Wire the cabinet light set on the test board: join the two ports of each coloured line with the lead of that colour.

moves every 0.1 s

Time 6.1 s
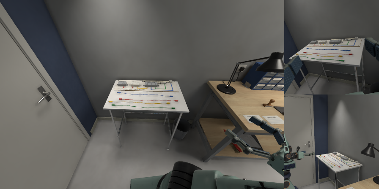C540 R599592313461507592592496539138e574517241

hold
B504499500
B514498500
B529496500
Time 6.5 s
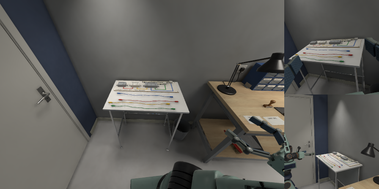C540 R599592313461507592592496539138e574517240

B542494501
B552492501
B558491501
B561491501
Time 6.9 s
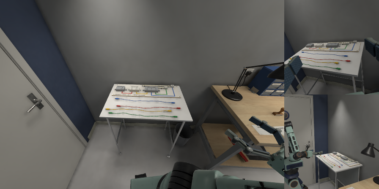C540 R599592313461507592592496539138e574517238

B559491501
B554492501
B543494501
B532495500
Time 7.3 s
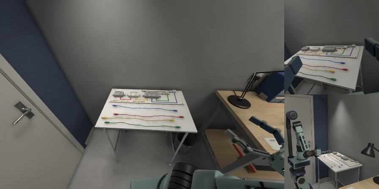C540 R599592313461507592592496539138e574517239

B519497500
hold
hold
hold
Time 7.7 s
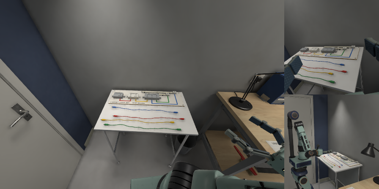C540 R599592313461507592592496539138e574517241

hold
hold
hold
hold
R497506505497499496460
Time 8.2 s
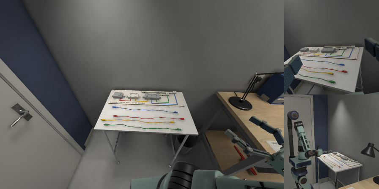C540 R599592313461507592592496539138e574517241

R494513511495499492460
R491519518493498488460
R490524522490497484460
R488529525488496481460
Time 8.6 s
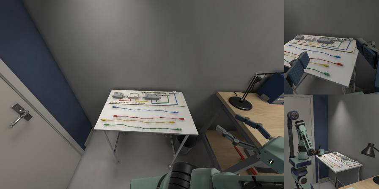C540 R596600320461523589589484543102e571514246

R487533528488496479460
R486537530487495478472
R486537531487494478500
R487536531488494477500
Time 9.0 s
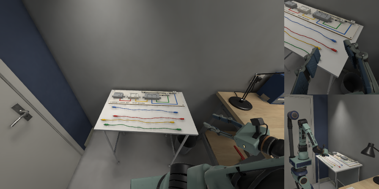C540 R590615332466550580577466554060e565510256

R486536531489494476500
R486534530489494476500e489496516
R486533529489494477500
R487531528489494477500
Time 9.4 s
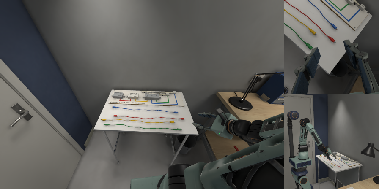C540 R584630346480571567556452567060e562508263

R486530528488494477500
R486527527488493477500
R487524525488493478500
R489520522488494481500
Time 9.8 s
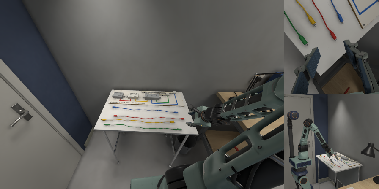C540 R578642357501585552531450581060e565510273

R491515518489495484500e504507530
R492514518488495485500
R491516519485494484500e509516540
R490517522483493483500e505520549
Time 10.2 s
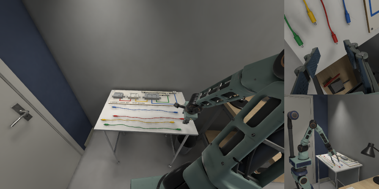C540 R574649366519591536512461591060e567515289

R489516522481493484500
R491515520481494486500
R493514518483495489500
R494512515485496491500
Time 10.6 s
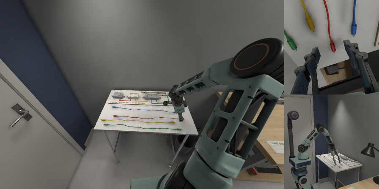C540 R570656375535593513498487599060e569527310

R496508511489497493500
R498506508492498495500
hold
hold
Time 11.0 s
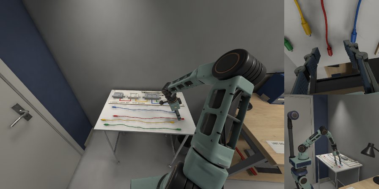C540 R569659378542591502494500600060e568535320

hold
hold
R501500500500500500466
R502501500500501500500
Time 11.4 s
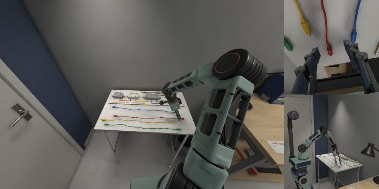C540 R569659378542591503494500600059e568534320

R504502499500503500500
R505503498500503500500
R505503498500503500500
R504503498500504500500
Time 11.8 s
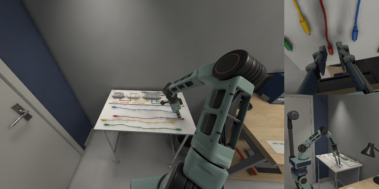C540 R571660378542591501498500600026e568535320

R504503499500504500500
R504503499500503500500
R504502499500503500500
R504502499500503500500
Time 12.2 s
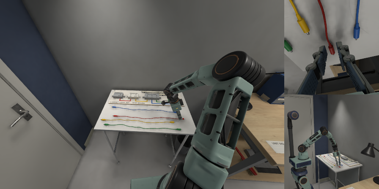C540 R573661377542591498504500600026e569536321

R504503500
R504504500
R504504499
R504504499
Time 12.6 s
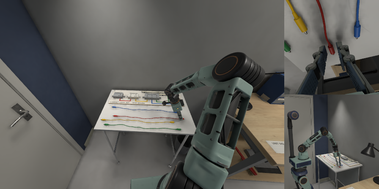C540 R575662377542591498505500600026e570537321

R505504499
R505504500
R504504500
R504503500
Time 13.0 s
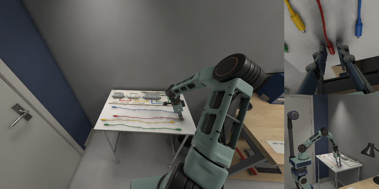C540 R577664377542591498505500600026e571538321

R505503499
R500500500
hold
hold
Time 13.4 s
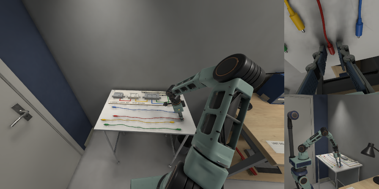C540 R577664377542591498505500600026e571538321

hold
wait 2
R500500499500500500474
R500501499
hold
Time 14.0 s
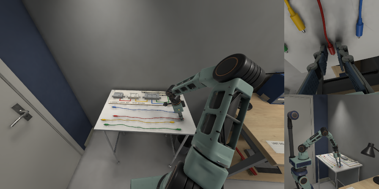C540 R577664377542591498505500600017e571538321

hold
hold
hold
hold
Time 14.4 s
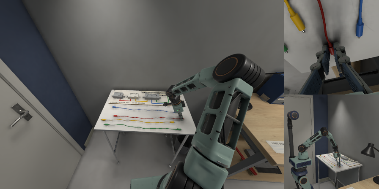C540 R577664377542591498505500600012e571538321

R497489501
R493478502501501501500
R485470503502508503500
R477468505504515506500
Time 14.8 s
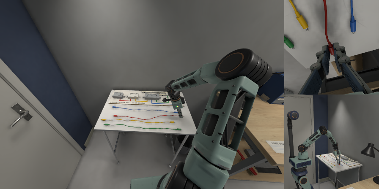C540 R572655378539592497513498599012e569534318

R470469508506520508500
R466472509507522509500
R463476510508523509500
R460479511509523508500
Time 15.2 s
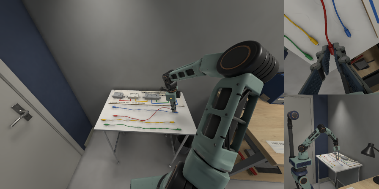C540 R557643382526597497545490589012e565528314

R457482512510523507500
R456485512511523506500
R454487513512522506500
R452489514514521506500
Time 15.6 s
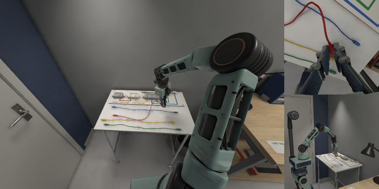C540 R540637386518598505570483569012e558524313

R450493514516520506500
R449496516517520505500
R447499517519519505500
R448501518520516505500
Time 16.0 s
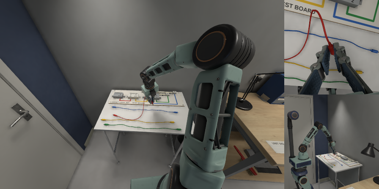C540 R515635394515595528590475536012e545520313

R450503520522514505500
R450506522523513506500
R451508524524511507500e458506508
R454509526524508507500e460512513
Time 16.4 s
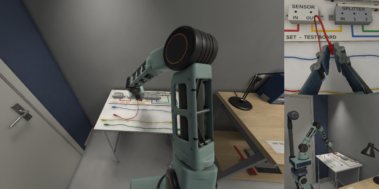C540 R494638404514582555596476512012e527520315

R458510531525507508500e463519518
R460511535525505509500e467527525
R465512540525504510500e475534531
R471511544525503511500e482541535
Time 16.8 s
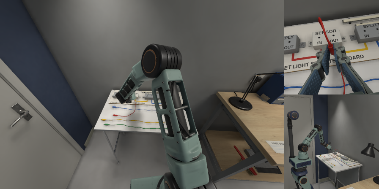C540 R477643419510560580599488497012e513531325

R479510545523502511500
R488508543518501510500
R495506536511500506500
R500505528
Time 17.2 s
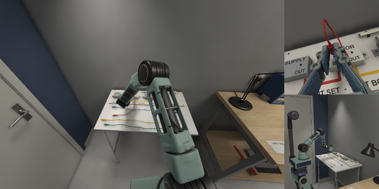C540 R471646435505543590600500495012e509547336

R502502517
R503501506
hold
hold
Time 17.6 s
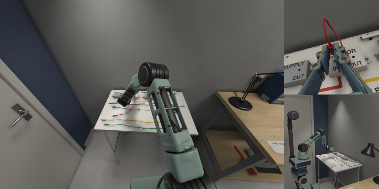C540 R472647438505542590600500495012e510549338

R500502499
R499505497
R499507497
R499507497
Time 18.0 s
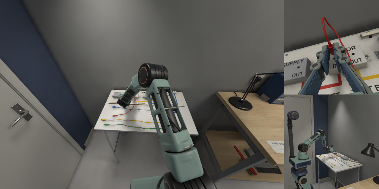C540 R472649437505542590600500495012e509550338

R500505498
R500505499
R500505500
R500506500
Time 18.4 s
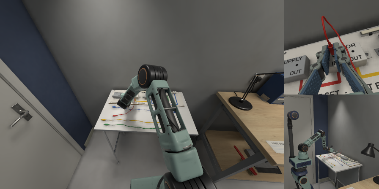C540 R471651436505542590600500495012e509552339

R500506500
R501507500499498500500
R501508500498495500500
R502510499497492500500
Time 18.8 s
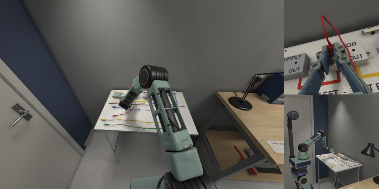C540 R471653437500543590600500500012e510553340

R503513498497491500500
R503514498497490500500
R503516498496490499500
R503517498496491499500
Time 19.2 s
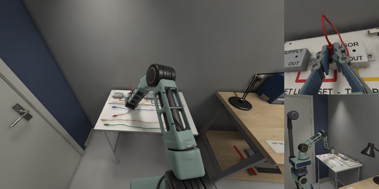C540 R472655437488543590599501513012e517552342

R503520498496493499500
R503521498496495498500
R502516498496497498500
R502509499496499499500
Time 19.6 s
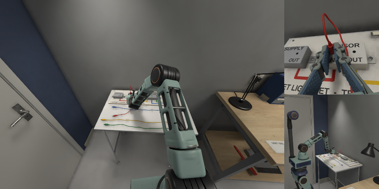C540 R472655437480542589598500522012e522553343

R502504499497500500500
R502499500499500500500
R502498500500500500500
hold
hold
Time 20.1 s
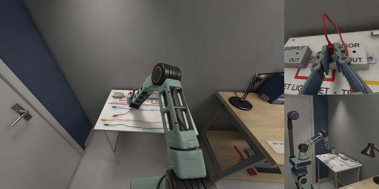C540 R473655436480543588597500522012e523552342

R501499500500500500514
hold
R501499499
R500499496
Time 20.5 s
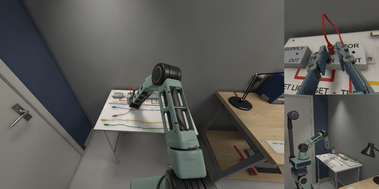C540 R473655437480543588597500522026e523552342

R501495489499502501500
R501489481498504503500e496482490
R500484474494509508500e499476486
R499484471490514513500e507477486
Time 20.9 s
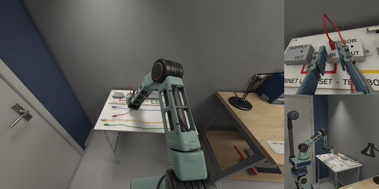C540 R473651429483545588599507515026e523546338

R499485469487516515500e508476484
R498486468486516516500
R496487468485516516500
R497489469484515516500
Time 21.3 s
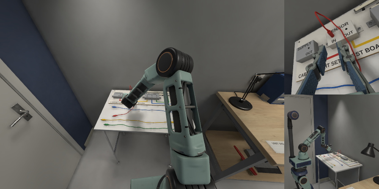C540 R472644416491559580595530488026e526535330

R496490470483514515500
R494491470483513515500
R490493471482513515500
R487495473481512514500
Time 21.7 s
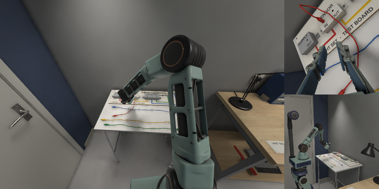C540 R470640403491576565581543461026e527525322

R482496477481512514500
R479498479480512514500
R477501482479511513500
R477503484479511512508
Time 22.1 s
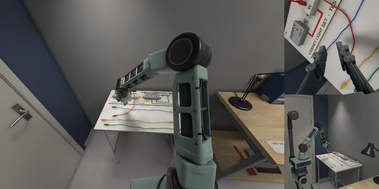C540 R462639393484589543563543436026e531526322

R477505485479511512500
R477507486479511512500
R479511489479511511500
R481515491478511511500
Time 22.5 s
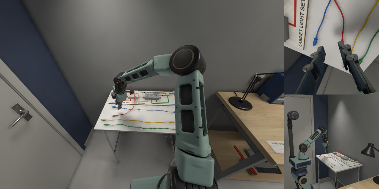C540 R453642388474595518545529415034e536537332

R483518492478511511500
R486519494480511510500
R490519496483509507500
R493518497487507505500
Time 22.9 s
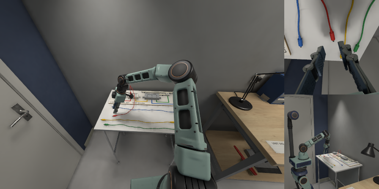C540 R446650385462592495528506404034e540553342

R496512498493504503500
hold
hold
R501507501500501500492
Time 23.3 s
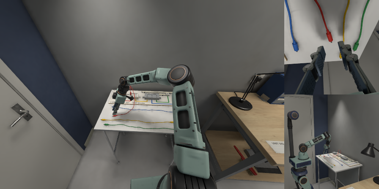C540 R445653384459591490524500403034e540557344

R501514501
R501517500
R500516499
R500515500500501501500
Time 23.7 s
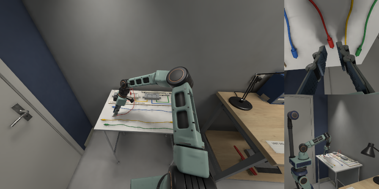C540 R446660384459591490523500403026e540560345

R500513500
R501510500500500500500
R500507500
R499505500
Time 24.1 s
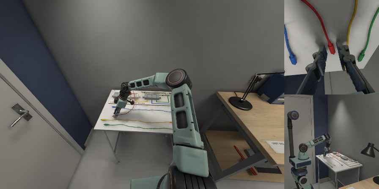C540 R446664384459590490523500403026e540563346

R500504500
R500504500
hold
R500504500500500500490
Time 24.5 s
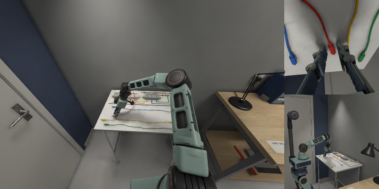C540 R446664385458590491523500403026e539563347

R500504500500500500490
R500504500500500499490
R500504500500500499492
R500504500500500500492e502504501
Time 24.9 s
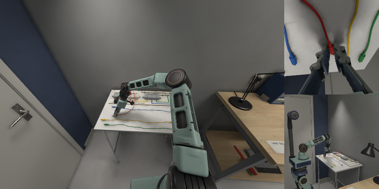C540 R446665385459591491523501403012e539562347

R500503500500500500494e503505501
R500503500500500500494e501503501
R500503500500500500494
hold
hold
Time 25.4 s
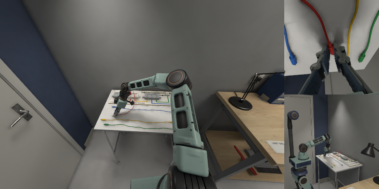C540 R446665385458590491523501403012e540563347

R500493500501499498500
R500482500503497497500
R500473501509493493500
R501471503514489488500
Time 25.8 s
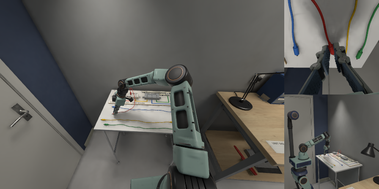C540 R446656385466594497530508405012e538557344

R500471505516488485500
R500472507516488486500
R501473510516487486500
R500474513516487486500
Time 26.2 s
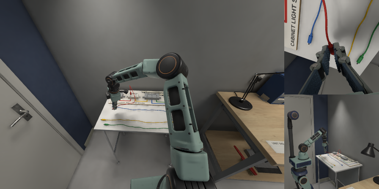C540 R446644389485598516551521416012e526542337

R499482519516488486500
R499490524517488486500
R499498527517487486500
R500505528517487486500
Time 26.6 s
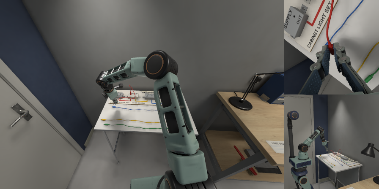C540 R446641399500593538570527434012e515539332

R501508529517487486500
R501508529516488487500
R501508529517487487500
R501507529517487487500
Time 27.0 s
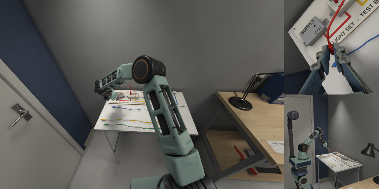C540 R446644412508580560586524455012e505542331

R502507529517487486500
R502507529517487486500e483515503
R502506530517487486500
R502506530517487487500
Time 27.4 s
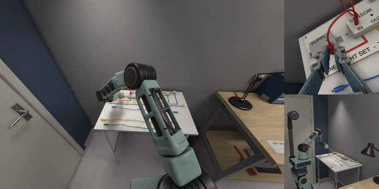C540 R446646424510560579597514478012e498547332

R501505529517487487500
R502506528516488487500
R502505526511492491500
R502504522505496496500
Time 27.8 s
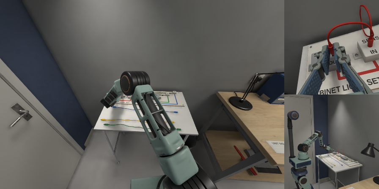C540 R447647436505543590600501494012e493555334

R502503513
R502502504501499500500
hold
R500500499500500500500
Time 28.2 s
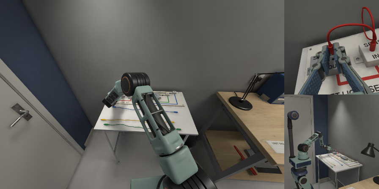C540 R447648438505542591600501495012e493557336

hold
hold
R498503500
R496506500
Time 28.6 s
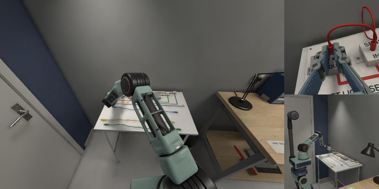C540 R447648438505542591600501495012e492558336

R496508499
R498507499
R500506500
R500506500
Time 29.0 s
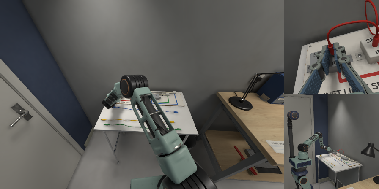C540 R446652438505542591600501495012e491560336

R500506500499499500500
R500506500499498500500
R501508500498495500500
R502511499498492500500
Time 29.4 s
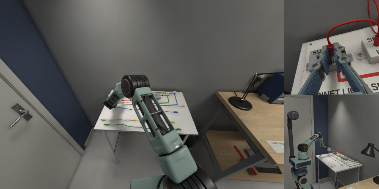C540 R446653438500542591600501500012e492560337

R502513499497491500500
R502516499496491499500
R502518498496490499500
R502518498496490499500
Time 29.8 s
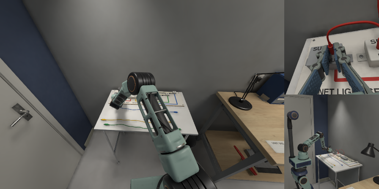C540 R446655439486542590599501515012e498559340

R502521498496492499500
R502522498496495499500
R501517498496497499500
R501511499
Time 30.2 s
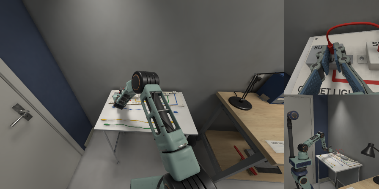C540 R446655439480541589598501521012e502559341

R501506499497500499500
R501501500499500500500
R501500500500500500500
hold
hold
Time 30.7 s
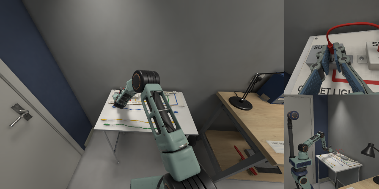C540 R447655438480542589598501522012e503557340

R500500500500500500514
R500500499
R500499498
R500498496
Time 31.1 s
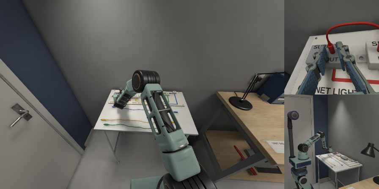C540 R447655438480542589598501522025e503557340

R500493489
R500488480499501499500
R500482469496502496500
R498479460493503492500
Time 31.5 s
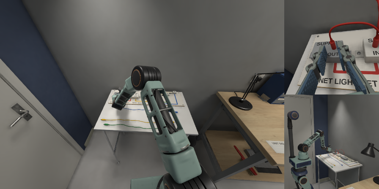C540 R447650429482545588598499520026e503550336

R497476450489505488500
R500477444485506485500
R517482445482505485500
R537489451480504486500
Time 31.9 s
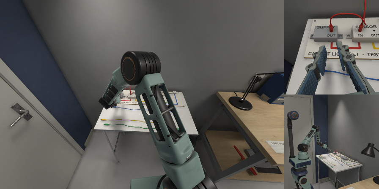C540 R448641410496560580598485516026e499532320

R552494460479502488500
R557497468479499489500
R561499473478496489500
R563500476478493490500
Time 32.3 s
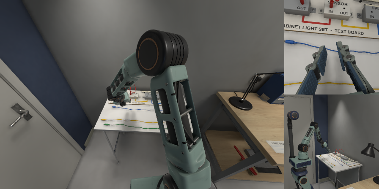C540 R473639393510582556593472523026e513520312

R562501479478489491500
R561501480478486491500
R558502481479483491500
R554502483481482492500
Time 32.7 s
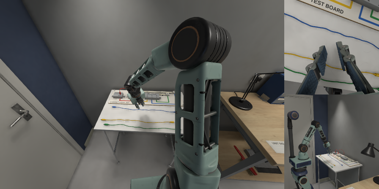C540 R496639385513593535584471545026e530516309

R552503484482481492500
R550503486483480492500
R547504487485479492500
R545505488486479492508
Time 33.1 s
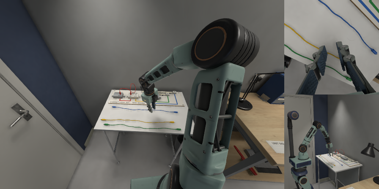C540 R521640377518597513560478577026e543517309

R543506488487478491500
R542507489488478491500
R541508489488478490500
R539510490489478490500
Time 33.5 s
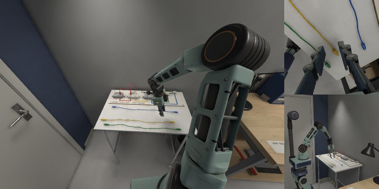C540 R539643372529596503529488595034e550520311

R538513491490478489500
R534515492492479490500
R526518494494485493500
R517518497497492496500
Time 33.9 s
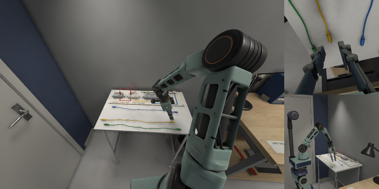C540 R553650369541591501500499600034e552523314

R508511499
R502504499
R500500500500500500500
hold
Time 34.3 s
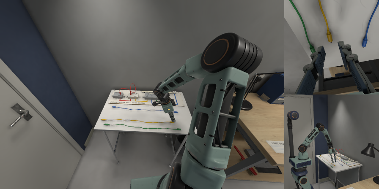C540 R555653369542591501496500600034e553524316

hold
R499506500500502500492
R500513500500504499500
R500518500500505499500
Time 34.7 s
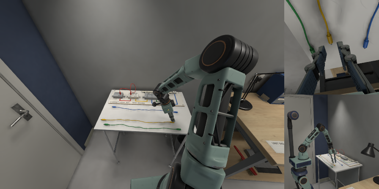C540 R555655369543590500499500600026e553526318

R500518500500505500500
R500515500
R500513500
R500511499
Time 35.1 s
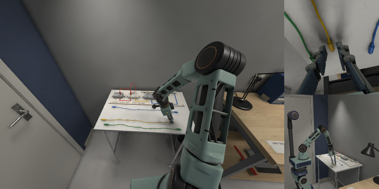C540 R555662369542591498504500600026e553531323

R500507500
R500505500
R500503500
R500503500
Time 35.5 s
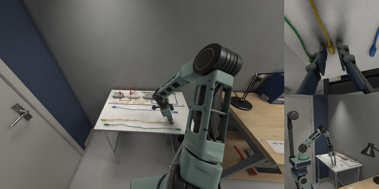C540 R555664369543590498504500600026e553532324

hold
R500503500500500500490
R500503500500500500490
R500503500500500500490
R500503500500500500480
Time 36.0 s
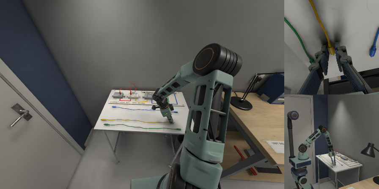C540 R555664369543590499504500600016e553532324

hold
hold
hold
hold
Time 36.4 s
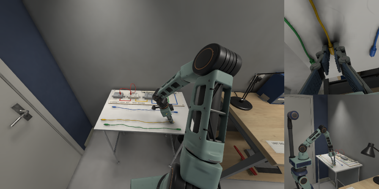C540 R555664369543590499504500600012e553532324

R499492500500501501500
R497480502501502501500
R493469505507506503500
R489464508513511505500
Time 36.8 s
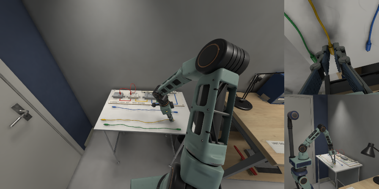C540 R554657370541591501508495600012e552526319

R485465510517514507500
R480468513518514507500
R477471517519514508500
R474475520519514509500
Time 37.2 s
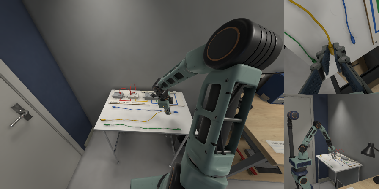C540 R546643375533593518530472591012e547516306

R472481521519513510500
R471486523519512511500
R472492524519511511500
R473498524518511511500
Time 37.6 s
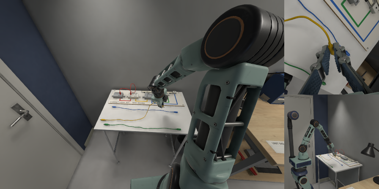C540 R533636385524589539551455573012e541512301

R475502523516510512500
R478504523516509512500e492503510
R481506523515509513500
R482507523515509513500
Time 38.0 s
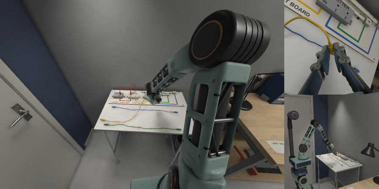C540 R524638395515582556569451553012e537514305

R484508525515510514500
R485508526515510515500
R487508528515510516500
R489508529515510516500
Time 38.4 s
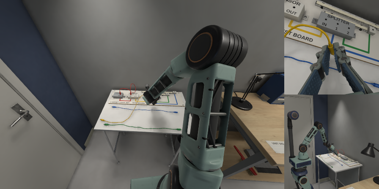C540 R517641404508572568583457535012e542521315

R491508530515510517500e531535532
R493508531515511518500
R495507532515512518500
R496507531514511518500
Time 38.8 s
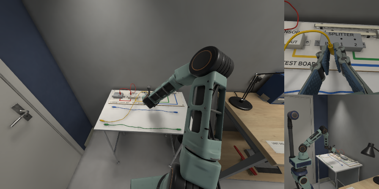C540 R513645419504556583597478511012e553537329

R498506531514511517500
R501506530512510516500
R502505527508507510500
R502504523
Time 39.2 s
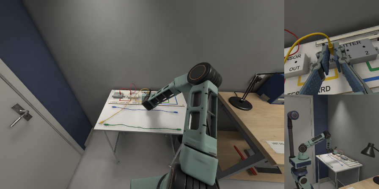C540 R512648430505544590600498496012e558552337

R501502513501501501500
hold
hold
hold
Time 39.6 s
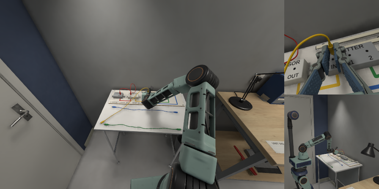C540 R513649435505542591600500494012e558554339

R497502499
R495505498
R496506499
R498505499
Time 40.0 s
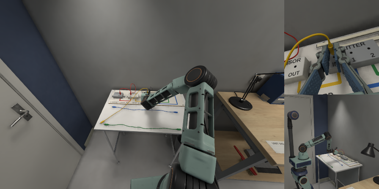C540 R511650434505542591600500494012e557556340

R499506499
R500506499
R500507500499500500500
R500507500498502500500
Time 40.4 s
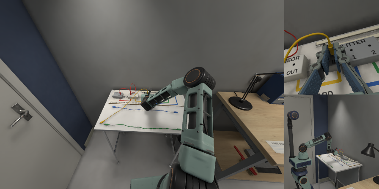C540 R511652434505542590600500494012e557558340

R499508499498505500500
R499511499497508500500
R498513498497509500500
R498516498496510501500
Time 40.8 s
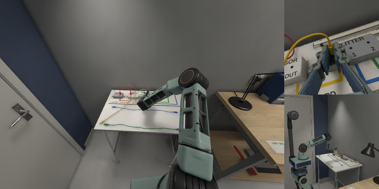C540 R511653435514543589599499485012e552560343

R498518497496509501500
R498518497496509501500
R498521497496508501500
R499522497495506501500
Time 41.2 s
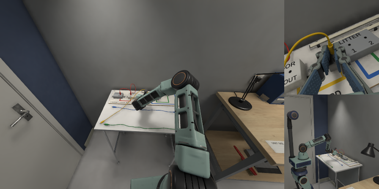C540 R510655436527542587595500470013e546564347

R499515497496503501500
R499509497
R499503498497500500500
R499499498499500500500
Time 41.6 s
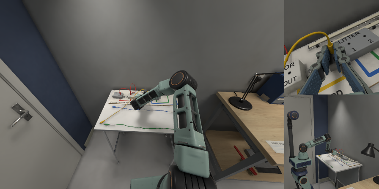C540 R510655435529543585595500468012e544564346

R500498498500500500500
hold
hold
R499499499500500500514
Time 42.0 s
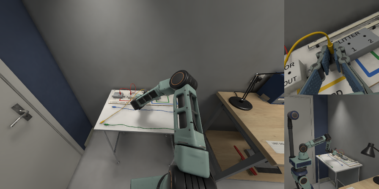C540 R510655435529543586595500468012e545563346

hold
hold
R499499497
R498494489
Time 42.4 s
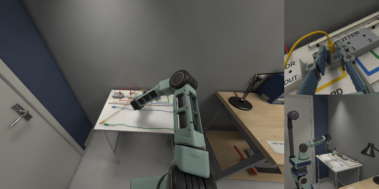C540 R509655433529543586595500468026e544563346

R497487480499500500500
R497482470494501503500
R498480462489503507500
R498478452484505510500
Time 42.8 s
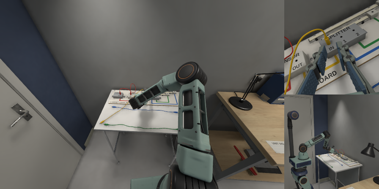C540 R508647419528554579594503465026e548552340

R495478446480506512500
R481482446479506513500e512467474
R465488451478506513500e504483485
R451494461477506513500e495497499
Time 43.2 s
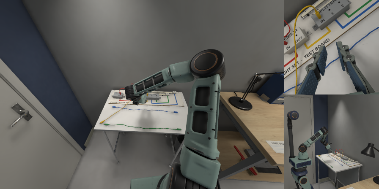C540 R498640397521580556589508456026e553538330

R443497469478506514500e488509511
R438500474478506514500e484518518
R437501477478506513500e481525522
R435501478478506514500e478530524
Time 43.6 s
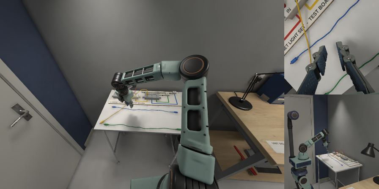C540 R472639386508596526583508445026e546545336

R437503480479505514508e476532522
R437505480478505514500e473535521
R436507481478506514500e471538520
R438510482479506514500e470539517
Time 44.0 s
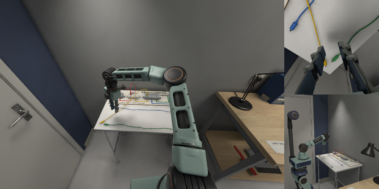C540 R445642378489599494576505436034e534559345

R441513482481505513500e471542514
R451517484483505512500e477538510
R461520487486505510500e482534507
R475520491491503507500
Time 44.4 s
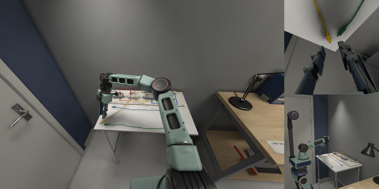C540 R425649371473592472572500430034e523576350

R485518494495501504500
R494512497
hold
hold
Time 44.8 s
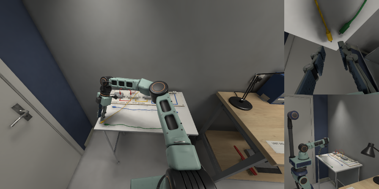C540 R423653370471591469571499430034e520581351

hold
R500507501500501500492
R501513502
R501517502501500501500
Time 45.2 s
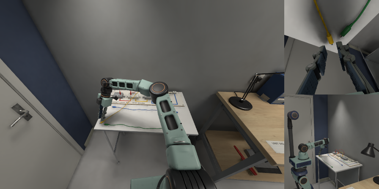C540 R423657370470591470571500429026e521582351

R501517501
R501515500
R501513500
R501510500
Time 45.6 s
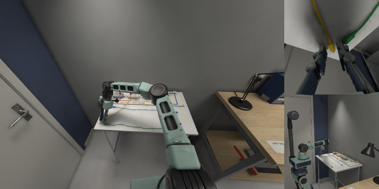C540 R424663370470591470571500430026e521585351

R500508500
R500506501
R500504500
R500504500500500500490
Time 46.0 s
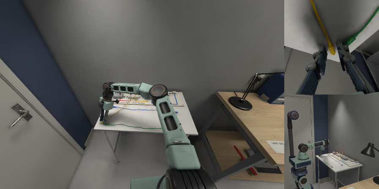C540 R423664371470591470571501430026e521586352

R500504500500500500490
R500504500500500500490
R499504501500500500480
hold
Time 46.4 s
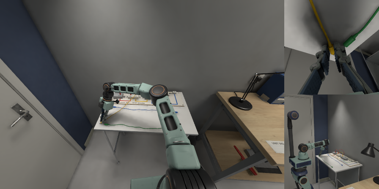C540 R423665371470590470571500430013e521586352

hold
hold
hold
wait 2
R502492501501500499500
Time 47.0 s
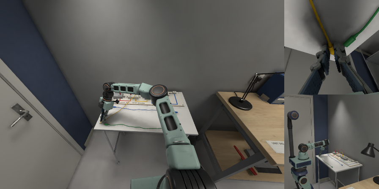C540 R423665371470590470571500430012e521586352

R504480502502500499500
R512467503508497497500
R521462506515494493500
R530463510520492490500e514452490
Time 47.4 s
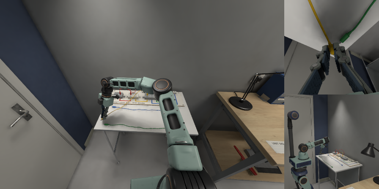C540 R429653372475595481574505433012e525574350

R537469513521491490500e518456488
R542475517522491490500e521458486
R546481520522491489500
R547488523522492489500
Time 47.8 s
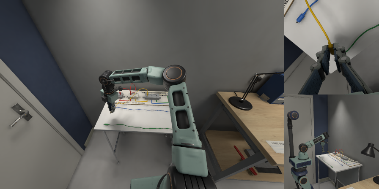C540 R446641379490599511583514447012e534555344

R547494525522492489500
R545499528523491489500e517475484
R542503531522491490500e513482487
R540507536522492490500e508488491
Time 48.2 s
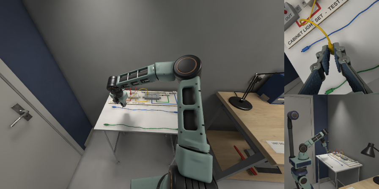C540 R466641391502590543592516463012e542544337

R536507539523492490500e504494496
R531508543524492489500e500502501
R525508544523492490500e497510507
R520509547522491490500e496519512
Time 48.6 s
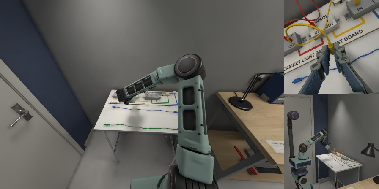C540 R479644409507570571597511480012e543544337

R516509548522491490500
R511508547521493491500
R507506543518494493500
R504505534511496496500
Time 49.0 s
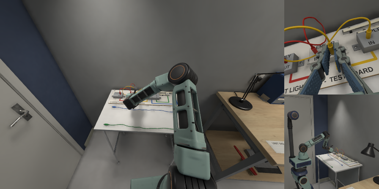C540 R485647429506545589600502493012e540555343

R503504525
R501502514
R500501505500500500500
hold
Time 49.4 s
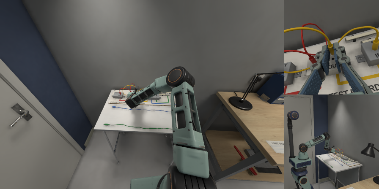C540 R485648436505542591600501495012e540559345

R500500500
hold
R498502500
R496505500
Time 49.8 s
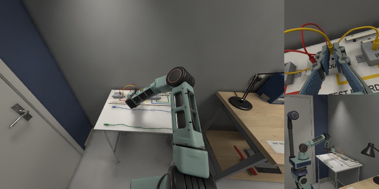C540 R485648436505542591600501495012e540559345

R496507500
R497506500
R499506500
R500506500
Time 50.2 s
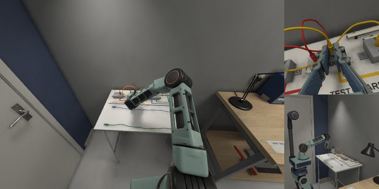C540 R484651436505542591600501494012e539562346

R500506500
R500506500499499500500
R501508500498495500500
R502510499497492500500
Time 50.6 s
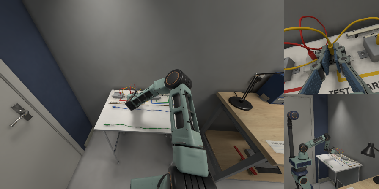C540 R484653436502542591600500497012e540563347

R502512499497490500500
R502514499497490499500
R502515498497491499500
R502517498496491500500
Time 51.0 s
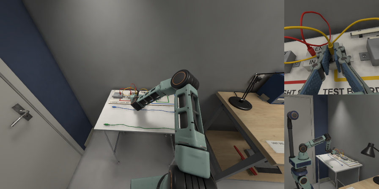C540 R484655437489542590599500512012e546563346

R502520499495492500500
R501522499495494499500
R501517499496497499500
R501510500
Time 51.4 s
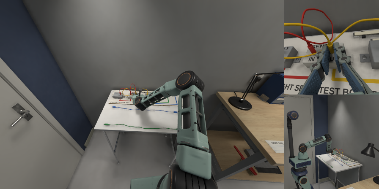C540 R484655437481542589598500521012e551564346

R501504501498499500500
R500500501500499500500
R500498501
hold
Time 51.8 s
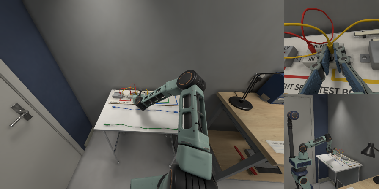C540 R485655436480543588598500522012e552562344

hold
R500499500501501500514
R500499499500500500500
R500500498
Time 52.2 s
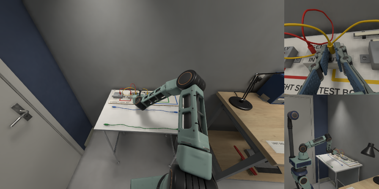C540 R485655436481543588598500522022e552562344

R500500496500500500500
R500495489
R500489481499501499500
R501484472496502496500
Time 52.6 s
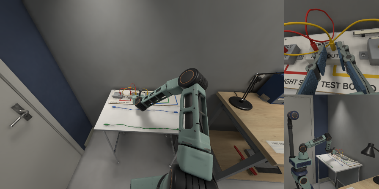C540 R485652431481543588598500521026e552559342

R499481464492503491500
R497478455488505487500
R497477447484506485500
R507482445481505485500
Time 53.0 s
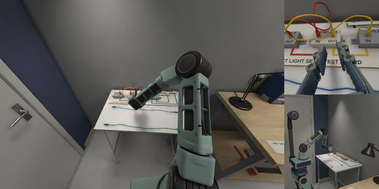C540 R485644413495559581598486516026e541537332

R520486445478504486500
R534492450477501487500
R542495456477497488500e509470462
R547498462477494490500e519479468
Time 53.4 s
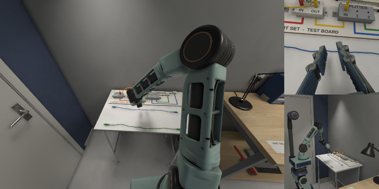C540 R498639391510580559594472522026e539519313

R546500466478491491500e524487474
R545500469479487492500e528493479
R543500471480485492500e531498485
R542501474481483492500e531502490
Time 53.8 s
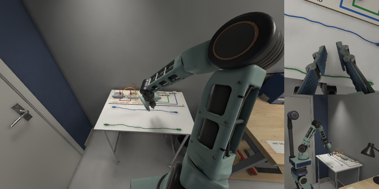C540 R517639378514593535584471546026e550515304

R540502477482482493500
R537503479484482493500
R535504480485481492500
R534504480486480492500
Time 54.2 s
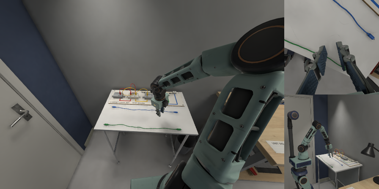C540 R534640368518597516564476573026e560517301

R534505481486480492508
R532505483488480492500
R531506484489479491500
R530508484489479491500
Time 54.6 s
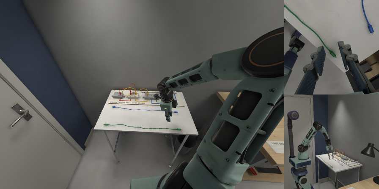C540 R548643360526596505537486592034e566519300

R530510485489479491500
R529513487490479490500
R526516488492480490500
R518518492494486493500
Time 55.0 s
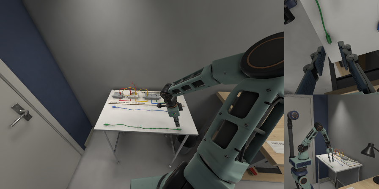C540 R560648354539592501505497600034e569522302

R512517496497492496500e507511511
R507511499499496498500
hold
hold
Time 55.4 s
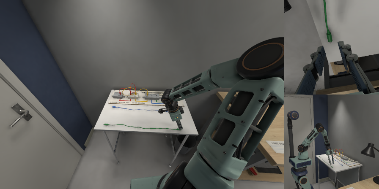C540 R564653353542591501497500600034e571525305

hold
R500507500500503500492
R500514500500505500500
R500517501500506500500
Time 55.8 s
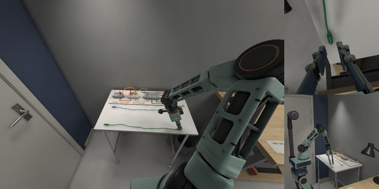C540 R564655353542591500500500600027e572527308

R500516500500506500500
R500515500500504500500
R500514500
R500510500
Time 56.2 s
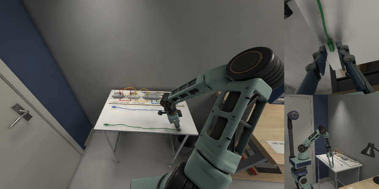C540 R564662353542591497507500600026e572532314

R500507500500500500500
R500505500
R500504500
hold
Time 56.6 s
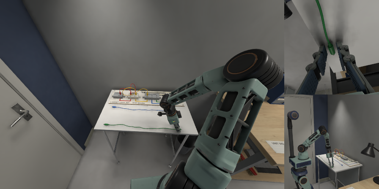C540 R564664354542590497507500600026e573533315

R500503500500500500490
R500503500500500500490
R500503500500500500490
hold
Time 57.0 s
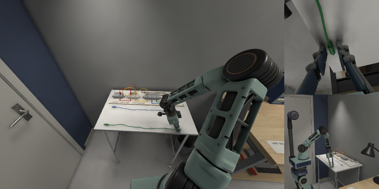C540 R564664354543590497507500600026e572533315

hold
hold
R500503500500500501482
hold
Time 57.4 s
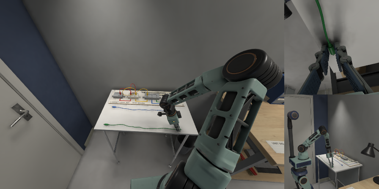C540 R564664354543590497507500600016e573533315

hold
hold
hold
hold
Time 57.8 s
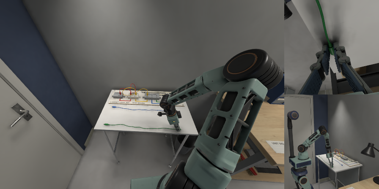C540 R564665354542591497507500600012e573533315

R499491501
R498480502501502501500e500488486
R497473503504510504500
R495474505508518507500
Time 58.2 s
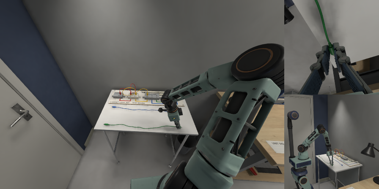C540 R563656354538592497517496598012e573529310

R493475508510522508500
R492477509511522507500
R491478511512522507500
R490479512512522507500
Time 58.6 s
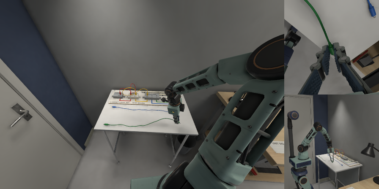C540 R559646359528596503549483586012e570521300

R489480515513522506500
R488482517514521505500
R486485519514520505500
R485486522515520505500
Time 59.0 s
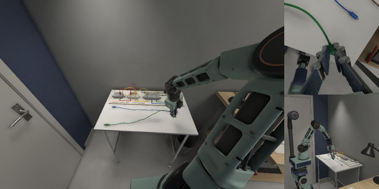C540 R553639366523596515574473561012e564516294

R484489525516520505500
R484493527516519505500
R484498530518518504500e485498509
R484501533519518503500
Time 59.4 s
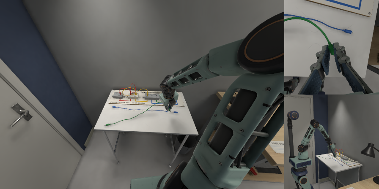C540 R546636379523592532590467530012e557514295

R484504535520516504500
R485506537521514504500
R486509539523511505500e492513527
R487511542524508505500e504521533
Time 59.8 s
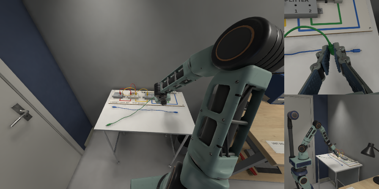C540 R540639395525580555595469502012e552516305

R488513546525505507500e517530537
R489513548526502509500e528539539
R491512549525499511500e538547536
R494510549524497512500
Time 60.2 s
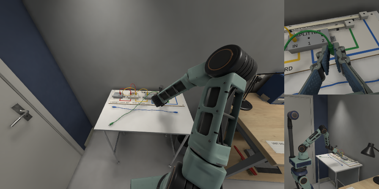C540 R535645415517560579598484490012e561532321

R497509545522495512500
R498508541519495511500
R500506533511496507500
R501504525505498503500
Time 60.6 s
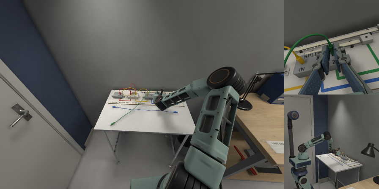C540 R534648431505543590600499494012e575552329

R502502514
hold
R501500500
hold
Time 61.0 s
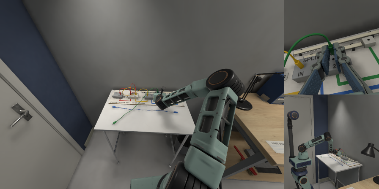C540 R535648434505542591600500495012e575555330

R500500500
R498503499
R497505499
R497506499
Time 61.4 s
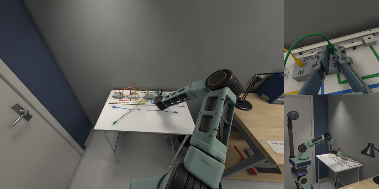C540 R534649433505542591600499495012e575555331

R498505499
R499506500
R500506500
R500507500499500500500
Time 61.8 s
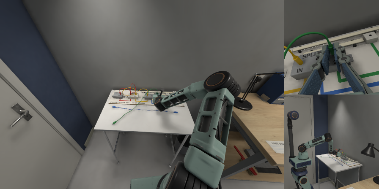C540 R534652433505542591600499495012e575558332

R500506500499502500500
R499508499498505501500
R499512499497508501500
R499514498497510500500
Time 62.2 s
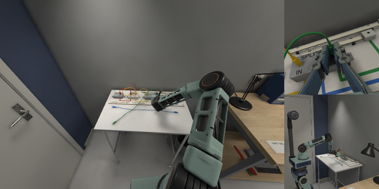C540 R533653434513542590599500486012e572559335

R498516498496510500500
R498518497496509501500
R498518497496509502500
R498521497495508502500
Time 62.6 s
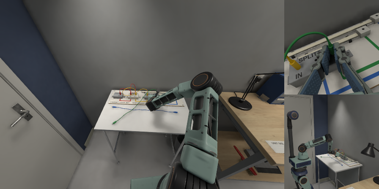C540 R532655435526542587596500472013e566562340

R499522497495506501500
R499514498496503501500
R500508498496501501500
R500503499498500501500
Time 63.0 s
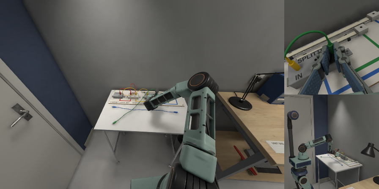C540 R532655434529543586595500468012e563563341

R500499499500500500500
R500498499
hold
hold
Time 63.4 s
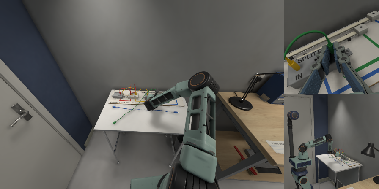C540 R532655433529543586595500468012e563562340

R500498499500500500514
R500499499
R499499498
R499499497
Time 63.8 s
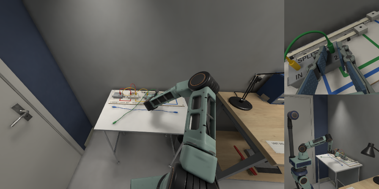C540 R532655433529543586595500468026e563562340

R498494489
R497488480499500501500
R496482469494498504500
R497479461488496507500
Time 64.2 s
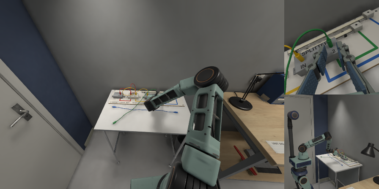C540 R531649422525549583595502470026e566555335

R498477452483495509500
R495478446479494510500
R481482446476495510500
R465487452476496509500e478457465
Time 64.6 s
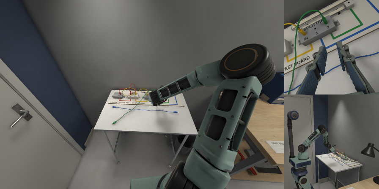C540 R526641400511575566597506476026e568531316

R450493462476498509500e481479486
R441496470475500509500e488500507
R437499475475502508500e491516525
R434500476474504508500e490525535
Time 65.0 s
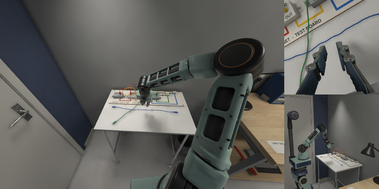C540 R502639387502594535595508471026e561528316

R435502478474506509500e484530540
R437502479475508509508e478533540
R441504481477511508500e475534536
R441506482478512508500e473535533
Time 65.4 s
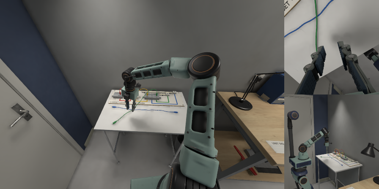C540 R478640379494600504590507458032e552541332

R444509483479513509500e474535529
R448511484480514509500e478536525
R454515485482514509500
R459519487485513509500
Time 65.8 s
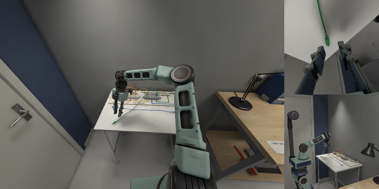C540 R455645372480595476579502439034e542557344

R473521491490509506500
R484520494494505504500
R493513497
R498504499500501501500
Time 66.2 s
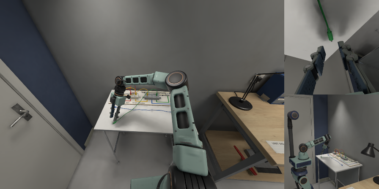C540 R447653369471590468573499432034e539565347

hold
hold
R502507500500501500492
R503514500500502500500
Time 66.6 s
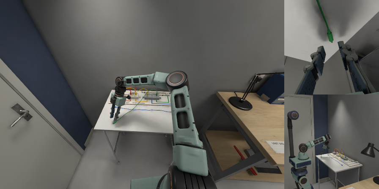C540 R447655369471591469572500431031e539565347

R502518500500503500500
R501517500501504500500
R501516500
R502514500
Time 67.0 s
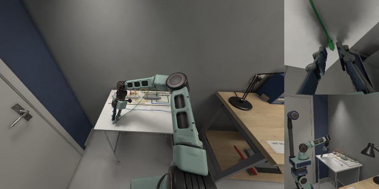C540 R448661369470591471569500428026e540568348

R501511500
R501508500
R500505500
hold
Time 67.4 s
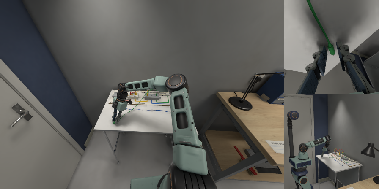C540 R448665369469591471569500428026e540570349

R499503500500500500490
R499503500500500500490
R500503500500500500490
R500503500500500500481
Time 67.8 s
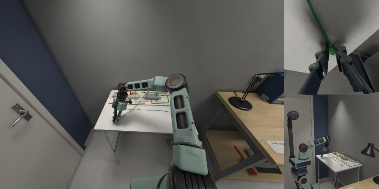C540 R448665369469591471569500428014e540570349

R500502500
hold
hold
hold
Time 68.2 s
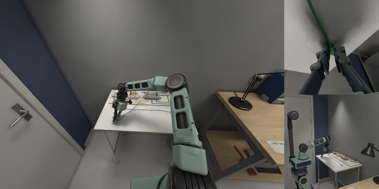C540 R448665369469591471569500428012e540570349

R503491500
R508480501
R519470503504498498500
R531469506508496496500
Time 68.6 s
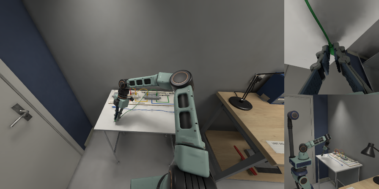C540 R454656370472592475571502429011e544564346

R543470509514494494500
R553474511517493492500e527458473
R559479514518493491500
R560484516518493491500
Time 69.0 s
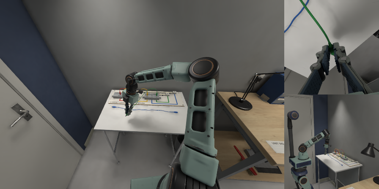C540 R477645376484599497578511438011e555546335

R563489518519492490500
R562492519520492490500
R561495521519492490500e516474466
R562497522519492490500e514478468
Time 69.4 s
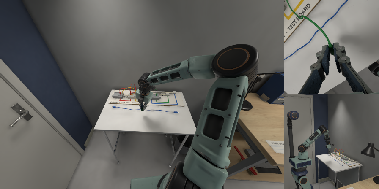C540 R504642384496597525587515453011e564532319

R562500525520493491500e509480471
R561502527520493491500e504482475
R558503529520493491500e504490483
R555504530519493491500e511500491
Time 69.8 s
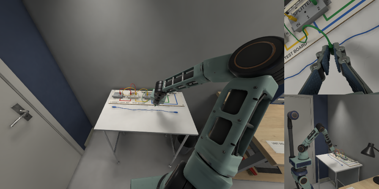C540 R530643396504586552593515467012e568525309

R551505532518493491500e525515499
R550507537519493491500e541530504
R548508543520493491500e550545506
R544508548521493491500e552556507
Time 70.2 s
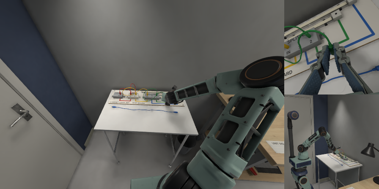C540 R550646412507568573598509482012e582536309

R539508553521493491500
R533509555520493492500
R524509552517494493500
R515507546513496495500
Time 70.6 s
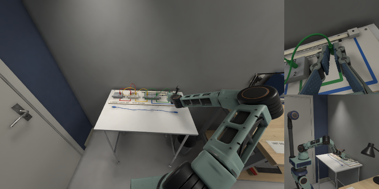C540 R562649434505547588600501494012e597561313

R508506538508498497500
R504505529
R501502517
hold
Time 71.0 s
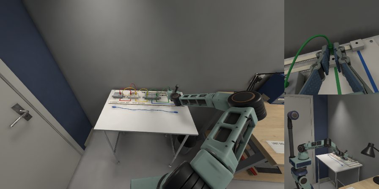C540 R564651444505542590600500495012e597570319

hold
hold
R498503500
R496506500
R496507500
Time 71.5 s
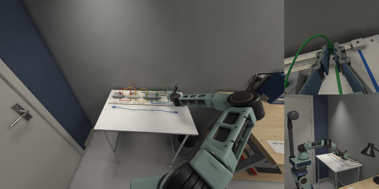C540 R563652444505542591600500495012e597572319

R498506499
R500505499
R500505500
R500506500500499500500
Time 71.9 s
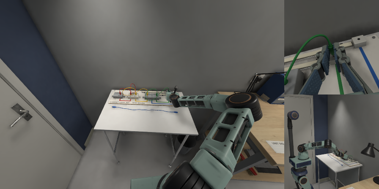C540 R563654444505542591600500495012e597574320

R500507500499498500500
R502508499498495500500
R502512499497492500500
R501513499497490501500
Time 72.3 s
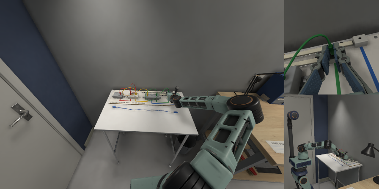C540 R563656444500543590600500500012e599576318

R501515499497490501500
R501517499497491500500
R501517499497491499500
R501520499496492499500
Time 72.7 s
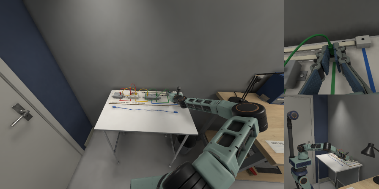C540 R564657445486543589599500516012e604582315

R500521498496494500500
R500516499496497500500
R500508499497499500500
R500503500498500500500
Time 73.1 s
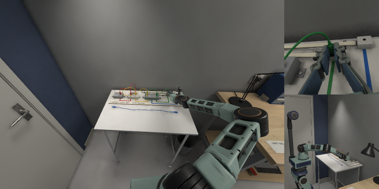C540 R564658444481543588598500522012e606585312

R500498500500500501500
R500497500
hold
hold
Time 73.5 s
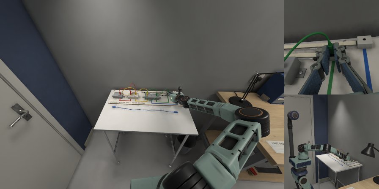C540 R564658444480543588598500522012e606584311

R500498500501500500514
R500500499
hold
R500498497500499500500
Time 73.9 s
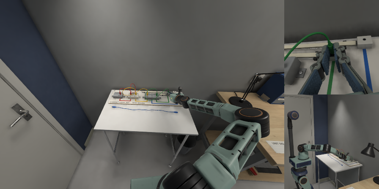C540 R564658444480542588598500522012e606585311

R501493489498498498500
R501488480496495495500
R500485473492491489500
R499489475488487484500
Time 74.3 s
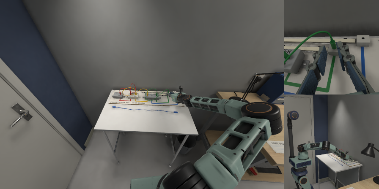C540 R564654437478550584595493529026e605572309

R498490477486486483500
R498489476485486482500
R498488475485485482500
R497489475485485482500
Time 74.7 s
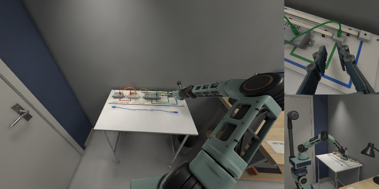C540 R564650427478571567583478551026e590546312

R498491475485486482500e457461506
R498491475485486482500
R499492475485486482500
R499492475486485482500
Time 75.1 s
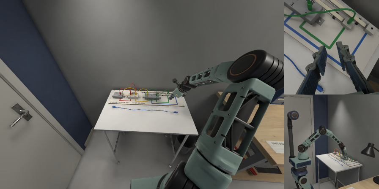C540 R563646416487588546563471572026e573532313

R499492474486485481500
R500493473485486481508
R501494474485486482500
R504495474485485482500
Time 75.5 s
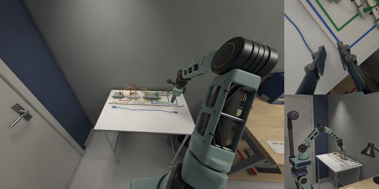C540 R563643405504596526538474589034e559525314

R506500475486486482500
R508508478486486482500
R508517484485486482500e484511519
R509522491486486482500e485517525
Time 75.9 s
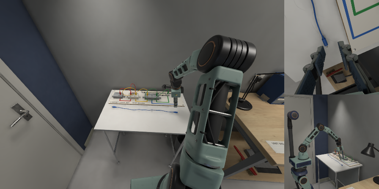C540 R566645395526596509512487598034e550525319

R508523496488488484500e485519525
R505521498491491488500
R503513499495495493500
hold
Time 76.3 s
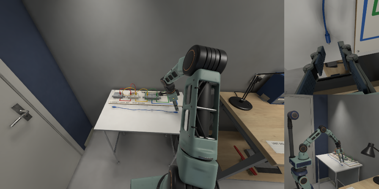C540 R569653394542591501497500600034e545532327

hold
hold
R501507499500503500492
R501514498500507500500
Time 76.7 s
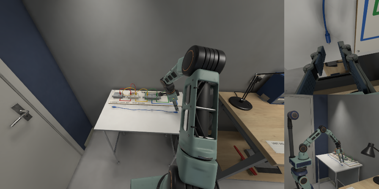C540 R569654394542591501499500600031e545533328

R501518498500509500500
R500517499500509500500
R500515499
R500513500500502500500
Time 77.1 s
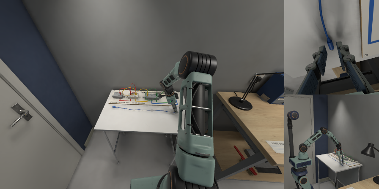C540 R569662393542591496510500599026e544538332

R500510500
R500507500
R500505500
R500505499
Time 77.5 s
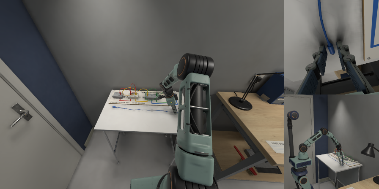C540 R569664394542591495511500599026e544540334

hold
R500506499500500500490
R500506499500500500490
R500506500500500501490
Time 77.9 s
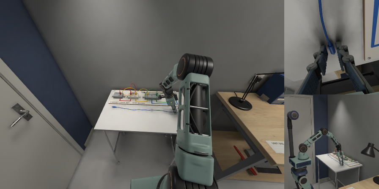C540 R569664393542590495511500599018e544540334

R500505502500499501482
hold
hold
hold
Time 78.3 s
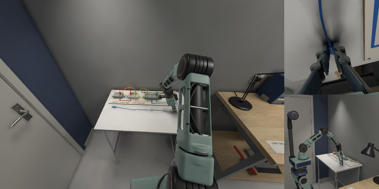C540 R569665394542591495511500599012e544540334

hold
hold
hold
R498494500501501501500
R497483501502502503500
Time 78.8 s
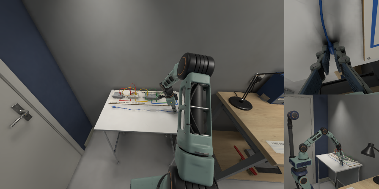C540 R569663393541591496511499599012e544539333

R495474502506506509500
R492472503510510515500e523477474
R490473504512513518500e526478471
R487474504512513518500
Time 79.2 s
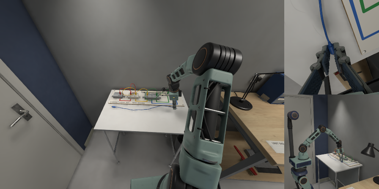C540 R565651395521598506528489595012e551530323

R484476505511513518500
R482477506511514518500
R480479507511515517500
R477480507512515517500
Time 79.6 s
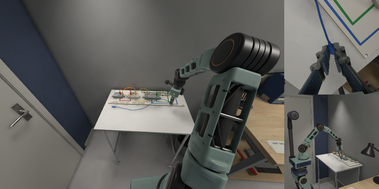C540 R558642397501598518548484586012e557523312

R474484507512515517500
R472487507512516516500
R471492507512516515500
R469497507512517514500
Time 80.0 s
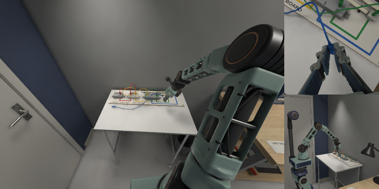C540 R544637400484590540573484566012e559519305

R469502509512517513500
R469507511513517513500
R471511515513517512500
R475512519514518511500
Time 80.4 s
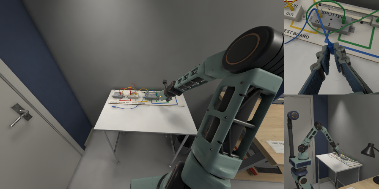C540 R531640406481577561590489542012e560520306

R478513524515518509500e498517529
R482513528516518508500e495523535
R487512532516518508500
R492512534516518507500
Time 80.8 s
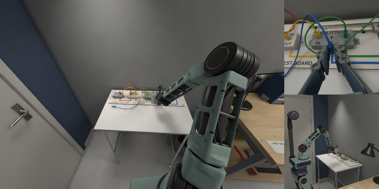C540 R525645418492559580599494514012e559530320

R495509535517517506500
R497508535517515505500
R499506530511509503500
R501504523505504501500
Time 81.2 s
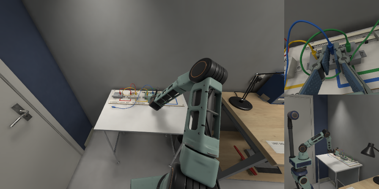C540 R523649430504544590600500496012e558546333

R501501514
hold
hold
R500500500
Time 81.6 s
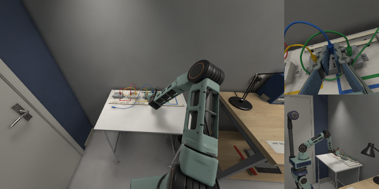C540 R524649434505542590600500495012e557548335

hold
R498503500
R497505500
R497506501
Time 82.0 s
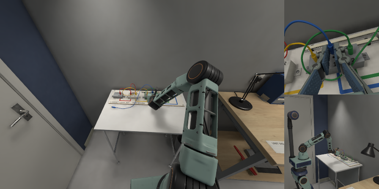C540 R523650434505542591600500495012e557549336

R498506501
R499506500
R500506499
R500506500
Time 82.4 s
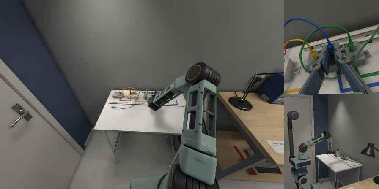C540 R522653434505542591600500495012e557551337

R500507500499501500500
R499509499498505500500
R498512499497508501500
R498514499497510501500
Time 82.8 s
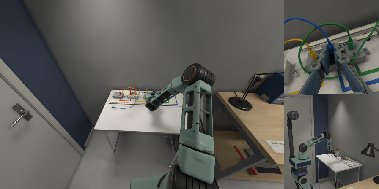C540 R522654435512542590599500486012e554553340

R498516498496510501500
R498518498496509501500
R498518498496509501500
R498521498496508501500
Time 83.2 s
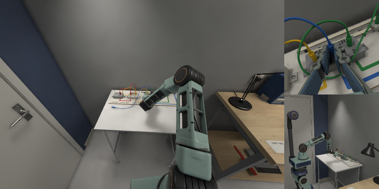C540 R521655435525542587596500472012e547556344

R498522497495506502500
R499517498495503502500
R499511498495500502500
R499505499497500501500
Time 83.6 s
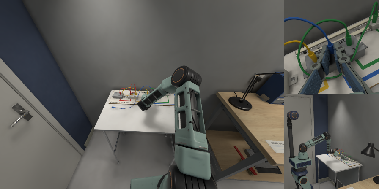C540 R521655435529542586595500469012e545557344

R499501499499500501500
R499500499
hold
hold
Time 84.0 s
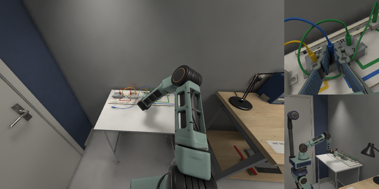C540 R521655434529542586595500468012e545556343

R499500499500500500514
R499499499
hold
R500498498
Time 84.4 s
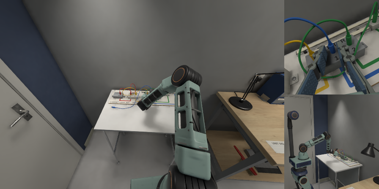C540 R521655434529542586595500468026e545556343

R499494490
R497488480499500501500
R496483470493500506500e506466480
R498481463487501512500
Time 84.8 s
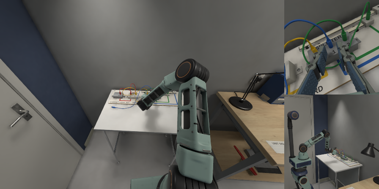C540 R520651426527547584595503469026e546548338

R499480458482502515500
R498481456479503515500
R489483456478504515500
R478486460478506515500
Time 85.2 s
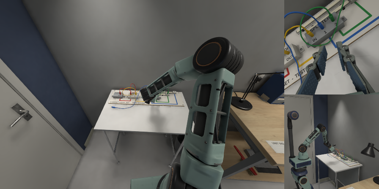C540 R517642405516576563591514461026e550528321

R463490472478508514500e495488488
R452494486479510513500e498508511
R447499495479512513500e497522526
R447500498480514513500e493529532
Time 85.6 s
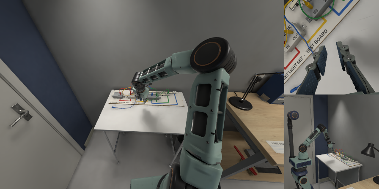C540 R498640400508593535580516442026e548528322

R447500500482516512500e487531533
R449500503484518511500e481531531
R451501504486520511500
R455503504489520511500
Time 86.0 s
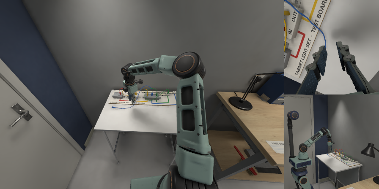C540 R476640401498599512558511419026e541541335

R457503505491521511500
R458504506492522512508
R460505506493522512500
R461506506494522512500
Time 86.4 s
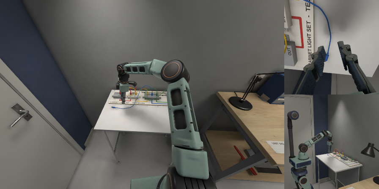C540 R458642403483599502527507404034e532551342

R462508506495523513500
R464511506496522513500
R467514506497522513500
R469517506498521514500
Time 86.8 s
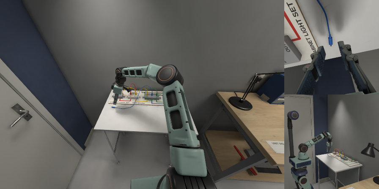C540 R444646405468595504497503400034e528557344

R477519505499515511500
R486518503499509507500
R493512501500504503500
hold
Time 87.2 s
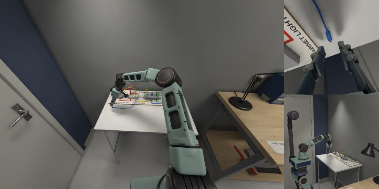C540 R437653406458591508480500402034e528561346

hold
hold
R501507501500501500492
R501514501
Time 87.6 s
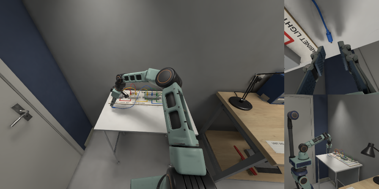C540 R438655407459591509480500402031e528561346

R501518500500502500500
R501517500
R501515500
R501513501
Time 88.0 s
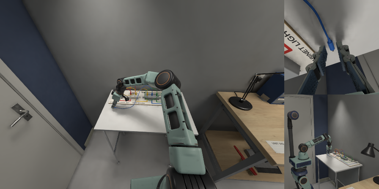C540 R438662407459591509478500402026e528564347

R500510501
R500508500
R500505500
R500503499
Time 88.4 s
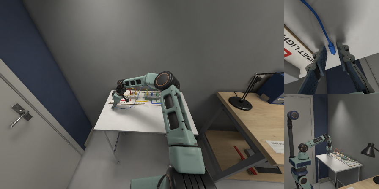C540 R438664407458590510478500402026e527566348

hold
R500504500
R500504500499500500490
R500504500499500500490
R500504499499500499476
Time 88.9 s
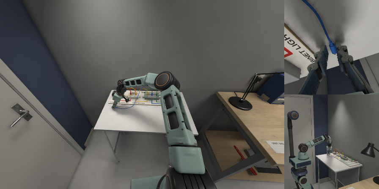C540 R438664408458590510478500402016e528566348

hold
hold
hold
hold
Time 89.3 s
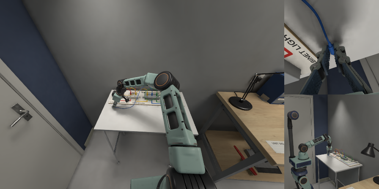C540 R438665408459591510478500402012e527566348

hold
R503493497
R508482498
R518473501502498498500
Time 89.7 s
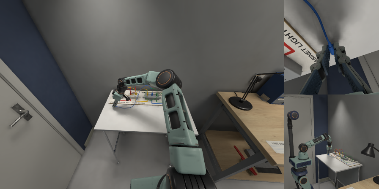C540 R440661407459591509478500402012e529563347

R529473501504494495500
R542474502508490490500
R552477502510487486500
R556481502511486484500
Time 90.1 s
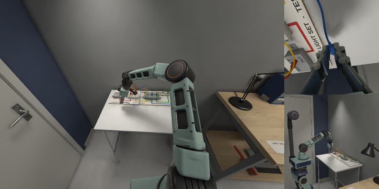C540 R460649408472595516495515401012e537551341

R558485503511485484500e518473482
R560488504511485483500e519475481
R560490504511485484500
R560492504512485484500
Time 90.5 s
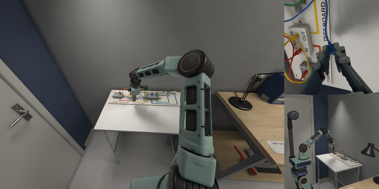C540 R485644409490595529523530407012e545539333

R562494504512485483500
R562496505512485483500
R561498505512485484500
R562499505512485484500
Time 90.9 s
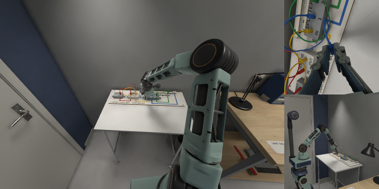C540 R509643411502590543548537420012e549529322

R560499506512486484500e503486482
R558501507512486484500e504490487
R556502508511486485500e509495491
R555503509510487485500e528506495
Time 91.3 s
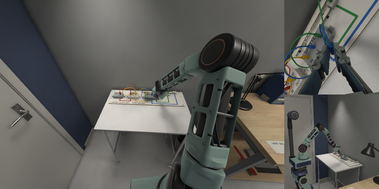C540 R537643414511578561574534442012e552524316

R555504511511486484500e545516497
R555504516512485485500
R556505520513484485500
R553506526513485484500
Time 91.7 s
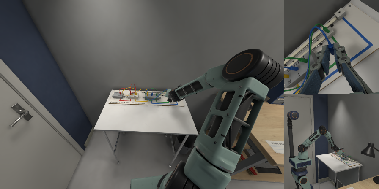C540 R561646421513564576591523465012e572533315

R551507531513485484500
R545508538513484484500
R538508542513485485500
R527508542510488487500
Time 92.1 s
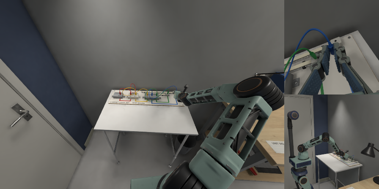C540 R579649438507547588599506489012e591553315

R517507540507492491500
R509505535504496495500
R504503528
R500501516e493507511
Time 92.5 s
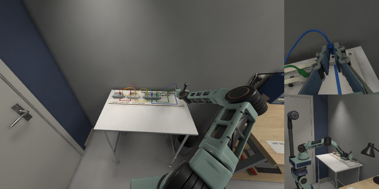C540 R583651451505543590600500495012e594566320

R500500507e495501506
hold
R499500500
hold
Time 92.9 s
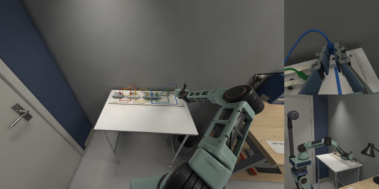C540 R583652452505543590600500495012e593567322

R498502500
R497505500
R497506500
R498506499
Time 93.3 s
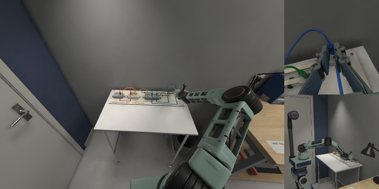C540 R582653452505543590600500495012e593568322

R499506499
R499506500
R500506501
R500507500499501500500
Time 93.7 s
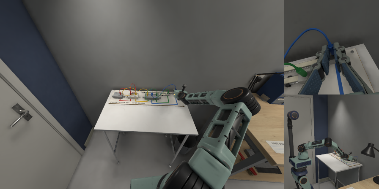C540 R582656452505542590600500494012e593570323

R499508499498504500500
R498511499498508500500
R498513499497509501500
R498516498496509501500
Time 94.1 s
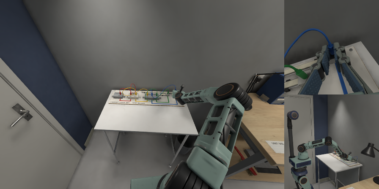C540 R582657452514542589599500485012e588568328

R498518498496509501500
R497521498496510502500
R498522498496508502500
R498523498496506502500
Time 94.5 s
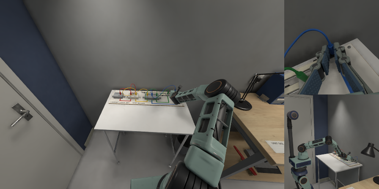C540 R581658453527542587595499470012e581567334

R498519498496504502500
R499513498
R499507499497500502500e496496501
R499502499499500501500
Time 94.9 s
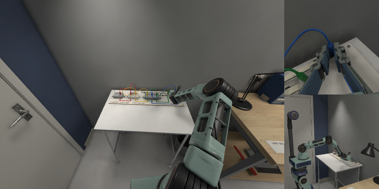C540 R581658452529542586595500468012e578566334

R499500499500500500500
hold
hold
R499500499500500500514
hold
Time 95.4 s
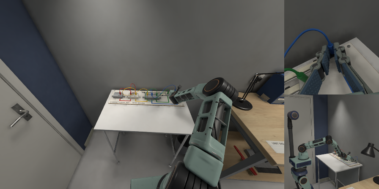C540 R581658452529542586595500468012e578565333

R499499498
R499498497
R496495490
R493490481
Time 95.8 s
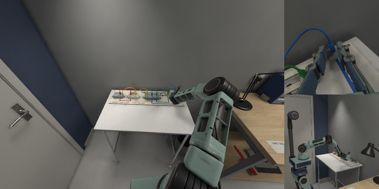C540 R580657449529542586595500468026e578564332

R491483473
R489478467500500500540
R487472463500500500540
R487467461500500500540
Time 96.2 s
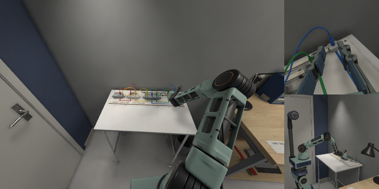C540 R575648436529542586595500468037e579551325

R487463462500500500533
R488461464
R489462470
R491466476
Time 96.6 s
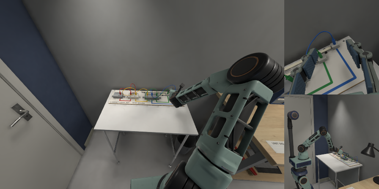C540 R570632421529542586595500468070e576533313

R494473483
R496478488
R498488494
hold
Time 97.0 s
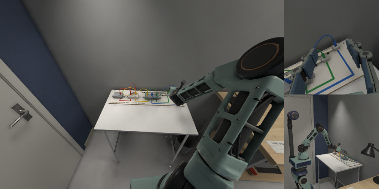C540 R568622415529542586595500468070e571525305

hold
hold
hold
hold
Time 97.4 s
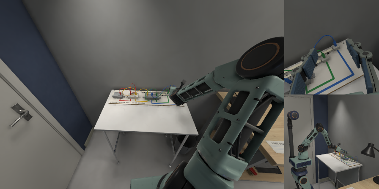C540 R568623415529542586595500468070e571525305

R500500500
hold
hold
hold
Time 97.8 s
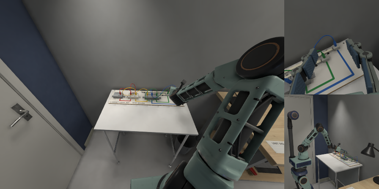C540 R568623415529542586595500468070e571525305

hold
hold
hold
hold
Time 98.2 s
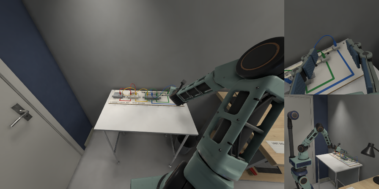C540 R568623415529542586595500468070e571525305

done
